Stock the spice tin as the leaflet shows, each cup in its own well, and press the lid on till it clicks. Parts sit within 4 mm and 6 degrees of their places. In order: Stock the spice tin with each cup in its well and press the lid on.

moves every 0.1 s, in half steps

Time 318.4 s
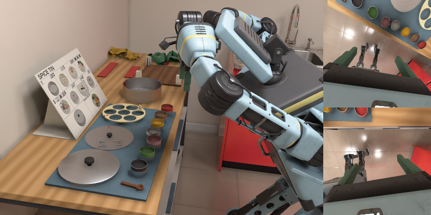C525 R562619623499600500494500600110e629581657 L527607530500600500495500600110e545587464

hold
B500500504
B500499515
B501497529
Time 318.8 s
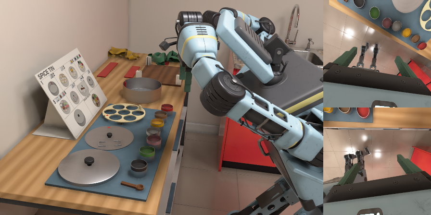C525 R559619621499600500491500600110e627581657 L527607527500600500492500600110e546587462

B502496543
B502496555
B502495565
B502494571
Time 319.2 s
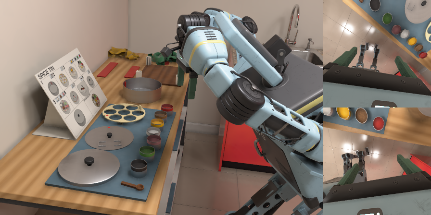C525 R543619608499600500474500597110e605581656 L527607511500600500475500597110e556587451

B502494574
B502494572
B502495569
B502495563
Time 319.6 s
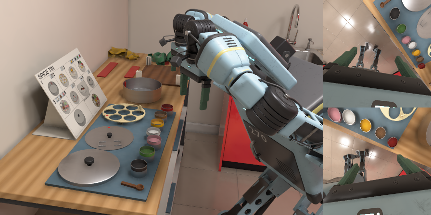C525 R526619590499600500454500589110e577581649 L532607491500600500455500589110e573587438

B502496553
B502497541
B501498527
B500499513
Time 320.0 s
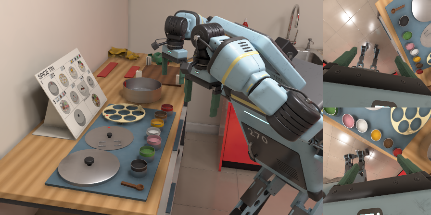C525 R519619578499600500445500583110e561581642 L535607481500600500446500584110e584587433

hold
hold
hold
hold
hold
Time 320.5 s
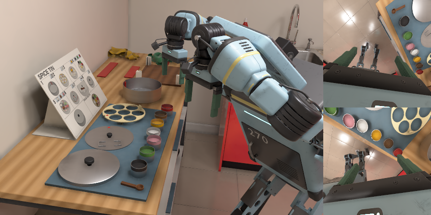C525 R519619578499600500445500583110e560581642 L536607481500600500446500584110e584587432

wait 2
R497500503500504500500
R491500507497512501500e499508504
R485502514497520501500e497516509
R476504519495528502500e494524513
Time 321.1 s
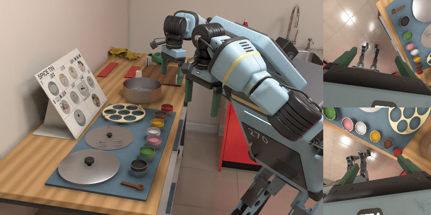C525 R517619580498600498452501587110e560583643 L536607481500600500446500584110e584587432

R471504524493538502500e493530514
R464506530493546502500e492538518
R460510535494552500500e488542517
R455516537492558499500e486546516
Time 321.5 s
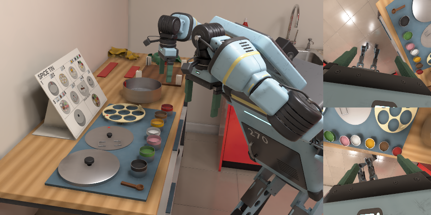C525 R510621586496600494482506598110e558590646 L536607481500600500446500584110e584587432

R453522539492564497500e482548515
R451526538493568495500e476552513
R449530537494570494500e473554510
R448534535496570494500e472556507
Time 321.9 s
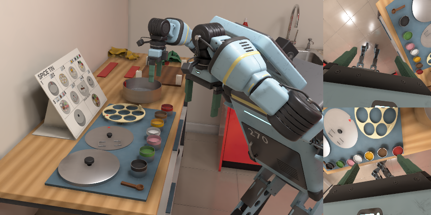C525 R500626595496599489532512594110e554602649 L536607481500600500446500584110e584587432

R449536531498570493500e468552502
R450538527499570491500e465546496
R452540522501570490500e464546494
R454538516503566492500e460542488
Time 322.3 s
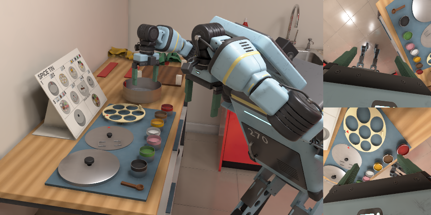C525 R489634601497599489575510565110e546612649 L536607481500600500446500584110e584587432

R456536512505562493500e464536488
R459532509506558494500e467528486
R464528507508552494500e467522484
R469522504508546496500e469520485
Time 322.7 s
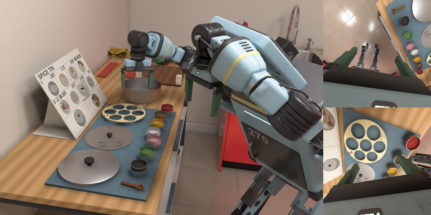C525 R480641603499600494596503527110e539618645 L536607481500600500446500584110e584587432

R474518502508540496500
R478514501507532498500
R483512500507524498500
R487508500504518499500
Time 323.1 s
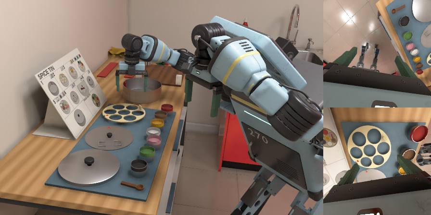C525 R475644603500600499600500502110e534621643 L536607481500600500446500584110e584587432

R494504500502510501500
R497500501502504501500
hold
R500500500
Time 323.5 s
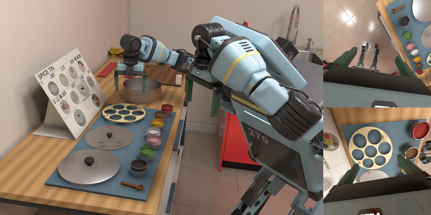C525 R474645603500600500600500497110e533621642 L536607481500600500446500584110e584587432

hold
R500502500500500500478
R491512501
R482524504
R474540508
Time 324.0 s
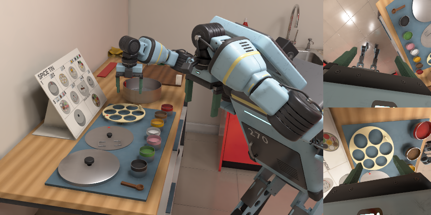C525 R472647604500600500600500497088e532621642 L536607481500600500446500584110e584587432

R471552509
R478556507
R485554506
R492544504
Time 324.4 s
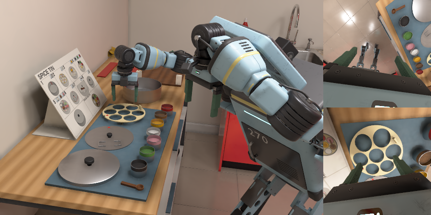C525 R467659605500600500600500497088e532622642 L536607481500600500446500584110e584587432

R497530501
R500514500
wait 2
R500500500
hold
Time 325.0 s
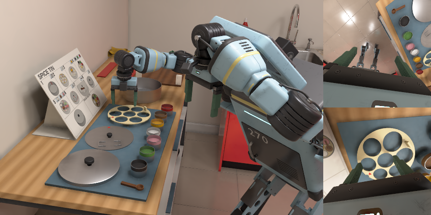C525 R467663606500600500600500497088e533622642 L536607481500600500446500584110e584587432

hold
R517502487500498500500
R532506475500496500500
R532526475500496500500e513500511
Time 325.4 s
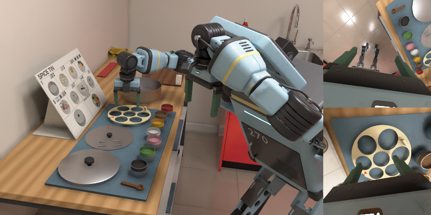C525 R471664602500600500600500499088e534621643 L536607481500600500446500584110e584587432

R524546481e512504508
R512550489498498499500e510504508
R505542498
R500522500
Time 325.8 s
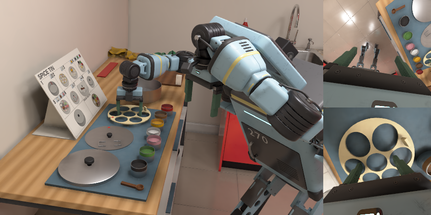C525 R473674600500600500600500500088e536622644 L536607481500600500446500584110e584587432

hold
hold
R500500500500500500460
R500500500500500500460
R500500500500500500460
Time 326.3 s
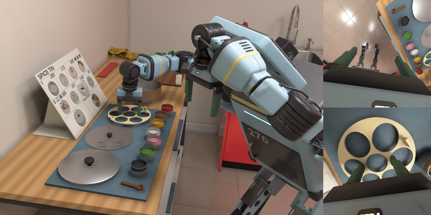C525 R473674600500600500600500500073e536622644 L536607481500600500446500584110e584587432

R500500500500500500490
R500498500500500500490
R500482500500500500490
R500460500
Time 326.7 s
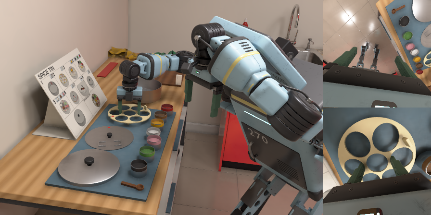C525 R473671600500600500600500500072e536622644 L536607481500600500446500584110e584587432

R499436504
R498420512500502500500
R500424536500508500500
R504438563502516501500
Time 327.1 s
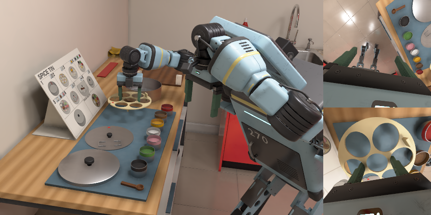C525 R474656606500600500600500496072e536621644 L536607481500600500446500584110e584587432

R506460580502526501500
R506478587500532500500
R505490589500536500500
R505496589502536501500e531496515
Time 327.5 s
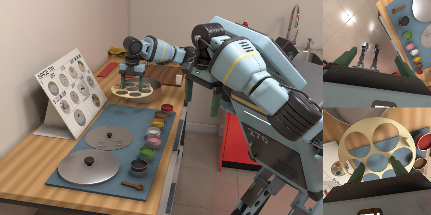C525 R475652624500600500596500472072e544618648 L536607481500600500446500584110e584587432

R505500589502536501500e525502513
R505500589500536500500e526498511
R505500589500536500500
R505500590503536499500
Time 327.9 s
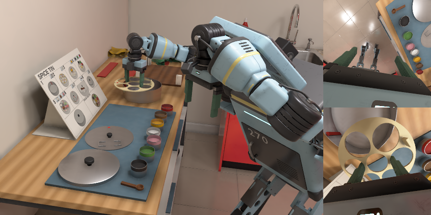C525 R476652643500600499585500448072e549618651 L536607481500600500446500584110e584587432

R505498590502536501500
R506502587502536501500
R505506578502532501500
R504510567502526501500
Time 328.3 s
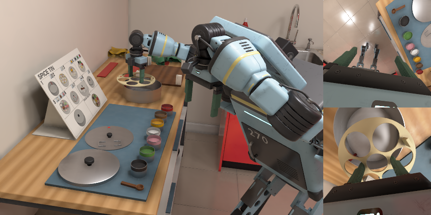C525 R477653661500600500570500428072e551616651 L536607481500600500446500584110e584587432

R502514549502514501500
R502518530
R502512513500500500500
R501504504
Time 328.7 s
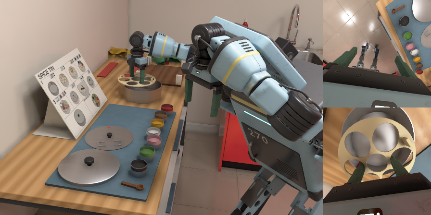C525 R478656667500600500567500425072e551616651 L536607481500600500446500584110e584587432

R500500500
hold
hold
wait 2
R509502503
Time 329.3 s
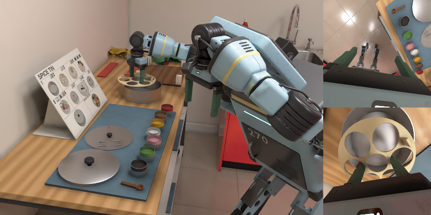C525 R478656667500600500567500425072e551616651 L536607481500600500446500584110e584587433

R518506508
R527510514
R529510514e528502510
R526508511e525506508
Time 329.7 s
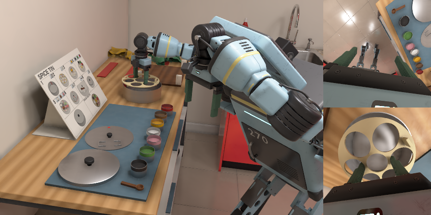C525 R484658670500600500567500425072e557616653 L536607481500600500446500584110e584587433

R516506508
R508506503
R504508501
R502512501
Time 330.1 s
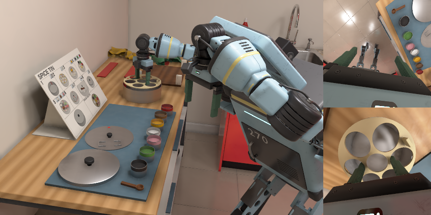C525 R485660670500600500567500425072e559617654 L536607481500600500446500584110e584587432

R500514500
R500518500
R500518500
R500520500
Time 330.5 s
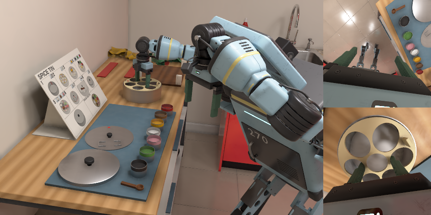C525 R485663670500600500567500425072e560617654 L536607481500600500446500584110e584587432

R500522500
R500530500
R500538500
R500538500
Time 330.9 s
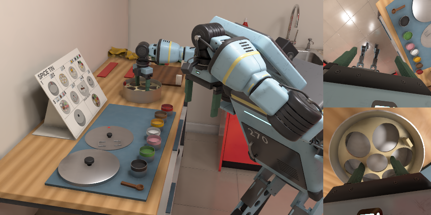C525 R485670670500600500567500425072e560618654 L536607481500600500446500584110e584587432

R500534500
R502526501
R502518501
R500510500
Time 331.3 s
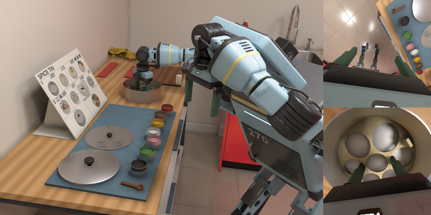C525 R485675670500600500567500425072e560619654 L536607481500600500446500584110e584587432

hold
hold
R500502500500500500512
hold
hold
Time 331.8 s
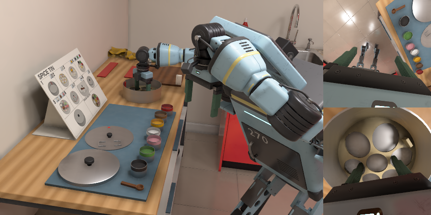C525 R485676670500600499567499425084e560619654 L536607481500600500446500584110e584587432

hold
R500496500
R498480499
R498458499
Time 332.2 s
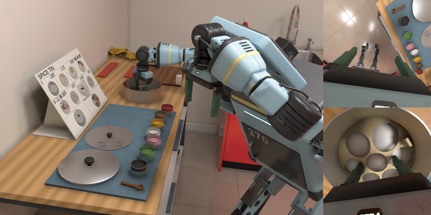C525 R485674670500600500567500425084e560618654 L536607481500600500446500584110e584587432

R500434500e498496499
R501420492
R507428460500494500500
R515450427501486498488
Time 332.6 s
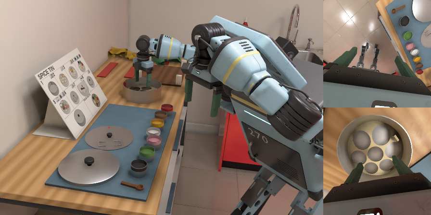C525 R486659667500600500568500426084e561617654 L536607481500600500446500584110e584587432

R519474407500476500500
R522490400500468500500
R523498398498464499500
R523502398498462499500
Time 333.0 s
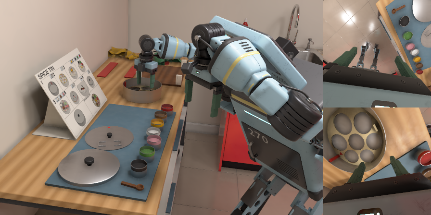C525 R490655646500600501582501443072e565615655 L536607481500600500446500584110e584587432

R521502397498462499500e503488499
R521502397499462497500e492492497
R521502395499462497500e480500495
R521502397496462499500e476508496
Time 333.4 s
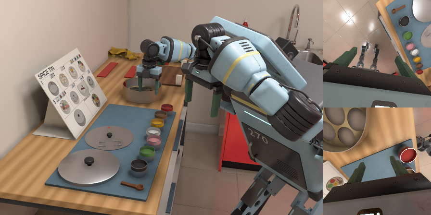C525 R495656625500600501595500468072e564614654 L536607481500600500445500584110e584587433

R523500398498462499500e468506493
R523500398498462499500e459508490
R523502398498462499500e451514487
R521502397498462499500
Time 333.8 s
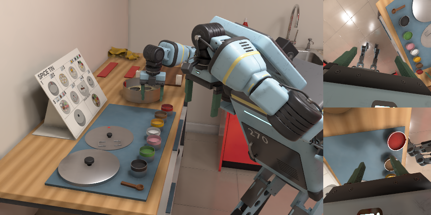C525 R499656603500600501600500496072e555616653 L536607481500600500446500584110e584587432

R520502399498462499500
R521502402498464499500
R521508410498470499500
R517514421498476499500
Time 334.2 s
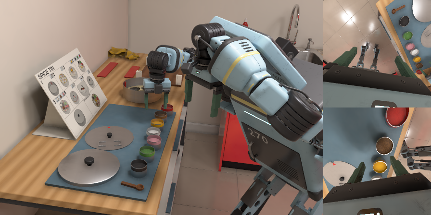C525 R503656582500600500598500521072e541619647 L536607481500600500446500584110e584587432

R512520447498486499500
R507524468
R503516486
R501506496500500500500
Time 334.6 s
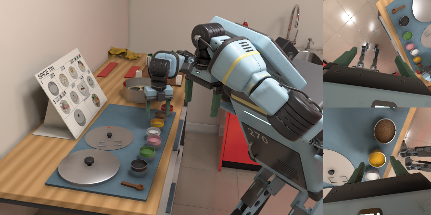C525 R505660574500600500596500527072e535621643 L536607481500600500446500584110e584587432

hold
hold
hold
R501518496500498500500
R500536494
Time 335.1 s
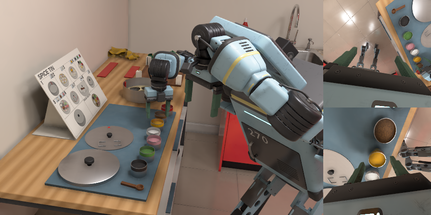C525 R505662574500600500596500528072e535621643 L536607481500600500446500584110e584587432

R502542494500498500500
R501536498
R500520500
hold
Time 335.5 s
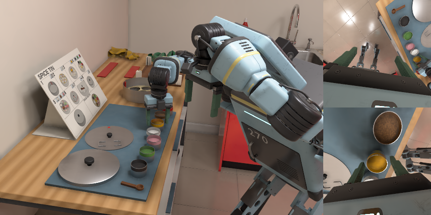C525 R505669573500600500596500529072e535621643 L536607481500600500446500584110e584587432

hold
R500500500500500500460
R500500500500500500460
R500500500500500500460
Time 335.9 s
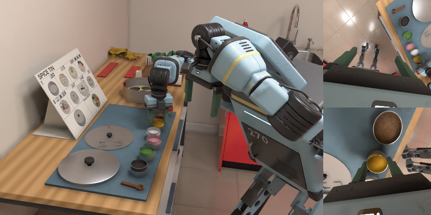C525 R505669573500600500596500529055e535621643 L536607481500600500446500584110e584587432

R500500500500500500490
R500496500500500500490
R500480500500500500490
R499458502
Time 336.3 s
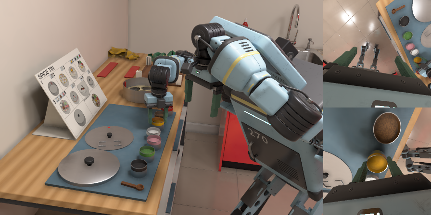C525 R505666573500600500596500529055e535621643 L536607481500600500446500584110e584587432

R497436509
R493422521
R488428547501508498500
R483442573501518498500e540492524
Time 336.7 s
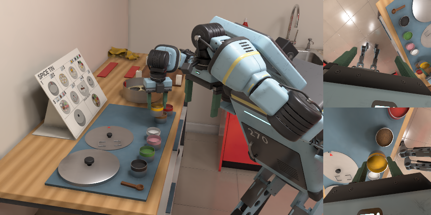C525 R503651580500600500597500525055e536620644 L536607481500600500446500584110e584587432

R481462591500528500500e557492530
R481480599502534501500e570486535
R480494601502536501500e575464528
R480500601502538501500e579448523
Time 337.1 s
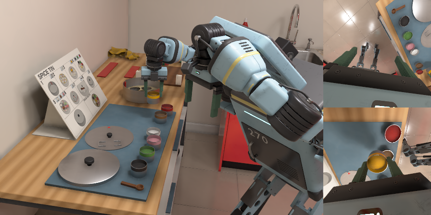C525 R499648601500600500600500500055e551616651 L536607481500600500446500584110e584587432

R480500601502538501500e569444513
R478498600502536501500e552462508
R477498602501536503500e540480506
R477500602502538501500e530492506
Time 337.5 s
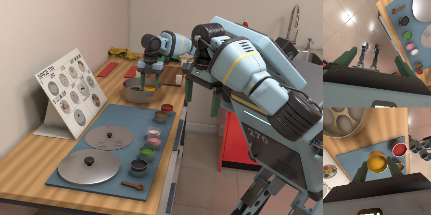C525 R495647623500600500596500473055e563607653 L536607481500600500446500584110e584587432

R479500603500538500500e520494503
R480500601502536501500e510496501
R480500601502536501500
R478500600502538501500
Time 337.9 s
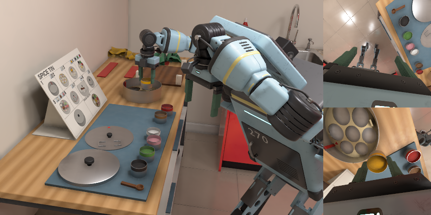C525 R491647645500600499585499447055e566606654 L536607481500600500446500584110e584587432

R478502600502538501500
R479504597502536501500
R479508590502532501500
R483514574502526501500
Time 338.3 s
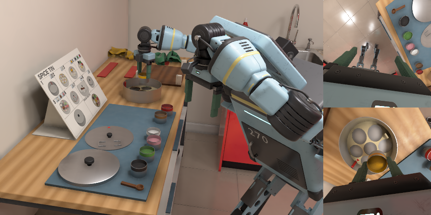C525 R487649665500600499569500428055e562606653 L536607481500600500446500584110e584587432

R489522551502514501500
R492524529
R496516511
R499504502500500500500
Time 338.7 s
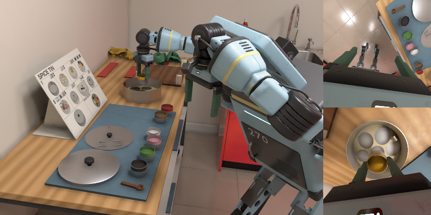C525 R485653671500600500566500425055e559607652 L536607481500600500446500584110e584587432

hold
hold
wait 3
R500518500
R500538500
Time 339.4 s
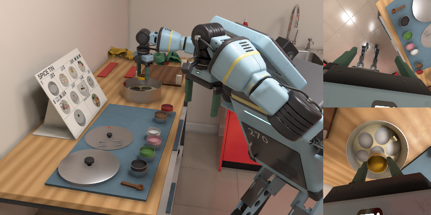C525 R485654670500600500566500425055e560607652 L536607481500600500446500584110e584587432

R500552500e505518504
R500554500
R500544500
R502532501
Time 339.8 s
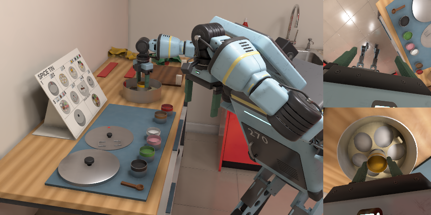C525 R485664671500600500566500425055e560610653 L536607481500600500446500584110e584587432

R503524499
R500520500
R500520500
R500518500
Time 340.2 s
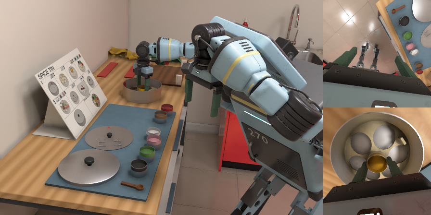C525 R485669670500600500566500425055e560611653 L536607481500600500446500584110e584587432

R500510500
hold
R500502500
hold
R500502500500500500510
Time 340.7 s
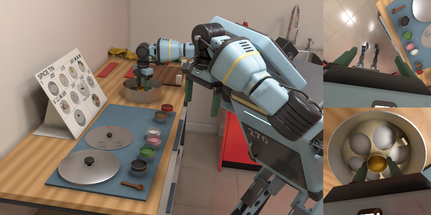C525 R485670670500600500566500425055e560611653 L536607481500600500446500584110e584587432

R500502500500500500506
hold
hold
R500498500
R500480500
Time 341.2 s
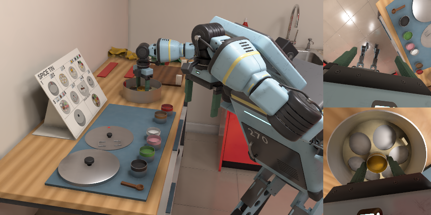C525 R485671670500600500566500425061e560611653 L536607481500600500446500584110e584587432

R501460498
R500440487
R500430470
R501448437501494498500
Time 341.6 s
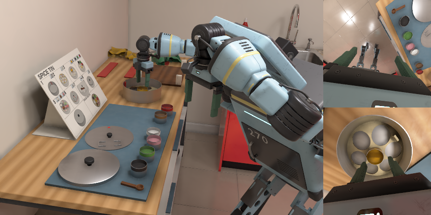C525 R485659667499600500566500425061e561608653 L536607481500600500446500584110e584587433

R502474408501486498511e508496501
R503490393500480500500e506502502
R504498391497474501500e497504501
R504502391498472499500
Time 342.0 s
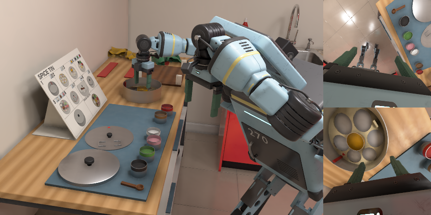C525 R486655646500600501576501435072e562608653 L536607481500600500446500584110e584587433

R503502389498472499500
R503500389498472499500
R504500391498472499500
R504502391498474499500e457518489
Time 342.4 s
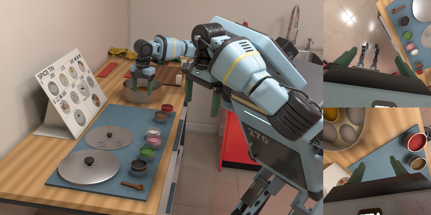C525 R487655623500600501588500452072e557609652 L536607481500600500446500584110e584587432

R502502391498472499500e448524486
R502500391498470499500e441526482
R503500393498466499500e436526476
R503500393498464499500e430534469
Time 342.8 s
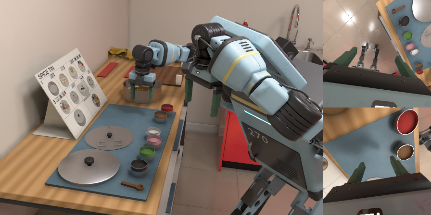C525 R487655600500600500596500473072e545614648 L536607481500600500446500584110e584587432

R503500393500464500500
R502500391500464500500
R504502391500464500500
R504502389498464499500
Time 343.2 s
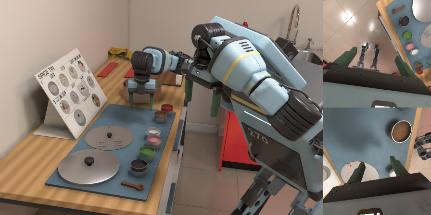C525 R487655577500600501600500500072e527624638 L536607481500600500446500584110e584587433

R504500389498466499500
R504500391500470500500e425534411
R502500391500472500500e434514409
R504500391498474499500e445494415
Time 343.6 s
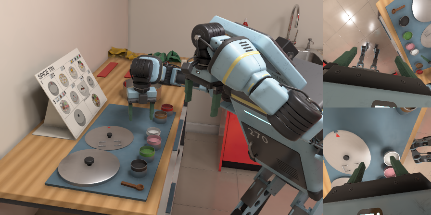C525 R488655553500600500597500523072e511631619 L536607481500600500446500584110e584587432

R503502393498476499500e453480420
R503500393500478500500e457472415
R504500391499480502500e463464411
R504500391499484502500e470458409
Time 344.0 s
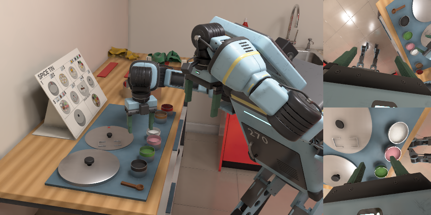C525 R489656530500600501592499539072e501625601 L536607481500600500445500584110e584587433

R502500391497486501500e476470409
R504502391498484499500e481480400
R503506393500480500500e488478405
R502510403499480502500e495478411
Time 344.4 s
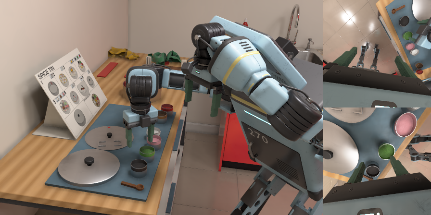C525 R489656506500600501587499550072e497619580 L536607481500600500446500584110e584587432

R503516418497484501500
R502522446498492499500
R502526471
R499518489
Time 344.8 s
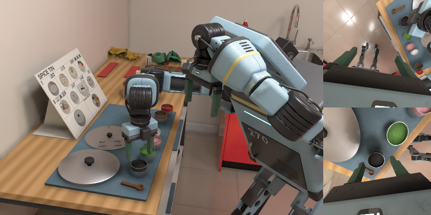C525 R489660494500600500583499556072e497619568 L536607481500600500446500584110e584587433

hold
hold
R500500500
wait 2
R501516496
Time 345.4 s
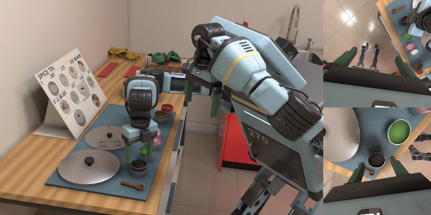C525 R489661493500600500583500556072e497620568 L536607481500600500446500584110e584587432

R501532492
R500538494
R501532498
R500520500
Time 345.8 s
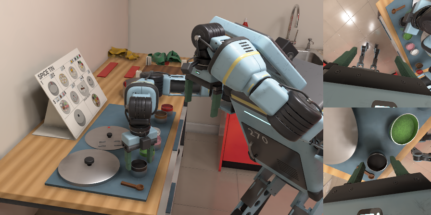C525 R489668492500600500583500556072e497624568 L536607481500600500446500584110e584587432

hold
hold
hold
R500500500500500500460
R500500500500500500460
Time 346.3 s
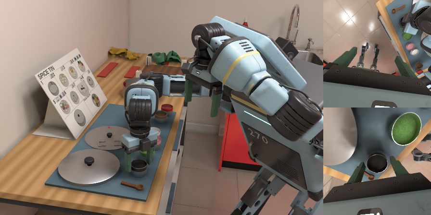C525 R489669492500600500583500556065e497624568 L536607481500600500446500584110e584587432

R500500500500500500460
R500500500500500500460
R500500500500500500490
R500500500500500500490
R500488500500500500490
R500470500
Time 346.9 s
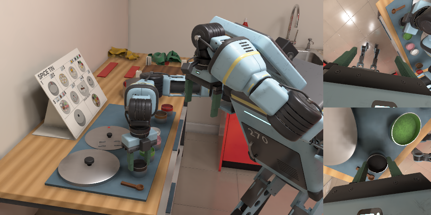C525 R489668492500600500583500556053e497624568 L536607481500600500446500584110e584587432

R498446506
R497426516
R496420537500498500500e502462532
R492432567500494500500e502454560
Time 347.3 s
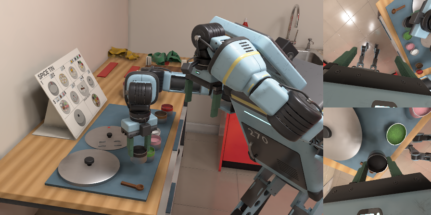C525 R489654496500600500582500557053e497617570 L536607481500600500446500584110e584587432

R489452592500490500500e507460583
R487472604500488500500e510482594
R488490608503486499500e513502596
R486496607501484498500e519510598
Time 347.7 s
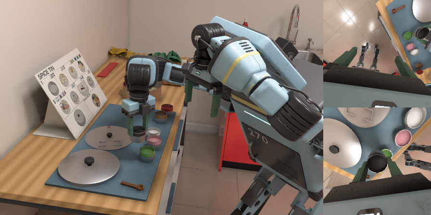C525 R487647517500600500577501564053e499613590 L536607481500600500446500584110e584587432

R486498607501484498500e524514595
R487500610501484498500e531512593
R488500608502484501500
R488500608502484501500
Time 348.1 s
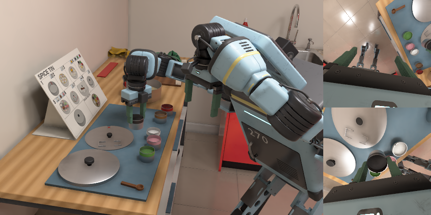C525 R484647540500600500569500573053e506616610 L536607481500600500446500584110e584587432

R486498607500484500500
R486498607501484498500
R488500608503484499500
R488500608502484501500
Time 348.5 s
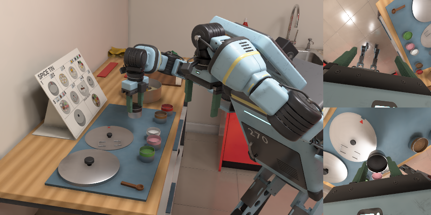C525 R481647564500600500559500580053e516619627 L536607481500600500446500584110e584587432

R486498607500484500500
R486498609500484500500
R486500607500484500500
R488500608502484501500
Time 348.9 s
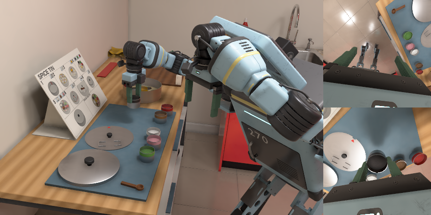C525 R479647587500600499549501587053e528622638 L536607481500600500446500584110e584587432

R487498610502484501500
R486498607500484500500
R486498607501484498500
R486500607503484499500e529510521
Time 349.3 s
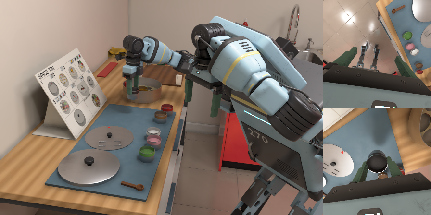C525 R476647610500600499539501592053e537623645 L536607481500600500446500584110e584587432

R487500610502484501500
R488500608502484501500
R488498608502484501500
R486498607500484500500
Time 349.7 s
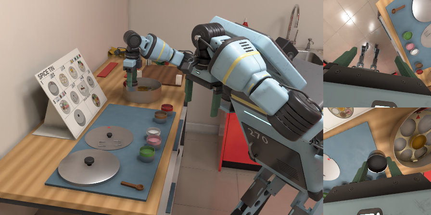C525 R474647634500600500527500596053e542624648 L536607481500600500446500584110e584587432

R486500607500484500500
R486500609502484501500
R486504603502484501500
R488510589502486501500
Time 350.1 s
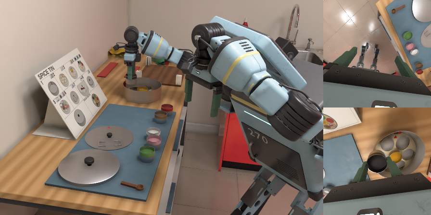C525 R471648657500600499516501599053e541623647 L536607481500600500446500584110e584587432

R489516568502490501500
R491522544
R495520521
R497510508502500501500
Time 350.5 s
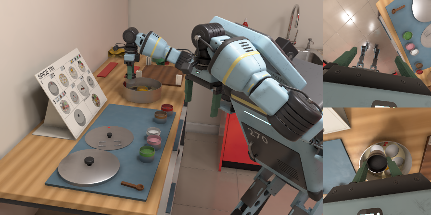C525 R470652667500600499511501599053e539623646 L536607481500600500446500584110e584587432

R500502500
hold
hold
hold
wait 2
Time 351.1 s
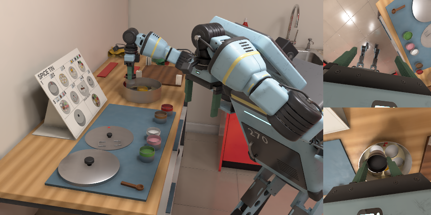C525 R470652667500600500511500599053e539623646 L536607481500600500446500584110e584587432

R501518498
R501538496
R501552498
R500556500
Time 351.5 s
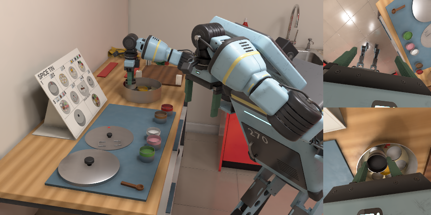C525 R470661667500600500512500599053e542623647 L536607481500600500446500584110e584587432

R500546500
R502532501
R502524501
R500522500
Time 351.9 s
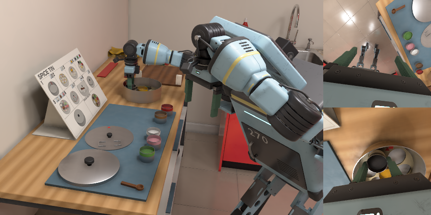C525 R470668667500600500512500599053e544624648 L536607481500600500446500584110e584587432

R498520499
R500518500
R502510501
hold
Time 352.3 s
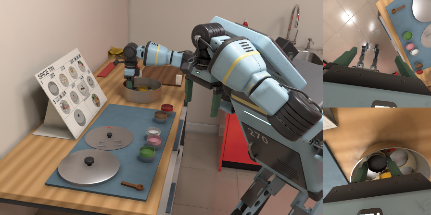C525 R470671667500600500512500599053e544624649 L536607481500600500446500584110e584587432

R500502500
hold
R500502500500500500510
R500502500500500500507
hold
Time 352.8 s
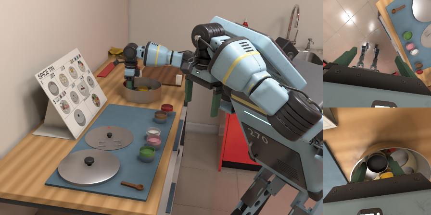C525 R470671667500600500512500599060e544624649 L536607481500600500446500584110e584587432

hold
R500496500
R500480500
R499460497
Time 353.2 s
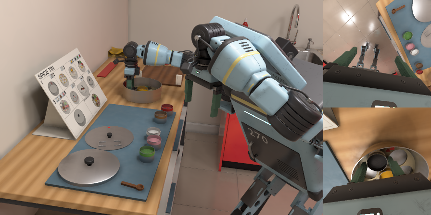C525 R470668667500600500512500599060e544624649 L536607481500600500446500584110e584587432

R501440485
R505432468
R511450436500502500500e509504505
R515474408500506500512e516508508
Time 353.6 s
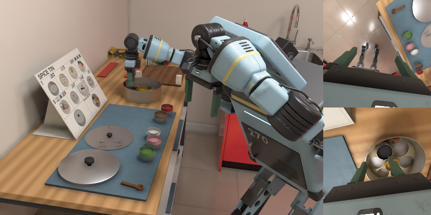C525 R472656657499600500513500599060e545623649 L536607481500600500445500584110e584587432

R517492396500510500500e518506508
R520500393499512497500e509506505
R521502391498512499500
R519502390498512499500
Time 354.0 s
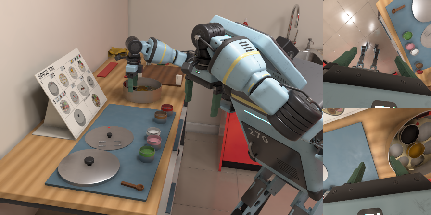C525 R475656634499600501521499598072e547624650 L536607481500600500446500584110e584587432

R519504390498512499500
R519502390498512499500
R521502391498512499500
R520502393498512499500
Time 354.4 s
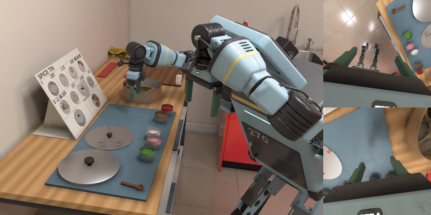C525 R479656612499600501530499595072e544624648 L536607481500600500446500584110e584587432

R518502392498512499500
R519502390498512499500
R519502390498512499500
R520500393498512499500
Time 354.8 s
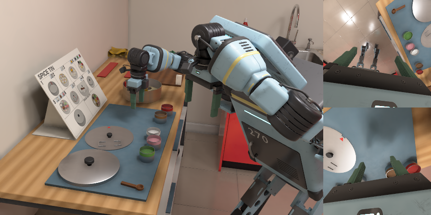C525 R483656588500600500538500592072e535623643 L536607481500600500446500584110e584587432

R520500395498512499500
R518500394500512500500
R518502394500512500500
R520502393498512499500
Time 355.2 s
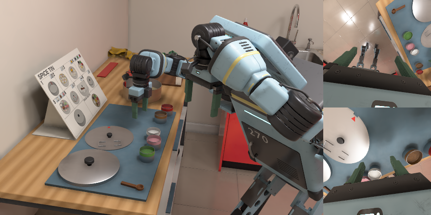C525 R487656565500600501547500589072e522622633 L536607481500600500446500584110e584587432

R520500393498512499500e441492433 Le499500502
R520500395500512500500e442488423
R518500394500512500500e445486420
R518502392498512499500e451490415
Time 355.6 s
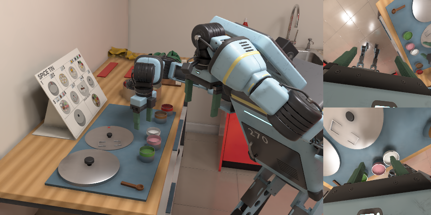C525 R491656542500600501554499584072e509620617 L536607481500600500446500584110e585587432

R518500394497512501500
R519502396500512500500
R518508405500510500500
R515514419498506499500
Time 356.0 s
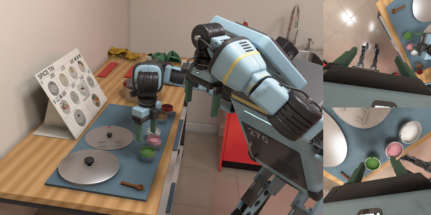C525 R495657521500600501561499579072e500620597 L536607481500600500446500584110e585587432

R511520444497504501500
R505522468
R502514488
hold
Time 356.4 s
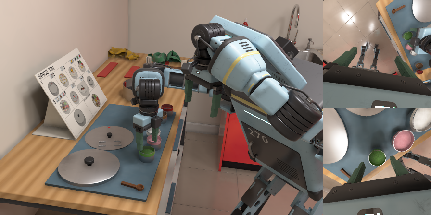C525 R496660515500600500562500578072e499621590 L536607481500600500446500584110e585587432

R500500500
hold
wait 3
R499518502
R499536504
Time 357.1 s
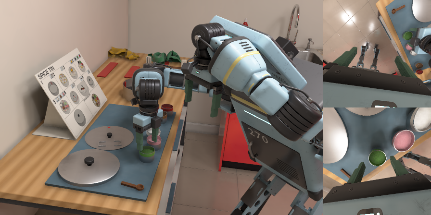C525 R496661515500600500562500578072e499622590 L536607481500600500446500584110e585587432

R499542504
R500534500e501508504
R500520500
R500506500
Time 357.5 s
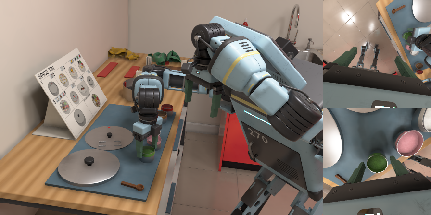C525 R495669515500600500562500579072e499624591 L536607481500600500445500584110e585587432

hold
hold
R500500500500500500460
R500500500500500500460
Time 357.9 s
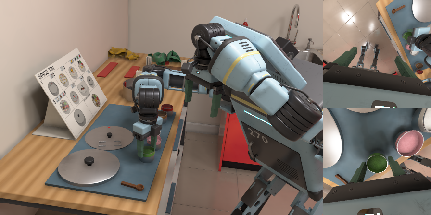C525 R495669515500600500562500579056e499624591 L536607481500600500446500584110e585587432

R500500500500500500460
R500500500500500500490
R500498500500500500490
R500480500500500500490
R499456502
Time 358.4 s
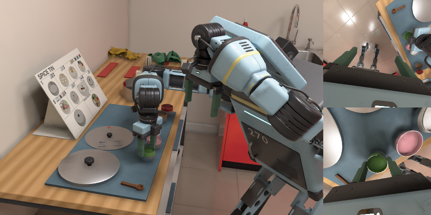C525 R495667515500600500562500579055e499624591 L536607481500600500446500584110e585587432

R497432509
R495420526
R491426556501502498500
R490444585503506499500
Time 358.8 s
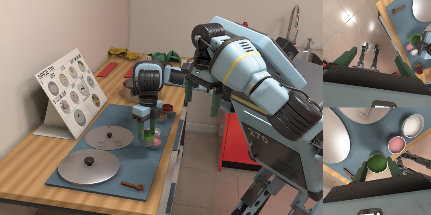C525 R494652521500600500562500578055e500618595 L536607481500600500446500584110e585587432

R488466602502508501500
R486484607500510500500e542498593
R485494611501512498500
R485498611501512498500
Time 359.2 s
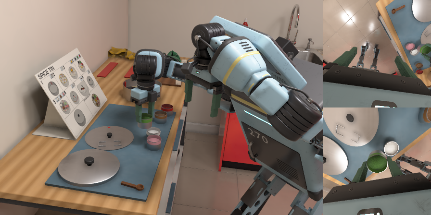C525 R492647544500600500568500574055e508618615 L536607481500600500446500584110e585587432

R486500609502510501500
R486500609502510501500
R486498609500512500500
R485498611500512500500
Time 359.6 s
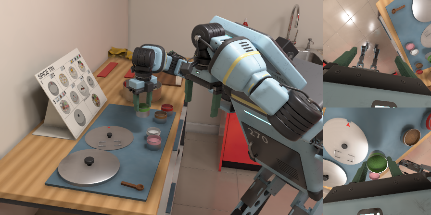C525 R489647568500600500574500568055e521621632 L536607481500600500446500584110e585587432

R486500609502512501500
R485500611502512501500
R486498609502510501500
R485498611500510500500e553510537
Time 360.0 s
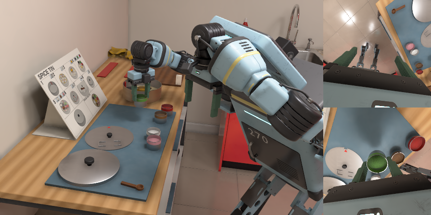C525 R486647592500600500579500561055e535622643 L536607481500600500446500584110e585587432

R486500609500510500500e548516532
R486500609502512501500e547510525
R486500609503512499500e545492522
R486500609501512498500e544478519
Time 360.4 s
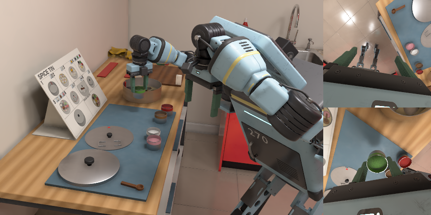C525 R483648615500600500584500555055e545624649 L536607481500600500446500584110e585587432

R485500611500512500500e541470516
R487500612502510501500e534466512
R485500611502510501500e525462507
R486500609502512501500e516458501
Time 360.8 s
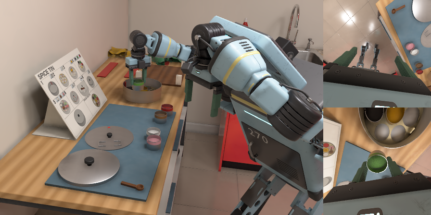C525 R480648639501600499588499548055e552617651 L536607481500600500446500584110e585587432

R486500609501512503500e507464498
R483498610501510503500
R482498612502510501500
R483502610502510501500
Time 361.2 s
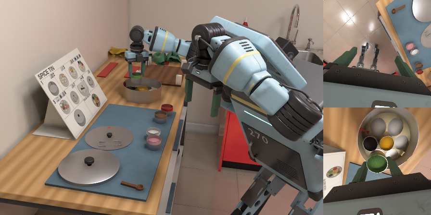C525 R478647663500600499591500540055e550612650 L536607481500600500446500584110e585587432

R485508599502510501500
R488516583502508501500
R490524558
R493526532502502501500
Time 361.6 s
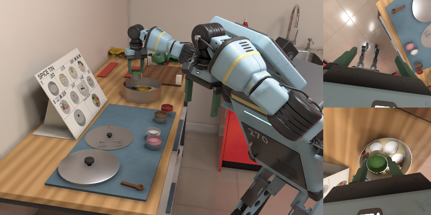C525 R476650681500600499594500535055e542614647 L536607481500600500446500584110e585587432

R496516511
R499506504
hold
hold
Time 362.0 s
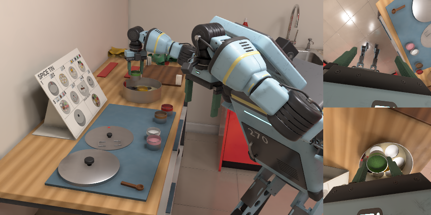C525 R475653683500600500594500535055e541615646 L536607481500600500446500584110e585587432

hold
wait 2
R499518497
R497538497
R498550499
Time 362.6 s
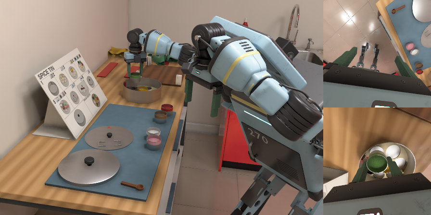C525 R475656682500600500594500535055e542615647 L536607481500600500446500584110e585587432

R500554500
R502544501
R502530501
R500522500
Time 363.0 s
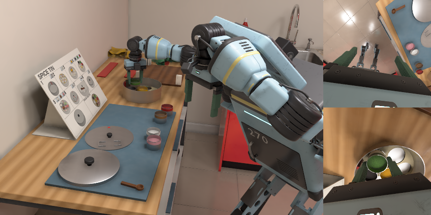C525 R475666682500600500594500535055e543616648 L536607481500600500446500584110e585587432

R500520500
R500520500
R502518501
R500510500
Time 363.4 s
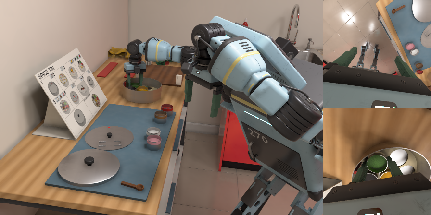C525 R475670683500600500594500535055e543617648 L536607481500600500446500584110e585587432

hold
hold
hold
R500504500501500498510
R500504500501500498506
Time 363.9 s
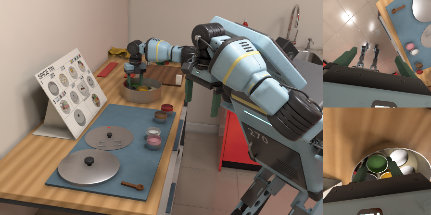C525 R475670682500600500594500535060e543617648 L536607481500600500446500584110e585587432

hold
hold
R501488498
R501470498
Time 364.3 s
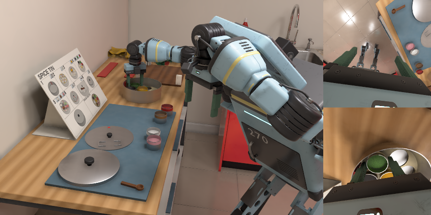C525 R475670682500600500594500535061e543617648 L536607481500600500446500584110e585587432

R502450494
R506434487
R519438469500502500511
R534460444499508502500
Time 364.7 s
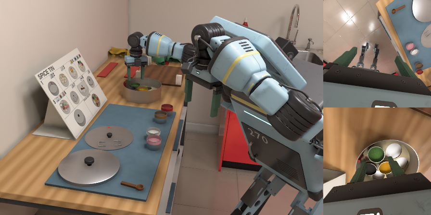C525 R476658679500600500594500534068e546614649 L536607481500600500446500584110e584587432

R546480427499512502500
R553494415498516499500e577488522
R557500410498520499500
R557502408498520499500
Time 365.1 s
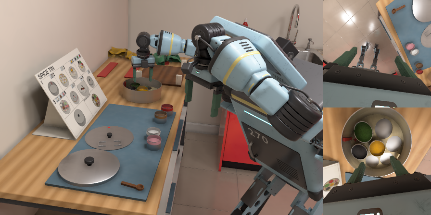C525 R487655662499600501597500523072e563610654 L536607481500600500446500584110e585587432

R557502408498520499500
R557502408498520499500
R557502408498522499500e547494504
R556502405496522499500e539498503
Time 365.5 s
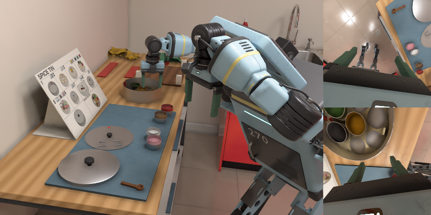C525 R499655643500600501600500509072e574607655 L536607481500600500446500584110e584587432

R556502405496520499500e534496501
R557502408498520499500e528492499
R556504411498520499500e522496499
R549510420498516499500e513498500
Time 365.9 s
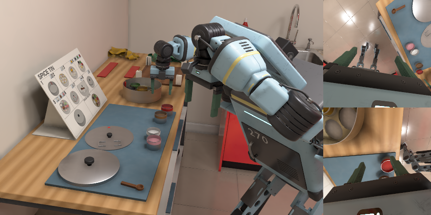C525 R511656623500600501600500494072e580606655 L536607481500600500446500584110e584587433

R539518435498512499500
R526524456
R515524475
R506514489
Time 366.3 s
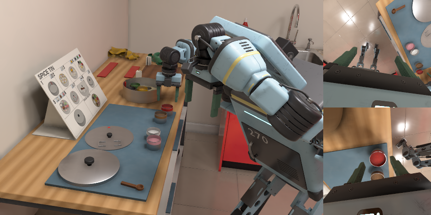C525 R517660614500600501599500488072e581605655 L536607481500600500446500584110e584587432

hold
hold
R500500500
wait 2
R499520497
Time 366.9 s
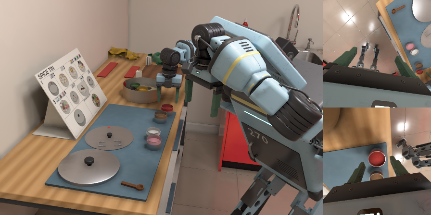C525 R517661613500600500599500488072e581605655 L536607481500600500446500584110e585587432

R499538497
R501542498e497508503
R500534500
R500520500
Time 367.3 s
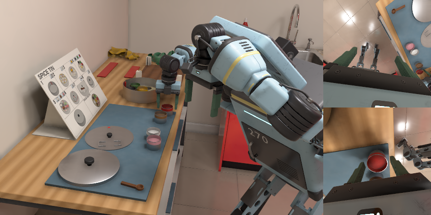C525 R517669613500600500599500488072e580606655 L536607481500600500446500584110e585587432

hold
hold
hold
R500500500500500500460
R500500500500500500460
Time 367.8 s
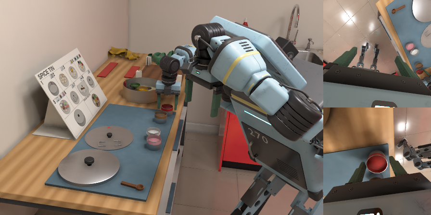C525 R517669613500600500599500488060e580606655 L536607481500600500446500584110e585587432

R500500500500500500460
R500500500500500500460
R500500500500500500490
R500500500500500500490
R500490500500500500490
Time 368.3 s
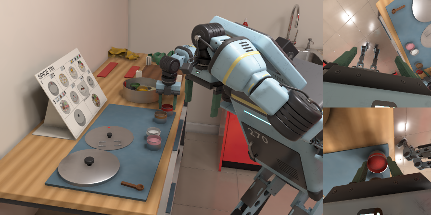C525 R517669613500600500599500488055e580606655 L536607481500600500446500584110e585587432

R500472500
R499448504
R494428511e504498499
R488424530500502500500e504498499
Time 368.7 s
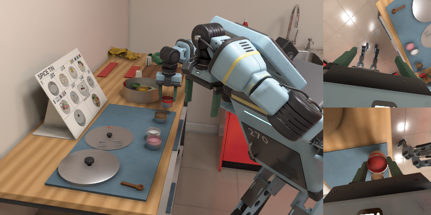C525 R516657614500600500599500488055e581605655 L536607481500600500445500584110e585587432

R477430554500506500500e507492498
R471448577500512500500e507492498
R466470592500516500500e503496499
R463486600500520500500e496496499
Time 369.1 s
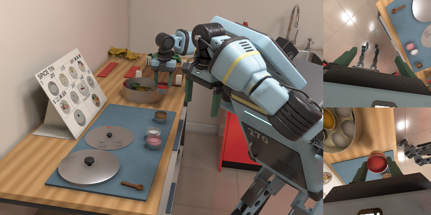C525 R510647631500600499598500479055e582604654 L536607481500600500446500584110e585587432

R463496600502520501500e490496499
R463500600502520501500e483500500
R463502600502522501500e477502500
R463502601502522501500e468502500
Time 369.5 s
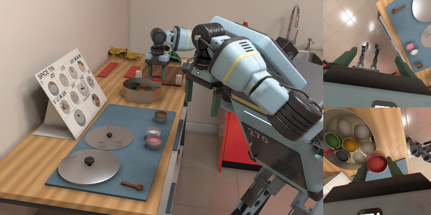C525 R503647653500600499593499464055e579604654 L536607481500600500446500584110e585587432

R463502600504520499500e458502498
R463502600504520499500
R461504601502520501500
R465508596502518501500
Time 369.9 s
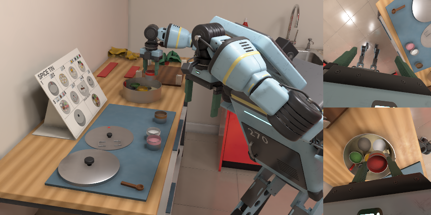C525 R495647674500600499587499450055e569605654 L536607481500600500446500584110e585587432

R469514584502516501500
R476518564504512501500
R484524539
R493520521
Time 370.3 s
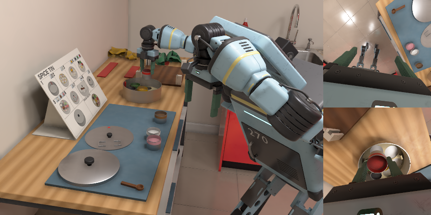C525 R491651686500600500583500445055e559607652 L536607481500600500446500584110e585587432

R497510508
hold
hold
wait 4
R501518498
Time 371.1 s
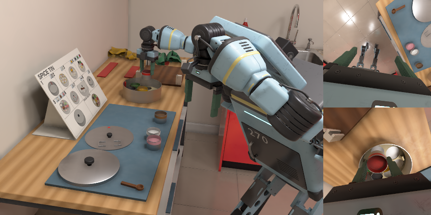C525 R491652686500600500583500445055e559608652 L536607481500600500446500584110e585587432

R499538497
R499552497
R501556498
R502546501
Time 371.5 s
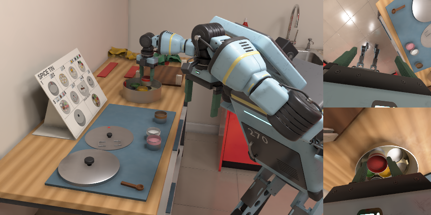C525 R490662686500600500583500445055e560610653 L536607481500600500446500584110e585587432

R502532501
R500524500
R500520500
R500520500
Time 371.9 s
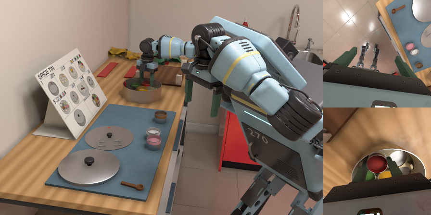C525 R490668686500600500583500445055e560612653 L536607481500600500446500584110e585587432

R500518500
R500510500
hold
hold
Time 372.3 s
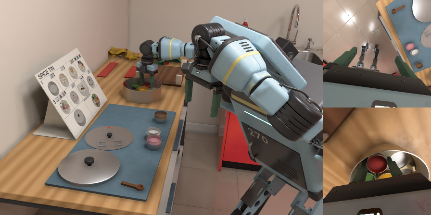C525 R490671686499600500583501445055e560612653 L536607481500600500446500584110e585587432

R501502498501500498510
R501502498500500500506
R500502500500500500500
hold
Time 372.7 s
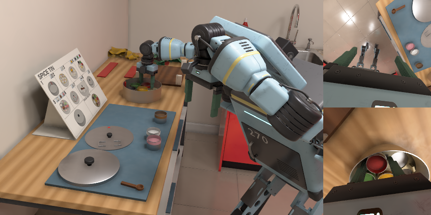C525 R490671686500600500583500445061e560612653 L536607481500600500446500584110e584587432

R500488500
R500468500
R500448494
R501432479
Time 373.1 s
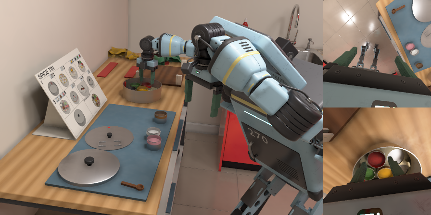C525 R491663685500600500583500445061e560611653 L536607481500600500446500584110e584587432

R504438453500496500511
R507462420498488499500e532488505
R508484397498480499500e536496506
R509496389498476499500
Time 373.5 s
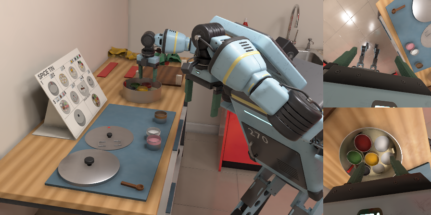C525 R492655667500600500589500454072e566607654 L536607481500600500446500584110e585587432

R509500387498472499500
R509500389498472499500
R509502389498472499500
R509502387498472499500e496506501
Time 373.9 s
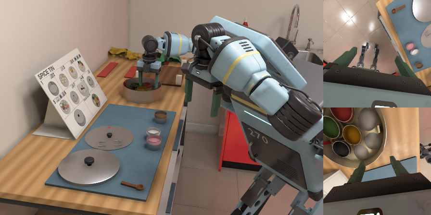C525 R494655643500600501596500473072e569606654 L536607481500600500446500584110e584587432

R510502385498470499500e487508500
R511500389498472499500e477510498
R509500387498472499500
R509500387498472499500
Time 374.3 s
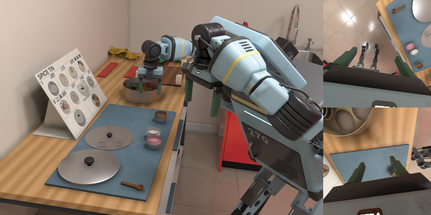C525 R496655619500600501600500494072e565608654 L536607481500600500446500584110e585587432

R509502389498472499500
R509502389498472499500
R511502389498470499500e430528482
R511500389498472499500
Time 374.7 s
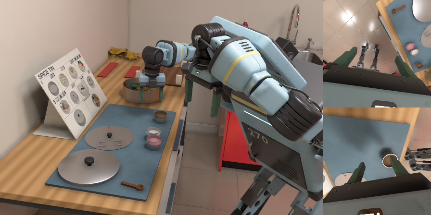C525 R498655596500600501599500515072e552611651 L536607481500600500446500584110e584587432

R508500391498472499500
R509500389498472499500
R509502389498472499500
R511502389500472500500
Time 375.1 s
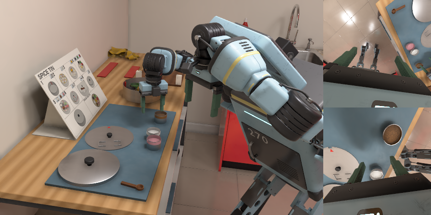C525 R500655572500600500594500535072e532620642 L536607481500600500446500584110e584587433

R511506396500474500500
R509514406500480500500e424542425
R508520429498488499500
R504526457498494499500
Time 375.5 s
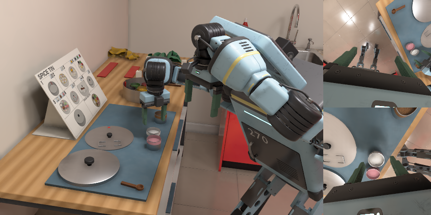C525 R501658554500600500588500547072e516630626 L536607481500600500446500584110e585587432

R503522480
R500512494
hold
hold
hold
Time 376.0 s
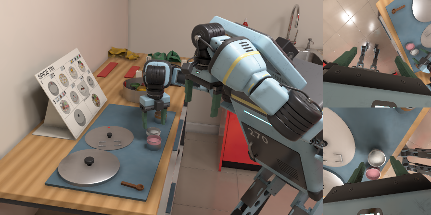C525 R501661553500600500588500547072e515631624 L536607481500600500446500584110e585587432

hold
R500516500
R498534499
R498540499
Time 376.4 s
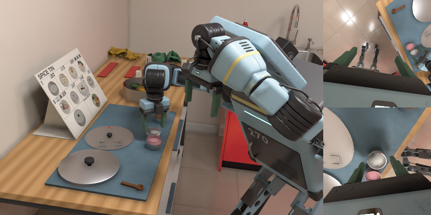C525 R501665553500600500588500547072e515632625 L536607481500600500446500584110e585587432

R500532500
R500518500
hold
hold
hold
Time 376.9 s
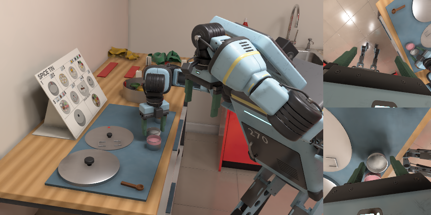C525 R501669553500600500588500547072e516633626 L536607481500600500446500584110e585587432

R500500500500500500460
R500500500500500500460
R500500500500500500460
R500500500500500500460
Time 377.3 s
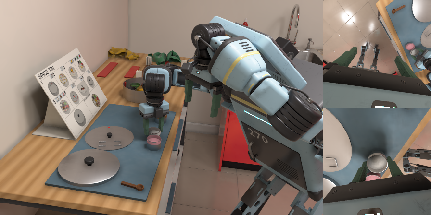C525 R501669553500600500588500547054e516633626 L536607481500600500446500584110e585587432

R500500500500500500490
R500500500500500500490
R500490500500500500490
R500470500
R499446504
R496426511
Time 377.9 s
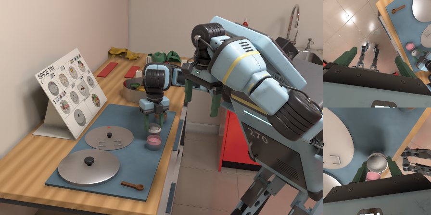C525 R501663553500600500588500547054e515632625 L536607481500600500446500584110e585587432

R493422533500502500500
R487432563502506501500
R480452588502512501500
R478474600500516500500
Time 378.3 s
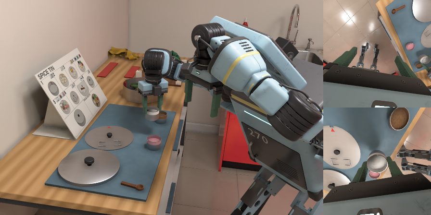C525 R498649565500600500590500543054e521626632 L536607481500600500446500584110e585587432

R479488605500516500500
R478496607502518501500
R478498607502518501500e582464552
R477500609500518500500e577470541
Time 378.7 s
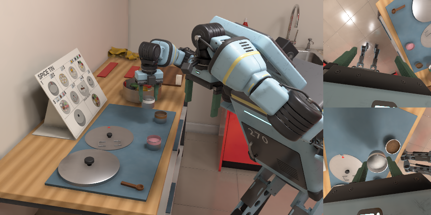C525 R494647588500600500595500531054e538617645 L536607481500600500446500584110e585587432

R478500607500518500500
R478500607502518501500
R478500607502518501500
R478500607502518501500e547472512
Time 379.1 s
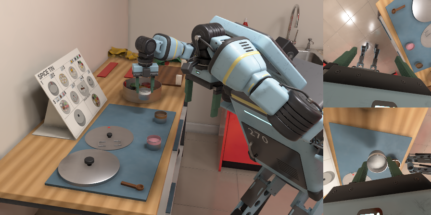C525 R489647611500600500598500518054e552612651 L536607481500600500446500584110e585587432

R478500607502518501500e538472507
R478498607502518501500e524484504
R478498607502518501500
R477500609500518500500
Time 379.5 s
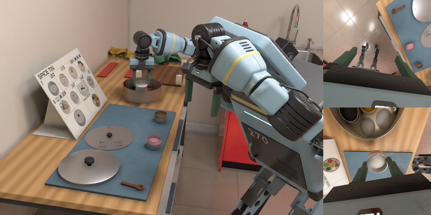C525 R485647634500600500600500505054e558608652 L536607481500600500446500584110e585587433

R480506601500516500500
R482512589502514501500
R485518567502510501500
R490524541
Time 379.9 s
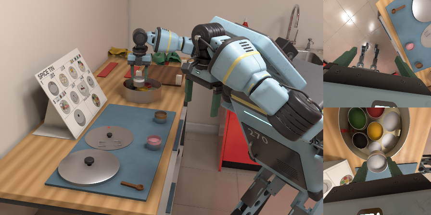C525 R481649653500600499600500494054e557608652 L536607481500600500446500584110e585587432

R495520520
R498510506502500501500
hold
hold
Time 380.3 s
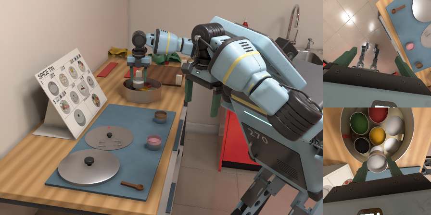C525 R480652656500600500600500494054e556608652 L536607481500600500446500584110e584587432

hold
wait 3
R502518501
R502538501
R502552501
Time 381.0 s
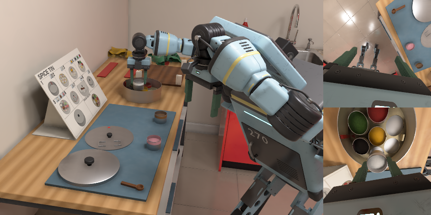C525 R481656656500600500600500494054e557608652 L536607481500600500446500584110e584587433

R500554500e499514504
R500544500
R500532500
R502524501
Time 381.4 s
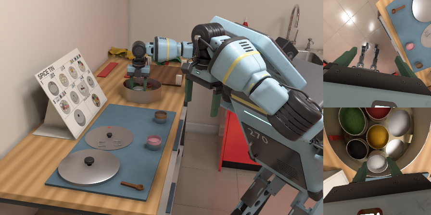C525 R481666656500600500600500494054e557610652 L536607481500600500446500584110e585587432

R500520500
R502520501
R500518500
R500512500
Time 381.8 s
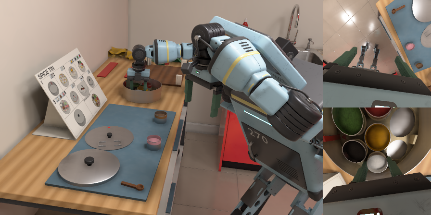C525 R480670656500600500600500494054e557611652 L536607481500600500446500584110e585587432

hold
hold
hold
R500504500500500500510
R500504500500500500506
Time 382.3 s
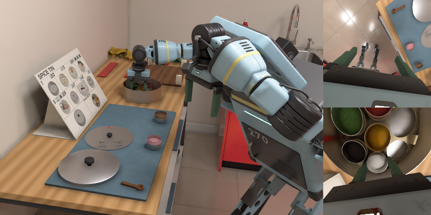C525 R481670656500600500600500494062e557611652 L536607481500600500446500584110e585587432

hold
R500500500
R500488500
R500470500
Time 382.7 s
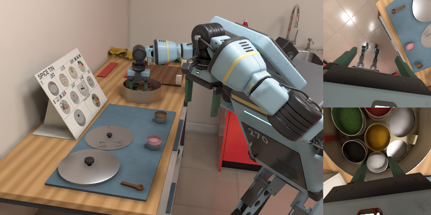C525 R480669656500600500600500494060e557611652 L536607481500600500446500584110e585587432

R502450494
R505434485
R517438464500496500512
R532458433500486500500e526490505
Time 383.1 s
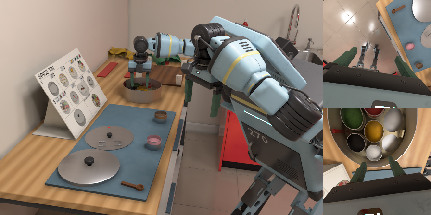C525 R483657650499600500600501496070e559608652 L536607481500600500446500584110e584587432

R541480413498478499500e530494506
R543494405499474497500e521500505
R543500405499472497500
R544502403498470499500
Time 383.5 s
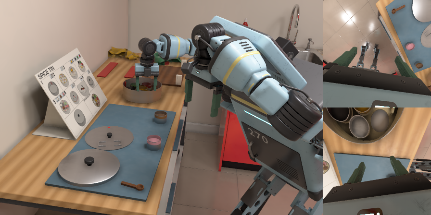C525 R492655630500600501599500516072e564607654 L536607481500600500446500584110e585587432

R545500401498470499500
R545500401498470499500e497506501
R545502401498470499500e489510501
R545502401498470499500e480510497
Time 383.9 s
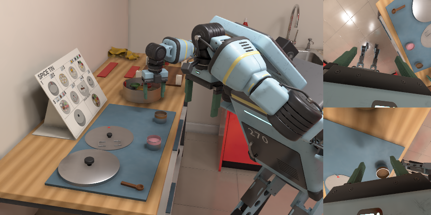C525 R502655609500600501593500537072e564608654 L536607481500600500446500584110e585587432

R542508409498474499500e472510495
R536516419498480499500
R527522441498486499500
R516526465
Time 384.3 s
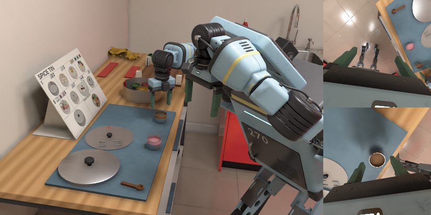C525 R509659594499600500587500549072e559610653 L536607481500600500446500584110e585587432

R508522484
hold
R501502498
hold
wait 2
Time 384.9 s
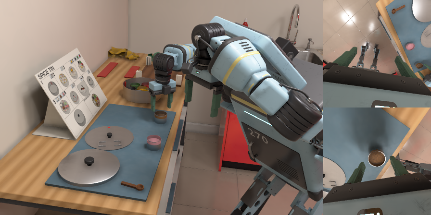C525 R509661593500600500587500549072e558610652 L536607481500600500446500584110e585587432

R500518500
R498536499
R498540499
R500534500
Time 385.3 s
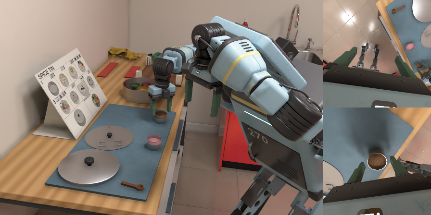C525 R509667593500600500587500549072e557609652 L536607481500600500446500584110e585587432

R500520500
hold
R500500500
hold
R500500500500500500460
R500500500500500500460
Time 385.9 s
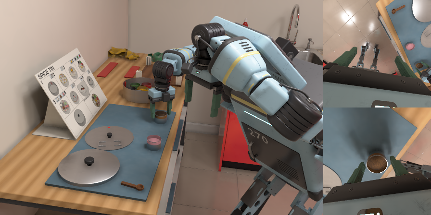C525 R509669593500600500587500549072e557609652 L536607481500600500446500584110e585587432

R500500500500500500460
R500500500500500500460
R500500500500500500490
R500500500500500500490
R500496500500500500490
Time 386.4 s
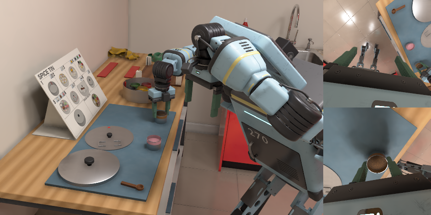C525 R509669593500600500587500549054e557609652 L536607481500600500446500584110e585587432

R500480500e501508503
R499460502
R497438508
R494422517
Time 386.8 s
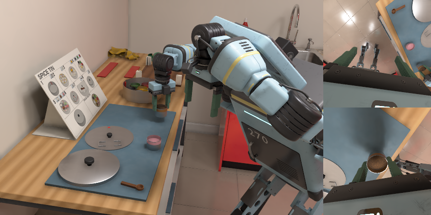C525 R509659594500600500587500549054e558610652 L536607481500600500446500584110e585587432

R489424543500494500500
R484436571500486500500e535498508
R481458591500478500500e543504511
R480480601501474498500e548490508
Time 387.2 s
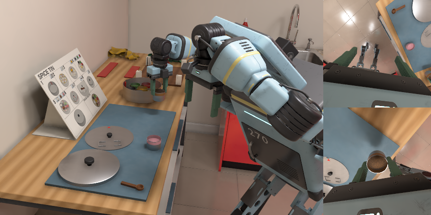C525 R506647610500600499580501559054e565609654 L536607481500600500446500584110e585587432

R480494607503472499500e548474502
R479498605502470501500
R479498605502470501500
R479500605500470500500
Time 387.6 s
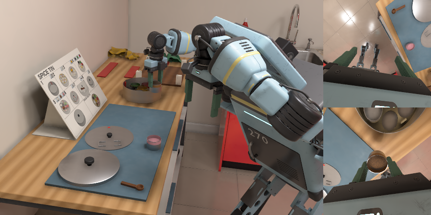C525 R501647632500600500566500575054e573606654 L536607481500600500446500584110e585587432

R478502607500470500500
R479504603502470501500e495510502
R481510593502474501500e489512502
R483516579502480501500e491510501
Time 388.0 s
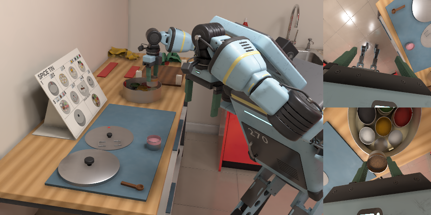C525 R497648653500600499550501587054e573608655 L536607481500600500446500584110e585587432

R488522553502488501500
R494522530
R496516511
R499506504
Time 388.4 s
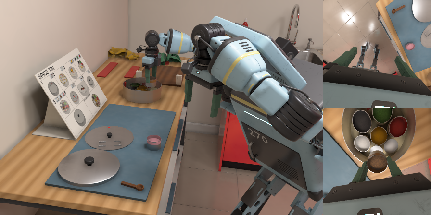C525 R496652659500600500546500589054e572609655 L536607481500600500446500584110e585587432

hold
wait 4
R499518497
R498538495
R499550497
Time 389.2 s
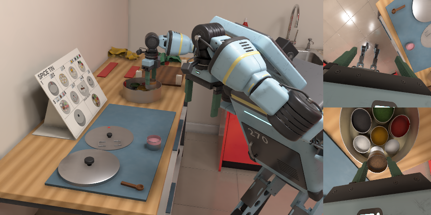C525 R496656659500600500547500589054e572610655 L536607481500600500446500584110e585587432

R500554500
R500546500
R500534500
R500524500
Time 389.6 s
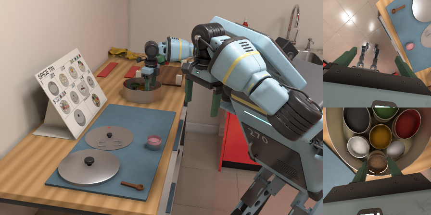C525 R496666659500600500547500589054e572611655 L536607481500600500446500584110e585587432

R502520501
R500520500
R500518500e499510502
R501510498
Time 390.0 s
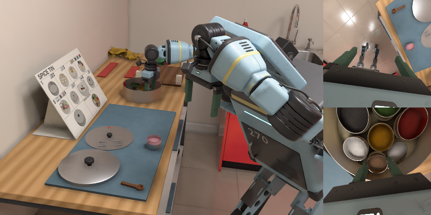C525 R496670659500600500547500588054e572613656 L536607481500600500446500584110e585587432

hold
R500500500
hold
R500500500500500500510
R500500500500500500506
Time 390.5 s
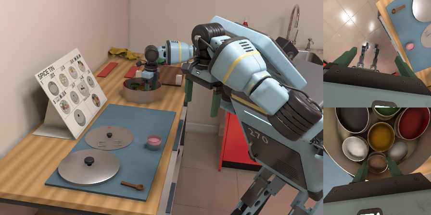C525 R496670659500600500547500588060e572613656 L536607481500600500446500584110e585587432

hold
hold
R500496500
R500480500
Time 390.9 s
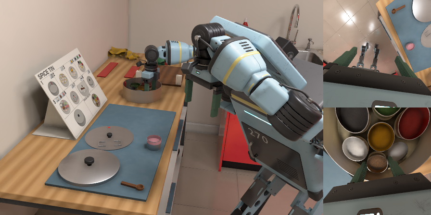C525 R496670659500600500547500588060e573613656 L536607481500600500446500584110e585587432

R499460497
R501440485
R501432466500500500512
R504450434500496500500
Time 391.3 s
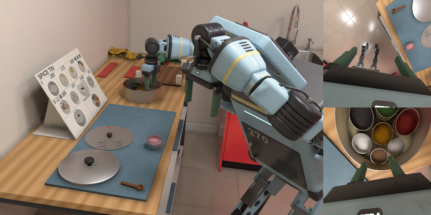C525 R496659655500600500546500589067e573610655 L536607481500600500446500584110e585587432

R505474405500494500500e490500499
R506492392501492498500e485506499
R504498389498490499500
R505500387498490499500
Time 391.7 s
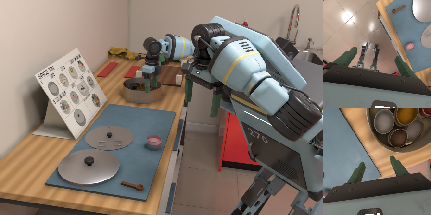C525 R497655633500600500541500591072e570610655 L536607481500600500446500584110e584587432

R507500388498490499500
R507502388498490499500e452508492
R507502388498490499500e444518491
R506500390500490500500
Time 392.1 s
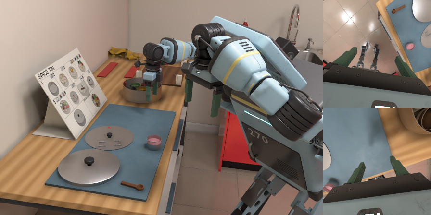C525 R498655610500600500534500594072e560612653 L536607481500600500446500584110e585587432

R504500389500490500500
R505502387498490499500
R507502388498490499500
R507500388498490499500
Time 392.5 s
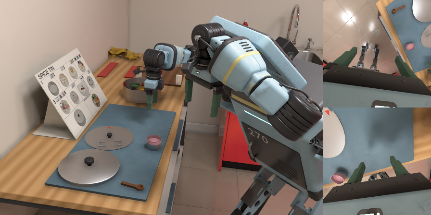C525 R499655586500600500527500596072e542616647 L536607481500600500446500584110e585587432

R507500388498490499500
R505500387500490500500
R506502390500490500500
R506502390500490500500e411540403
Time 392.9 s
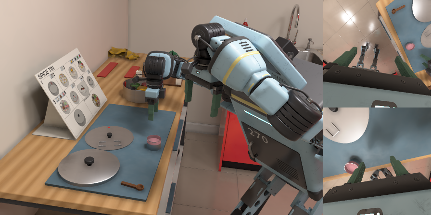C525 R500655562500600501520499598072e520627631 L536607481500600500446500584110e585587432

R506502390498492499500e424522402
R505508400497492501500e442508412
R506516415499494502500e458494431
R504524444500496500500
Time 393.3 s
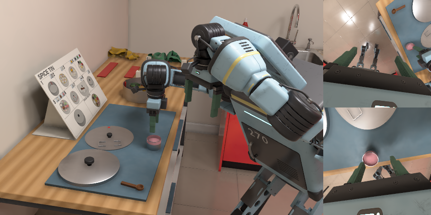C525 R502657541500600500515500599072e507629612 L536607481500600500446500584110e584587432

R502524469
R500518487
hold
R500500500
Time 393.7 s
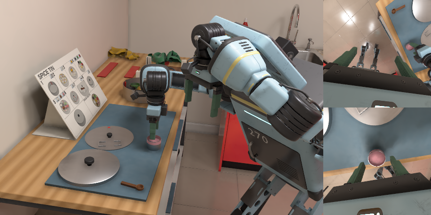C525 R502661536500600500514500599072e505630609 L536607481500600500446500584110e585587432

hold
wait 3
R504514499
R509528499
R507534498
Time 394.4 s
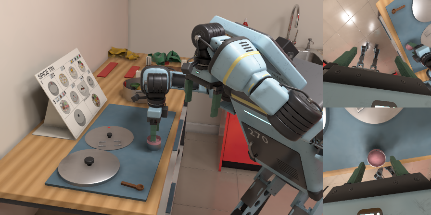C525 R503663536500600500514500599072e505631610 L536607481500600500446500584110e585587432

R503528499
R500516500
R500506500
hold
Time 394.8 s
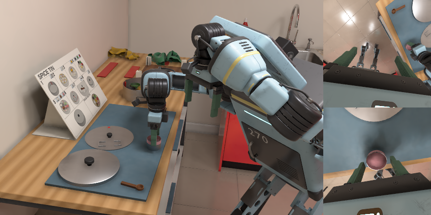C525 R503667536500600500514500599072e506633610 L536607481500600500446500584110e585587432

hold
R499500502500500500460
R499500502500500500460
R500500500500500500460
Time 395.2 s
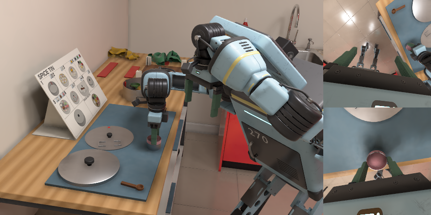C525 R503667536500600500514500599055e506633610 L536607481500600500446500584110e585587432

R501500498500500500460
R501496498500500500490
R500480500500500500490
R499460502500500500490
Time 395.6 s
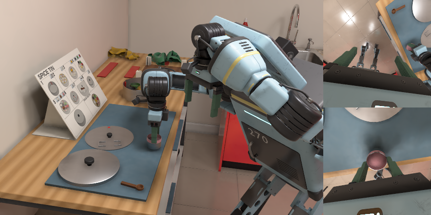C525 R503665536500600500514500599055e506632610 L536607481500600500446500584110e585587432

R499436508e497464501
R497420520e502452511
R498424550e517460536
R499440576500498500500
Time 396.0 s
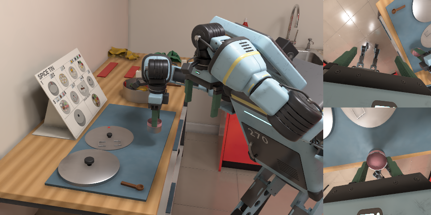C525 R503649544500600500514500599055e507624613 L536607481500600500446500584110e585587432

R499462595500494500500
R498480603500492500500
R499492608500492500500
R499498608501492498500
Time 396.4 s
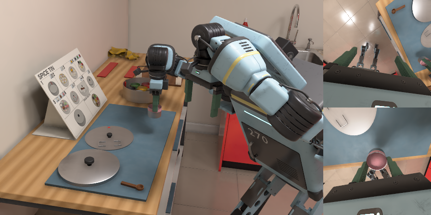C525 R503646566500600499508501600055e520622631 L536607481500600500446500584110e585587432

R499500608503492499500
R499498608502492501500
R498498609502492501500
R498500609500492500500
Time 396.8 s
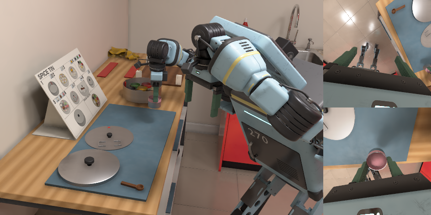C525 R503646589500600500502500600055e540620646 L536607481500600500446500584110e585587432

R499502608500492500500e599474543
R499500608500492500500e601456533
R499498608502492501500e597442521
R499498608502492501500e587442511
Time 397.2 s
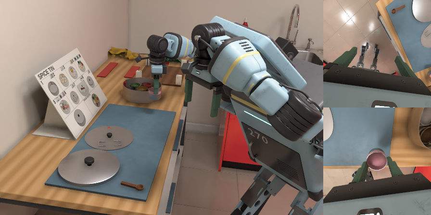C525 R503646612500600500496500600055e562612654 L536607481500600500446500584110e585587432

R499498608502492501500e572460506
R499500608500492500500e559464499
R499500608500492500500e545476499
R499498608502492501500
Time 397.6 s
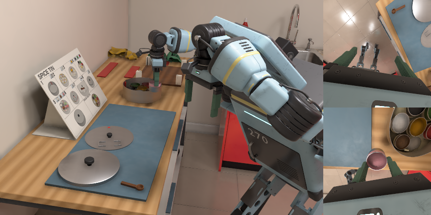C525 R503646635500600499490501599055e575604654 L536607481500600500446500584110e584587432

R499498608502490501500
R498500609502490501500
R499502608500492500500
R499502606501492498500
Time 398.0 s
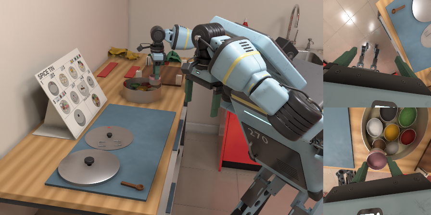C525 R503646659500600499484501599055e578604654 L536607481500600500446500584110e585587432

R499508595503494499500
R500516580502494501500
R498522554
R498522529
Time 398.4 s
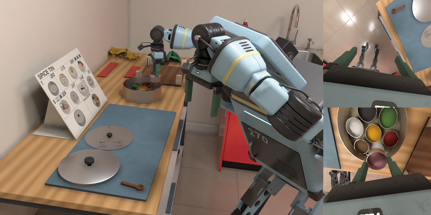C525 R503649674500600499480500598055e576605655 L536607481500600500446500584110e585587432

R498516512
hold
hold
hold
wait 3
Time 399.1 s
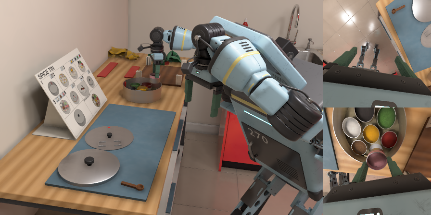C525 R502651675500600500480500598055e576606655 L536607481500600500446500584110e585587432

R499518496
R498536493e501518504
R498548495
R499552497
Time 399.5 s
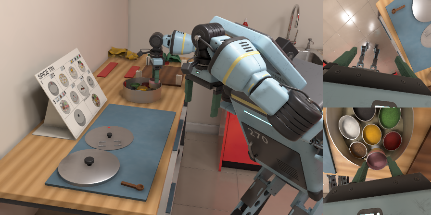C525 R502659674500600500480500598055e576609655 L536607481500600500446500584110e585587432

R502542501
R502530501
R500522500
R500520500
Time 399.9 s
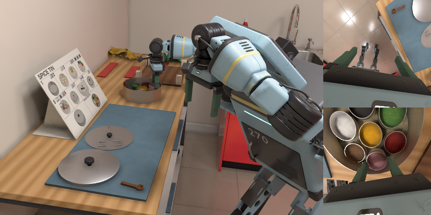C525 R502665674500600500480500598055e577611656 L536607481500600500446500584110e585587432

R500520500
R500518500
R500510500
hold
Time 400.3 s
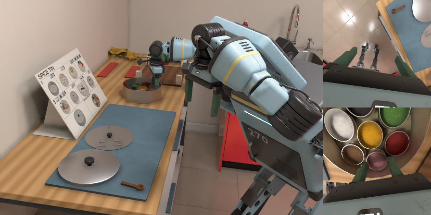C525 R502668674500600500480500598055e577612656 L536607481500600500446500584110e585587432

hold
R500502500500500500510
R500502500500500500506
hold
hold
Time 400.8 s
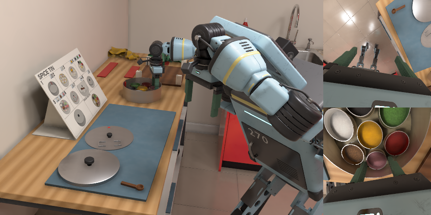C525 R502668674500600500480500598061e577612656 L536607481500600500446500584110e585587432

R500490500
R500472500
R496452488
R488442468
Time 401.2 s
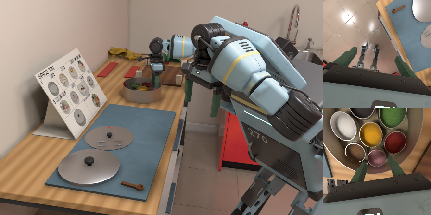C525 R502663673500600500480500598061e577610655 L536607481500600500446500584110e584587432

R478450442500500500481
R467472417e475496498
R463490400e469504498
R462500396500502500500e459506496
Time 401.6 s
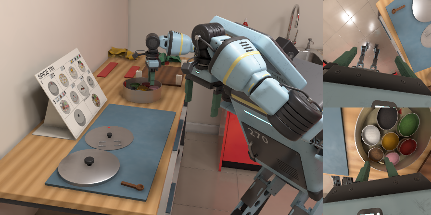C525 R496655657500600500480500598042e572608655 L536607481500600500446500584110e585587432

R463502398
R461500398
R461500398
R462502396
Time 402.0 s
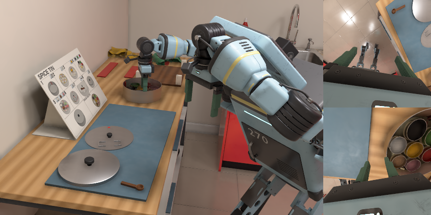C525 R487655635500600500481500598042e561609653 L536607481500600500446500584110e584587432

R461502398500502500500
R462502396
R462500396
R462500396
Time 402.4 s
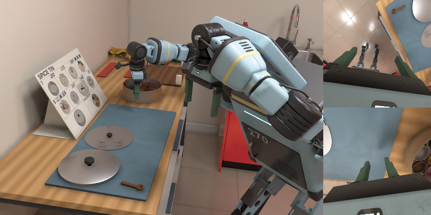C525 R479655612500600501482499598042e545614648 L536607481500600500446500584110e584587432

R461502398497502501500
R461502398
R461500398
R462500396
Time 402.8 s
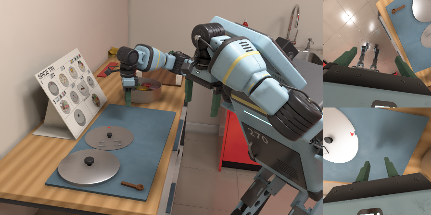C525 R471655591500600500483500599042e527624638 L536607481500600500446500584110e584587432

R462502396500502500500e421536422
R463500398e429530416
R463502398e436516415
R464512397e446500418
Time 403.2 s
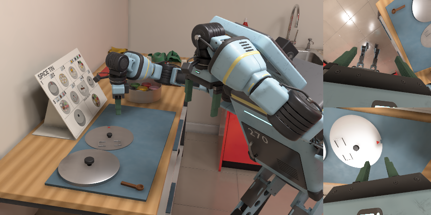C525 R462656568501600500484500599042e511631620 L536607481500600500446500584110e585587432

R466522410501500503500e462496434
R475540432e475506451
R485550459
R493546483
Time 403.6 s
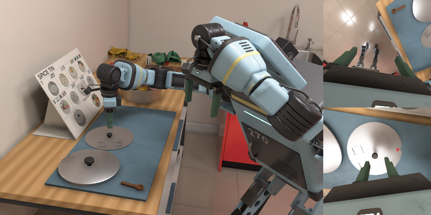C525 R457663553500600501484499599042e505631608 L536607481500600500446500584110e585587432

R499530497
R501514503
hold
R500500500
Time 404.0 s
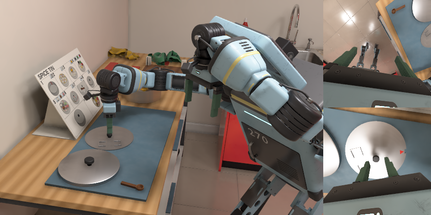C525 R457667553500600500484500599042e505633609 L536607481500600500446500584110e585587432

hold
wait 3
R499516496
R498532493
R498538495
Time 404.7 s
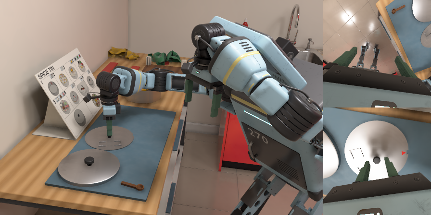C525 R456670552500600500484500599042e505634608 L536607481500600500446500584110e585587432

R499532497
R502518501
R502506501
hold
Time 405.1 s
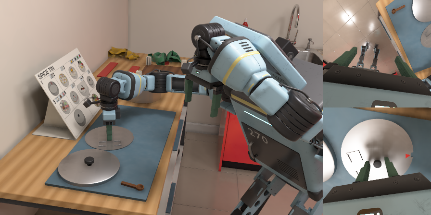C525 R456675552500600500484500599042e505636609 L536607481500600500446500584110e584587432

hold
R500500500500500500460
R500500500500500500460
R500500500500500500461
hold
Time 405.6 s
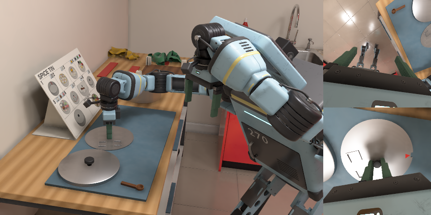C525 R456675552500600500484500599021e505636609 L536607481500600500446500584110e585587432

hold
hold
R500490500
R500470500
R501442504
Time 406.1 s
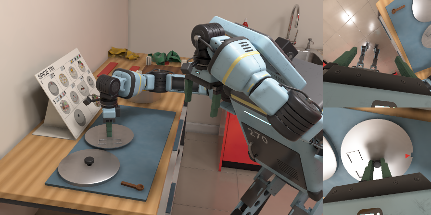C525 R456671552500600500484500599021e505635608 L535607481500600500446500584110e584587432

R503420516
R509420541500496500500
R518438572500488500500
R524460595500480500500
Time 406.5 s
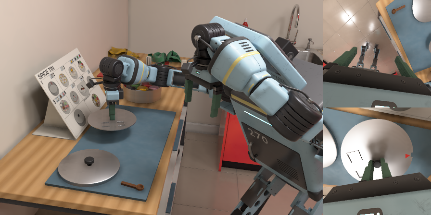C525 R459656563499600500478500598021e507630613 L536607481500600500446500584110e585587432

R527478607501474498500
R529492607501470498500
R529496607501468498500
R529498607500468500500
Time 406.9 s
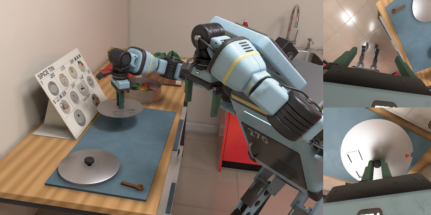C525 R465655586500600500457500590021e519626630 L536607481500600500446500584110e584587432

R529498607498470499500
R529498607501470498500
R528498609501470498500
R528498609500470500500e569482545
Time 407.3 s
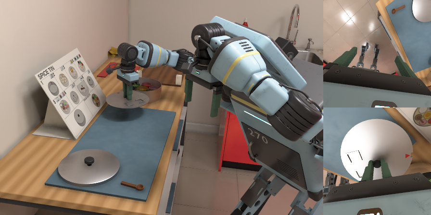C525 R472655609500600500437500578021e535620643 L536607481500600500446500584110e585587432

R528496609500470500500e569486539
R527496607500468500500
R529498607501468498500
R529498607500470500500
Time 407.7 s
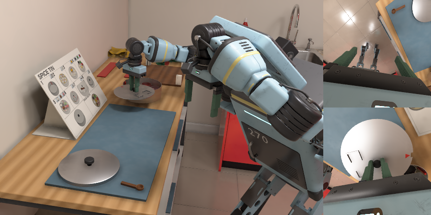C525 R478655632500600499421501561021e549617650 L536607481500600500446500584110e585587432

R529498607502470501500
R527496607502470501500
R528498609501468498500
R528502603501470498500e527500507
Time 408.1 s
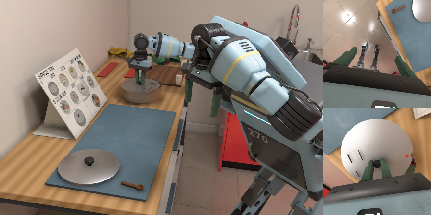C525 R484655656500600499409500542021e558614653 L536607481500600500446500584110e585587432

R524506591500474500500
R520510570502482501500
R512516546502492501500
R506516525
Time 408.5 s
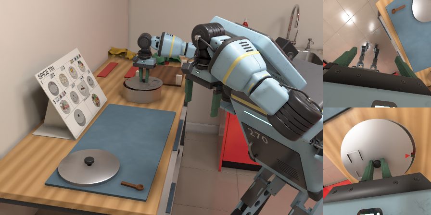C525 R487658669500600500405500532021e562615654 L536607481500600500446500584110e585587432

hold
hold
hold
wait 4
R492500504499498502500
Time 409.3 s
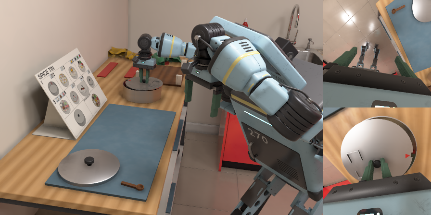C525 R487659669500600500405500532021e562615654 L536607481500600500446500584110e584587432

R485502507
R488506504499500502500
R496506501
R500506500
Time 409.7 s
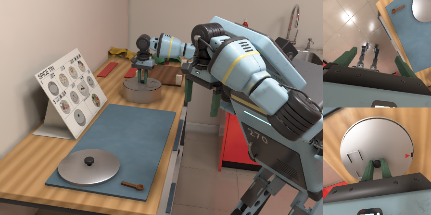C525 R485660670498600500405499531021e560615654 L535607481500600500446500584110e584587432

R500508500
R500514500
R500516500
R500516500
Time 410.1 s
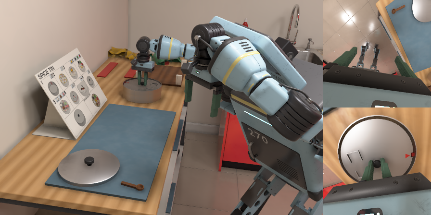C525 R485663670498600500405499531021e561616654 L536607481500600500446500584110e584587432

R501514498
R501512498
R502508501
hold
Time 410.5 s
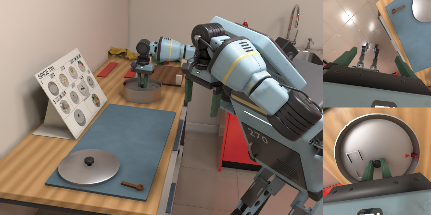C525 R485666670498600500405498531021e561616654 L536607481500600500446500584110e584587432

hold
hold
R500500500500500500513
hold
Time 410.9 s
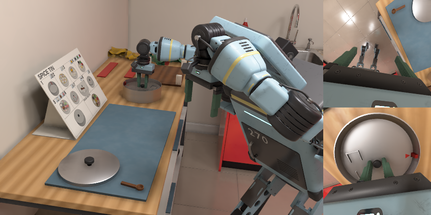C525 R485666670498600500405498531034e561616654 L536607481500600500446500584110e584587432

hold
hold
R500490500
R500470500
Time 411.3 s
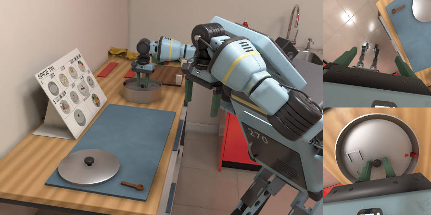C525 R485664670498600500405498531034e561616654 L536607481500600500446500584110e584587432

R500456481
R499452449
R499464417500494500503e504500501
R501482399498484499500e504504501
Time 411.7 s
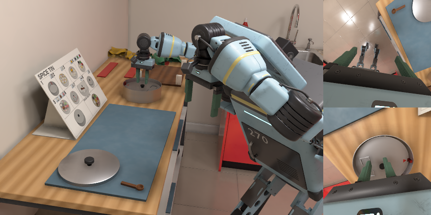C525 R485656658498600500404498528037e561615654 L536607481500600500446500584110e584587433

R500494390498476499500e494508500
R501500386501474498500
R500502384500472500500
R501502386498472499500
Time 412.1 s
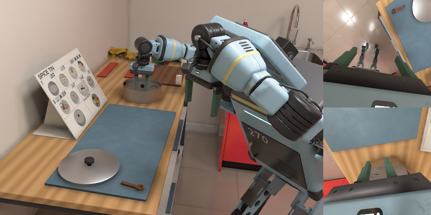C525 R485655634498600500400498509037e559615654 L536607481500600500446500584110e585587432

R499500386498474499500
R499500386498474499500
R501502386498474499500
R501502386501472498500
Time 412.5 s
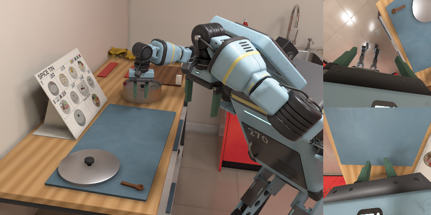C525 R485655609498600500401498490037e550617651 L536607481500600500446500584110e584587432

R501500386501472498500
R499500387498474499500
R501500388498474499500
R501502386500474500500
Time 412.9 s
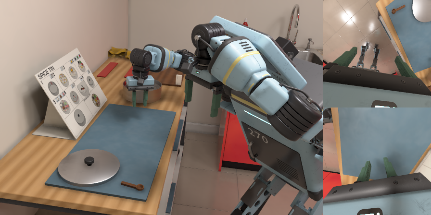C525 R485655585499600500405499470037e535620643 L536607481500600500446500584110e585587432

R501502388500474500500
R501500386498474499500
R501500388498474499500e423518423
R499500387500472500500
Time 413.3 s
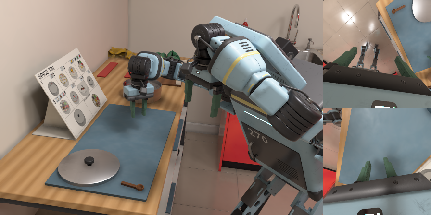C525 R485656561499600500412499452037e518626629 L536607481500600500445500584110e584587432

R501500388500472500500
R501502386500474500500e442506410
R501500386500474500500e449492404
R501500386500474500500e457482409
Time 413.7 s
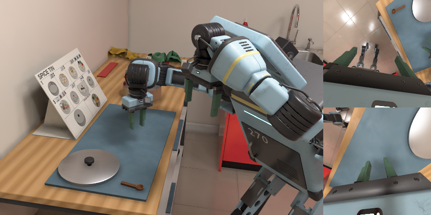C525 R485655536500600500424500435037e505627609 L536607481500600500446500584110e585587432

R501502388500474500500e464476407
R500500390498474499500e471476405
R501500388498474499500e478480404
R501500386499472502500
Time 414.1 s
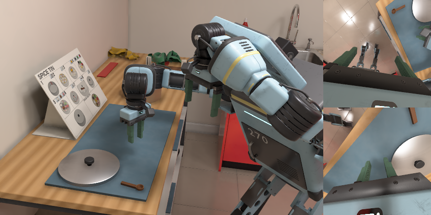C525 R485655512500600500438500422037e498622588 L536607481500600500446500584110e585587433

R499500386499472502500
R501502388500474500500
R501504388498474499500
R500510390497474501500
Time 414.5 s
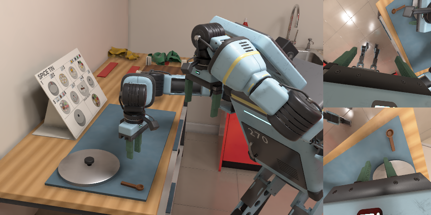C525 R485656488500600500455500411037e498621564 L536607481500600500446500584110e584587432

R500524403499478502500
R500546426500486500500
R499556455e511518463
R498550482497498501500
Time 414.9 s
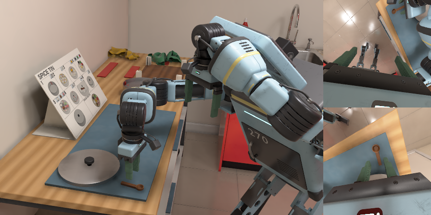C525 R485665474500600501463501407037e501623548 L536607481500600500445500584110e585587432

R499532497
hold
R499504502
hold
hold
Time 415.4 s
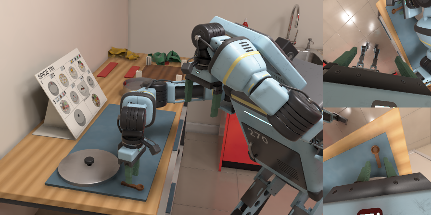C525 R485668474500600500463500407037e501625549 L536607481500600500446500584110e584587433

hold
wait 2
R503516499
R503532497
R503538497
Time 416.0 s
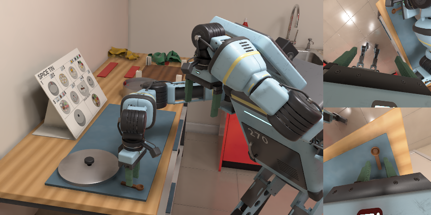C525 R485671474500600500463500407037e501627549 L536607481500600500446500584110e584587432

R501532498
R500518500
R500506500
hold
hold
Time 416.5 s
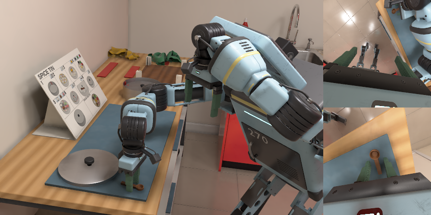C525 R485675474500600500463500407037e501629549 L536607481500600500446500584110e584587432

R500500500500500500463
hold
hold
hold
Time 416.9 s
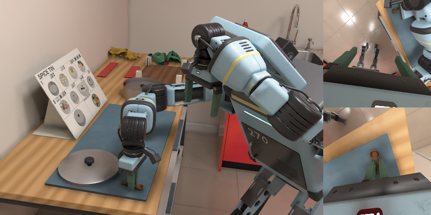C525 R485675474500600500463500407011e501629549 L536607481500600500446500584110e584587432

hold
hold
R500488500
R500470500
R500444506
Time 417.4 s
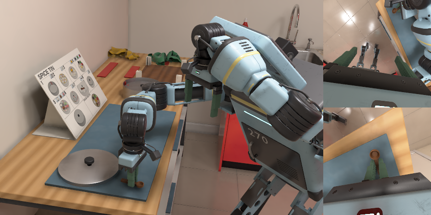C525 R485671474500600500463500407011e501628548 L536607481500600500446500584110e584587432

R501424515
R501422540500504500500e491462533
R503436571501510498500e485468562
R503456596501516498500e483470592
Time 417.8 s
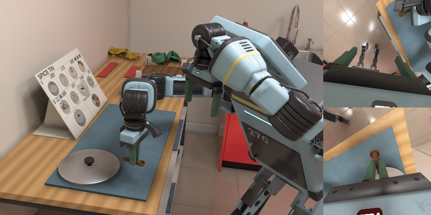C525 R486656485500600500459499409011e499621556 L536607481500600500446500584110e585587432

R506478610501522498500e487476605
R508492613501526498500e494486610
R508500613503528499500
R508500613503528499500
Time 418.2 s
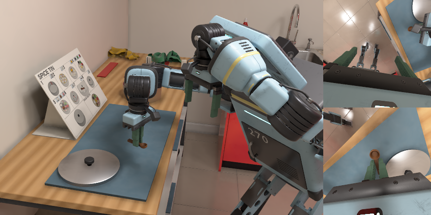C525 R487654509500600500442500418011e497618580 L536607481500600500446500584110e584587432

R508500613500526500500
R508502613501526498500
R506500612501528498500
R506500612501528498500
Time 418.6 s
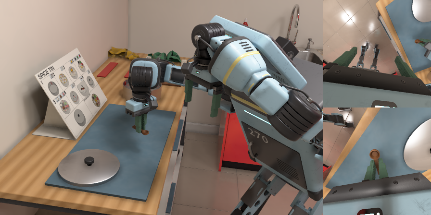C525 R489654532500600499427499431011e502620603 L536607481500600500446500584110e585587432

R508500613503526499500
R508500613502526501500
R506500612500526500500
R506500610500526500500
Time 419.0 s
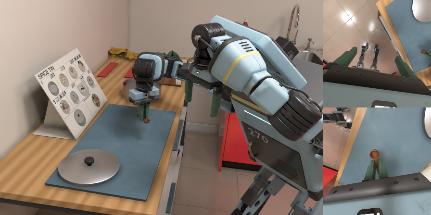C525 R491655557500600500415499447011e514622624 L536607481500600500446500584110e585587432

R506498610501526498500
R506500610501526498500
R506500612502526501500
R506498612502526501500
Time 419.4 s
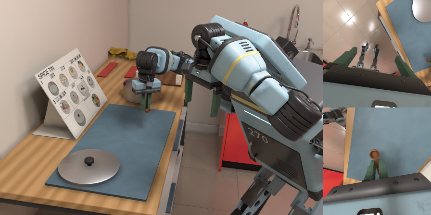C525 R492655580500600500407500464011e530622640 L536607481500600500446500584110e585587432

R506498610502526501500e579508553
R506500612500528500500e578512544
R506500612500528500500e580504538
R508500613501526498500e578482531
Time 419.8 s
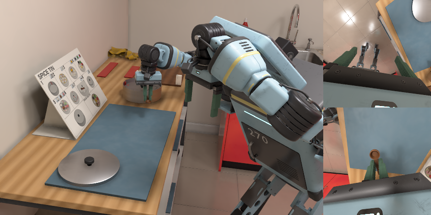C525 R494655605500600499401500484011e548624650 L536607481500600500445500584110e585587432

R508500611503526499500e581466528
R506500610502526501500e576458520
R506500612502526501500e568462513
R506498612502526501500e558478510
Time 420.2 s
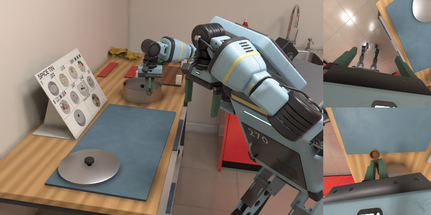C525 R496655628501600500400501503011e564616655 L536608481500600500445500584110e584587432

R506498610500526500500e549480506
R506500610500528500500e537474502
R506502612502528501500
R506504606502524501500
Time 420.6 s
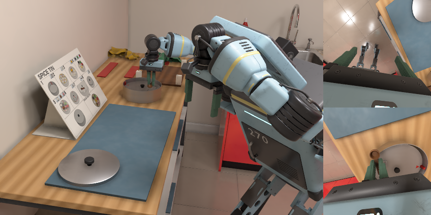C525 R497655652500600499403500523011e572612655 L536607481500600500446500584110e585587432

R507510596502522501500
R504516575502516501500
R503522547
R501520522
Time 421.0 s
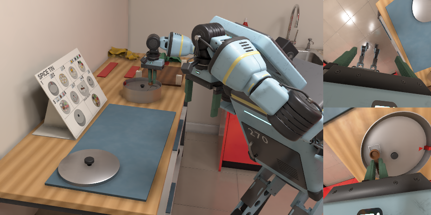C525 R498658666500600500405500532011e573611656 L536607481500600500446500584110e585587432

R499510508
hold
hold
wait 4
R501514496
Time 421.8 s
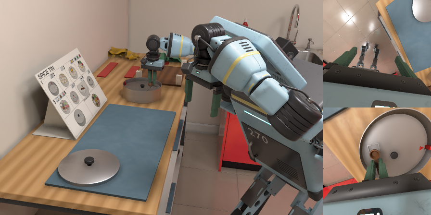C525 R498659666500600500405500532011e573612656 L536607481500600500446500584110e585587432

R504526495
R503528497
R501520498
R500516500
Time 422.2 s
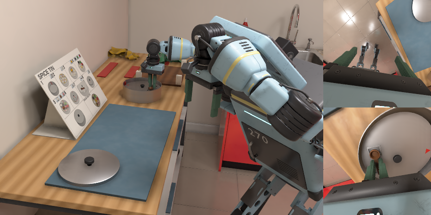C525 R498665666500600500405500532011e574613656 L536607481500600500446500584110e585587432

R500514500
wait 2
R500500500
hold
R500500500500500500511
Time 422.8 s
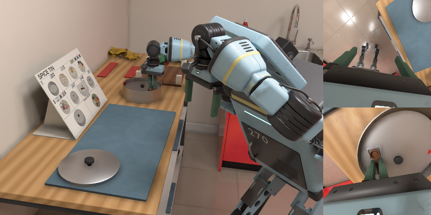C525 R498666666500600500405500532011e574613656 L536607481500600500446500584110e585587432

R500500500
hold
hold
R500496500
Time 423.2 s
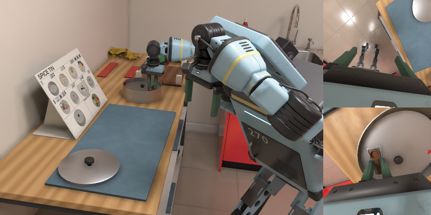C525 R498666666500600500405500532022e574613656 L536607481500600500446500584110e585587432

R500480500e500504500
R498462495
R490452469
R481456438500502500530
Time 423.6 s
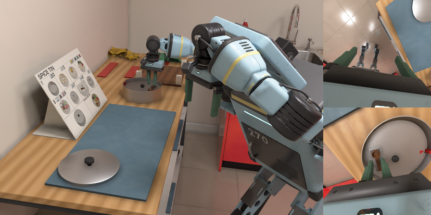C525 R497658661500600500405500532022e573612656 L536607481500600500446500584110e584587433

R473472412500508500500
R468490398500518500500
R467500393500522500500
R468502391500522500500
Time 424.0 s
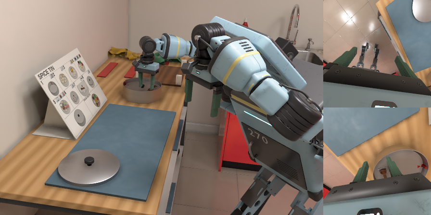C525 R490655640500600501410500544052e566611654 L536607481500600500446500584110e585587433

R467500393498522499500e440516490
R466500391498524499500
R466500391499524502500
R468502391500522500500
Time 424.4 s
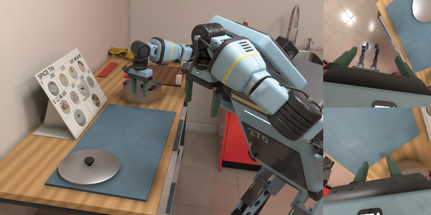C525 R483655617500600500419500558052e552614651 L536607481500600500446500584110e585587432

R467500393500522500500
R467502393500524500500
R467502393499524502500
R467500393499524502500
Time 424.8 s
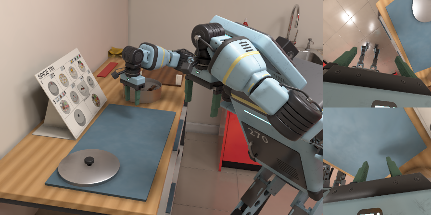C525 R476655594500600501430499571052e535620643 L536607481500600500446500584110e585587432

R467500393500522500500
R468502391500522500500
R468502391499522502500
R467500393499522502500
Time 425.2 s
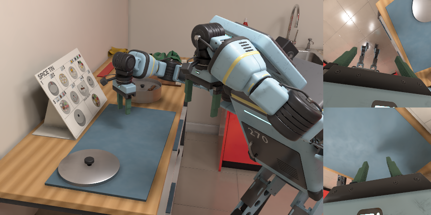C525 R469655571500600500443500582052e517628628 L536607481500600500446500584110e585587432

R467500393500522500500e440512416
R467502393500524500500e445490413
R467500393499524502500e456476419
R467500393499522502500e459474412
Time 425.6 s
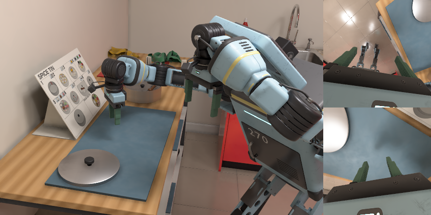C525 R461655548500600500458500591052e505627609 L536607481500600500446500584110e585587432

R467500393499522502500e463480405
R467502393499522502500e469478400
R468500391499522502500e476476397
R467500393499522502500
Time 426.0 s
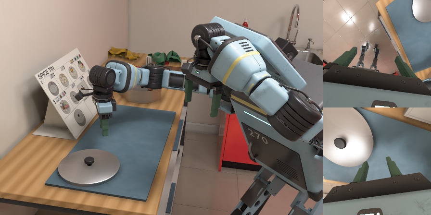C525 R454655525500600501474499596052e498622588 L536607481500600500445500584110e584587433

R467502393499524502500
R467506393499522502500
R471516405499518502500
R475524419499512502500
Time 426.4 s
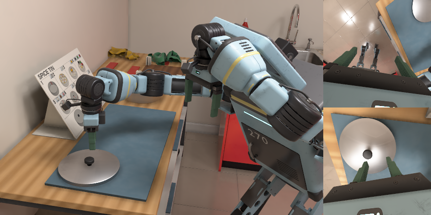C525 R448657504500600501489500599052e498620562 L536607481500600500446500584110e584587433

R482532449
R490532475
R494522494
hold
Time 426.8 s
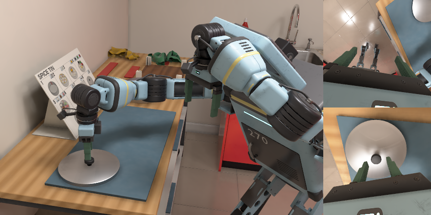C525 R446662499500600500490500599052e500621551 L536607481500600500446500584110e584587433

R500502500
hold
R500502500
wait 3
R501520496
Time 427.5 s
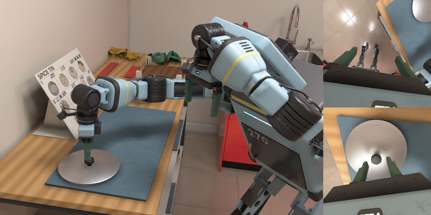C525 R446662499500600500490500599052e500622552 L536607481500600500446500584110e584587433

R503540492
R504546495
R501536498
R499522502
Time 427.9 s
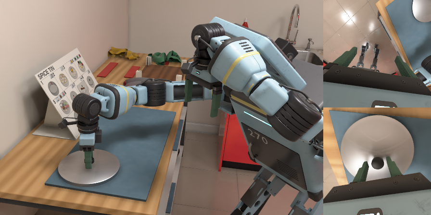C525 R446671498500600500490500599052e500626552 L536607481500600500446500584110e584587433

hold
hold
hold
R500500500500502500460
R500500500500502500460
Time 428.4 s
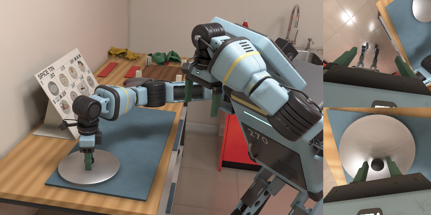C525 R446672498500600500490500600048e500627552 L536607481500600500446500584110e584587433

R500500500500500500460
R500500500500500500466
hold
hold
R500490500
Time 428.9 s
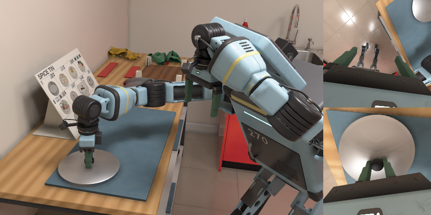C525 R446672498500600500490500600033e500627552 L536607481500600500446500584110e584587433

R500470500
R501442504e501462503
R505418516
R509418541
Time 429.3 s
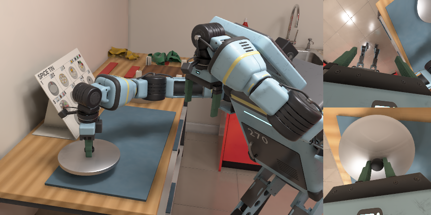C525 R447659500500600500490500600033e499620553 L536607481500600500446500584110e585587433

R517438574
R522462596
R524480608499500497500
R526492608
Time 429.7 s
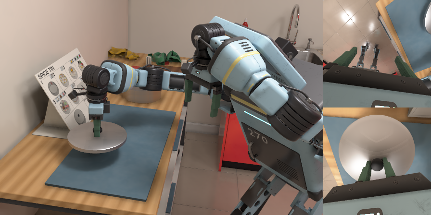C525 R451652521500600500490500600033e497620575 L536607481500600500446500584110e584587432

R525496610
R525498610
R527498611e527506607
R527498611e531500600
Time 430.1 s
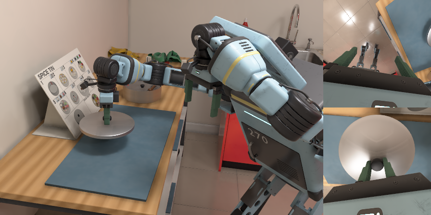C525 R457651544499600500490500600033e501622599 L536607481500600500446500584110e585587432

R525498610e540502598
R525500610e543502591
R525498610
R525498610
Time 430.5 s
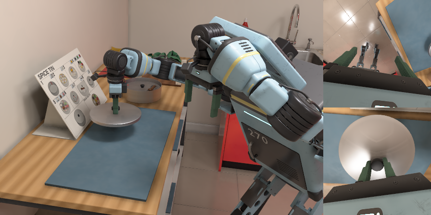C525 R462652567500600500490500600033e510623619 L536607481500600500446500584110e584587432

R523496610
R523498610
R526498608
R526496608
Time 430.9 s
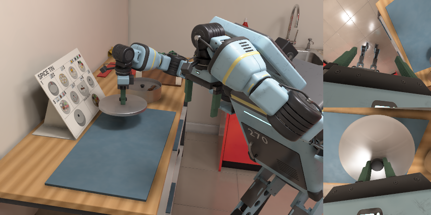C525 R468652591500600500490500600033e523623634 L536607481500600500446500584110e584587433

R526496608
R524498608
R523498610
R524496608
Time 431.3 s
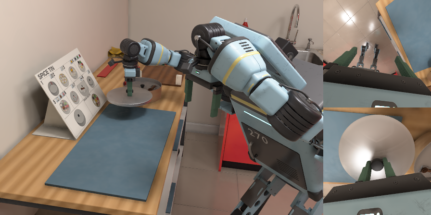C525 R473652614500600500490500600033e537622645 L536607481500600500446500584110e584587433

R525496610
R525498610501500498500
R524500608e550484521
R524500608e555470519
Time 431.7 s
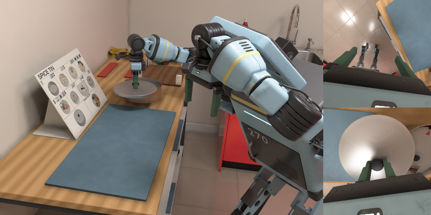C525 R479652638500600499490501599033e549620651 L536607481500600500446500584110e585587432

R526498608e554456515
R525500604e545460509
R522502594
R517512574
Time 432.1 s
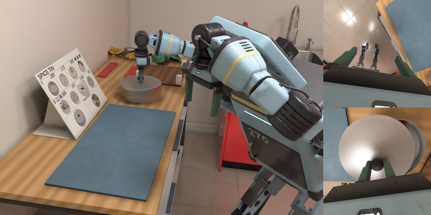C525 R484653659500600499490501599033e558613653 L536607481500600500446500584110e585587432

R511518548
R507516523
R502506507
hold
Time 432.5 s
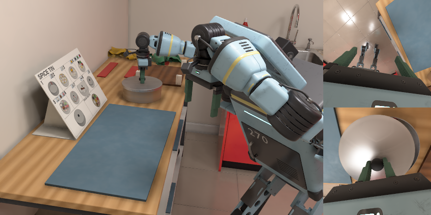C525 R485656664500600500490500599033e560613654 L536607481500600500446500584110e585587432

hold
hold
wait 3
R501500515
R502502532501500503500
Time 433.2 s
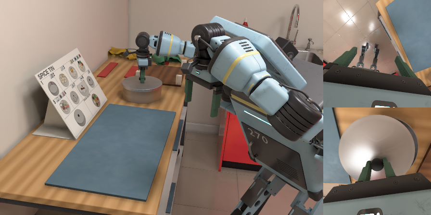C525 R485656666500600500490500600033e560613653 L536607481500600500446500584110e585587432

R501502534
R501502528
R499504515
R501504504
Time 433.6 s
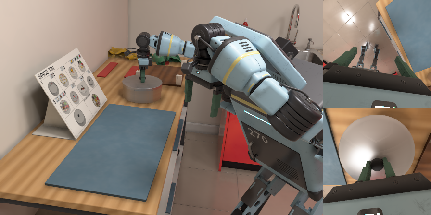C525 R485657671499600500490500600033e560613653 L536607481500600500446500584110e584587432

R500504500
R500504500
R500504500
R501504498
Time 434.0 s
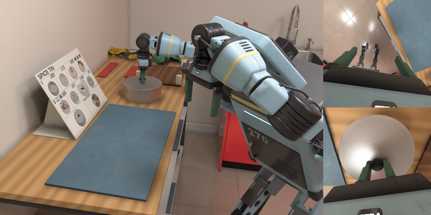C525 R485658671499600500490500600033e560613654 L536607481500600500446500584110e585587432

hold
hold
hold
R500506500
R500516500
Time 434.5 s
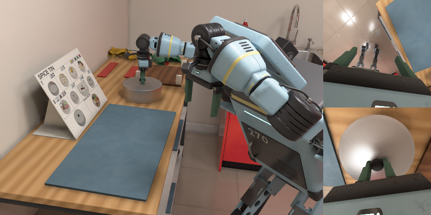C525 R485660670499600500490500600033e560613654 L536607481500600500446500584110e584587432

R502520501
R502522501
R502528501
R500532500
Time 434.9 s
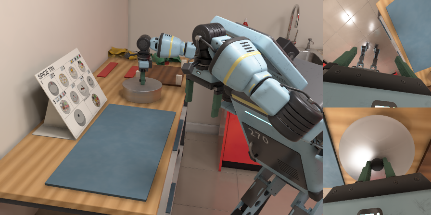C525 R485660670497600501490499600033e561614654 L536607481500600500446500584110e584587432

hold
R500532500
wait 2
R502522501
R500514500
R500504500
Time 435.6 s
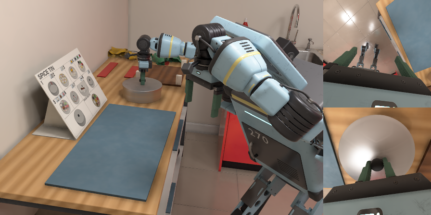C525 R485660670498600501490499600033e561613654 L536607481500600500446500584110e584587432

R500498500
R500494500
R500492500
hold
hold
R500492500500500500519
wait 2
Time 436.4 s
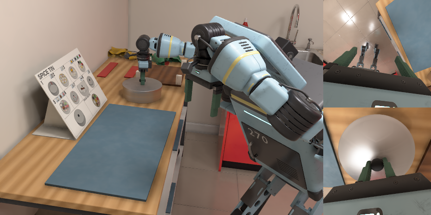C525 R485660670499600501490499600033e560613654 L536607481500600500446500584110e585587432

hold
hold
hold
hold
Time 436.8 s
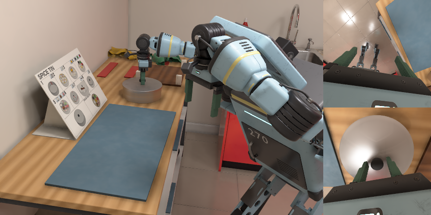C525 R485659670499600501490499600052e560613654 L536607481500600500446500584110e584587432

hold
R500492500
R500476500
R500456500
R501438498
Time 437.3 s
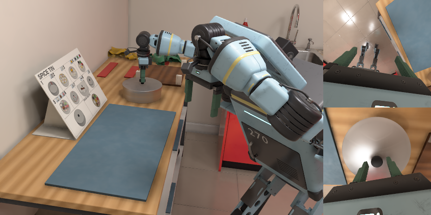C525 R485654671499600501490499600052e559612653 L536607481500600500446500584110e584587432

R510428489e504470495
R528426474e525448496
R541434461499500497500e542434494
R545448454e550432490
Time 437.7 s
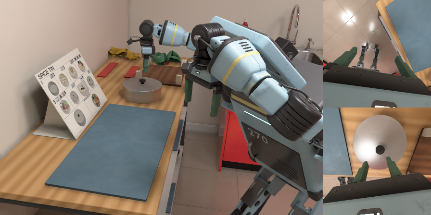C525 R490639666499600501490499600052e564602652 L536607481500600500446500584110e584587433

R540466457e548448491
R533478467e537472496
R522488480e522488499
R510496491
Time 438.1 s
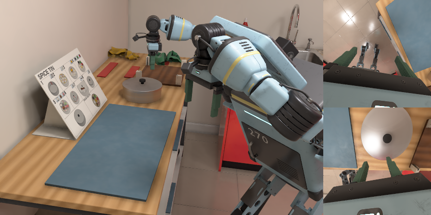C525 R497633658500600501490499600052e572595651 L536607481500600500446500584110e584587432

hold
hold
hold
hold
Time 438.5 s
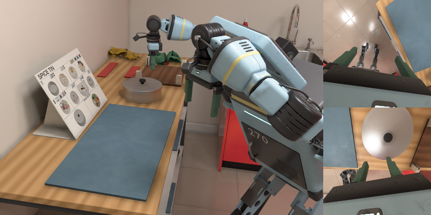C525 R498633658500600500490500600052e572595651 L536607481500600500446500584110e584587432

hold
hold
hold
hold
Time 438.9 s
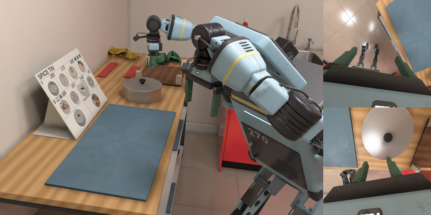C525 R498633658500600500490500600052e572595651 L536607481500600500446500584110e585587432

done
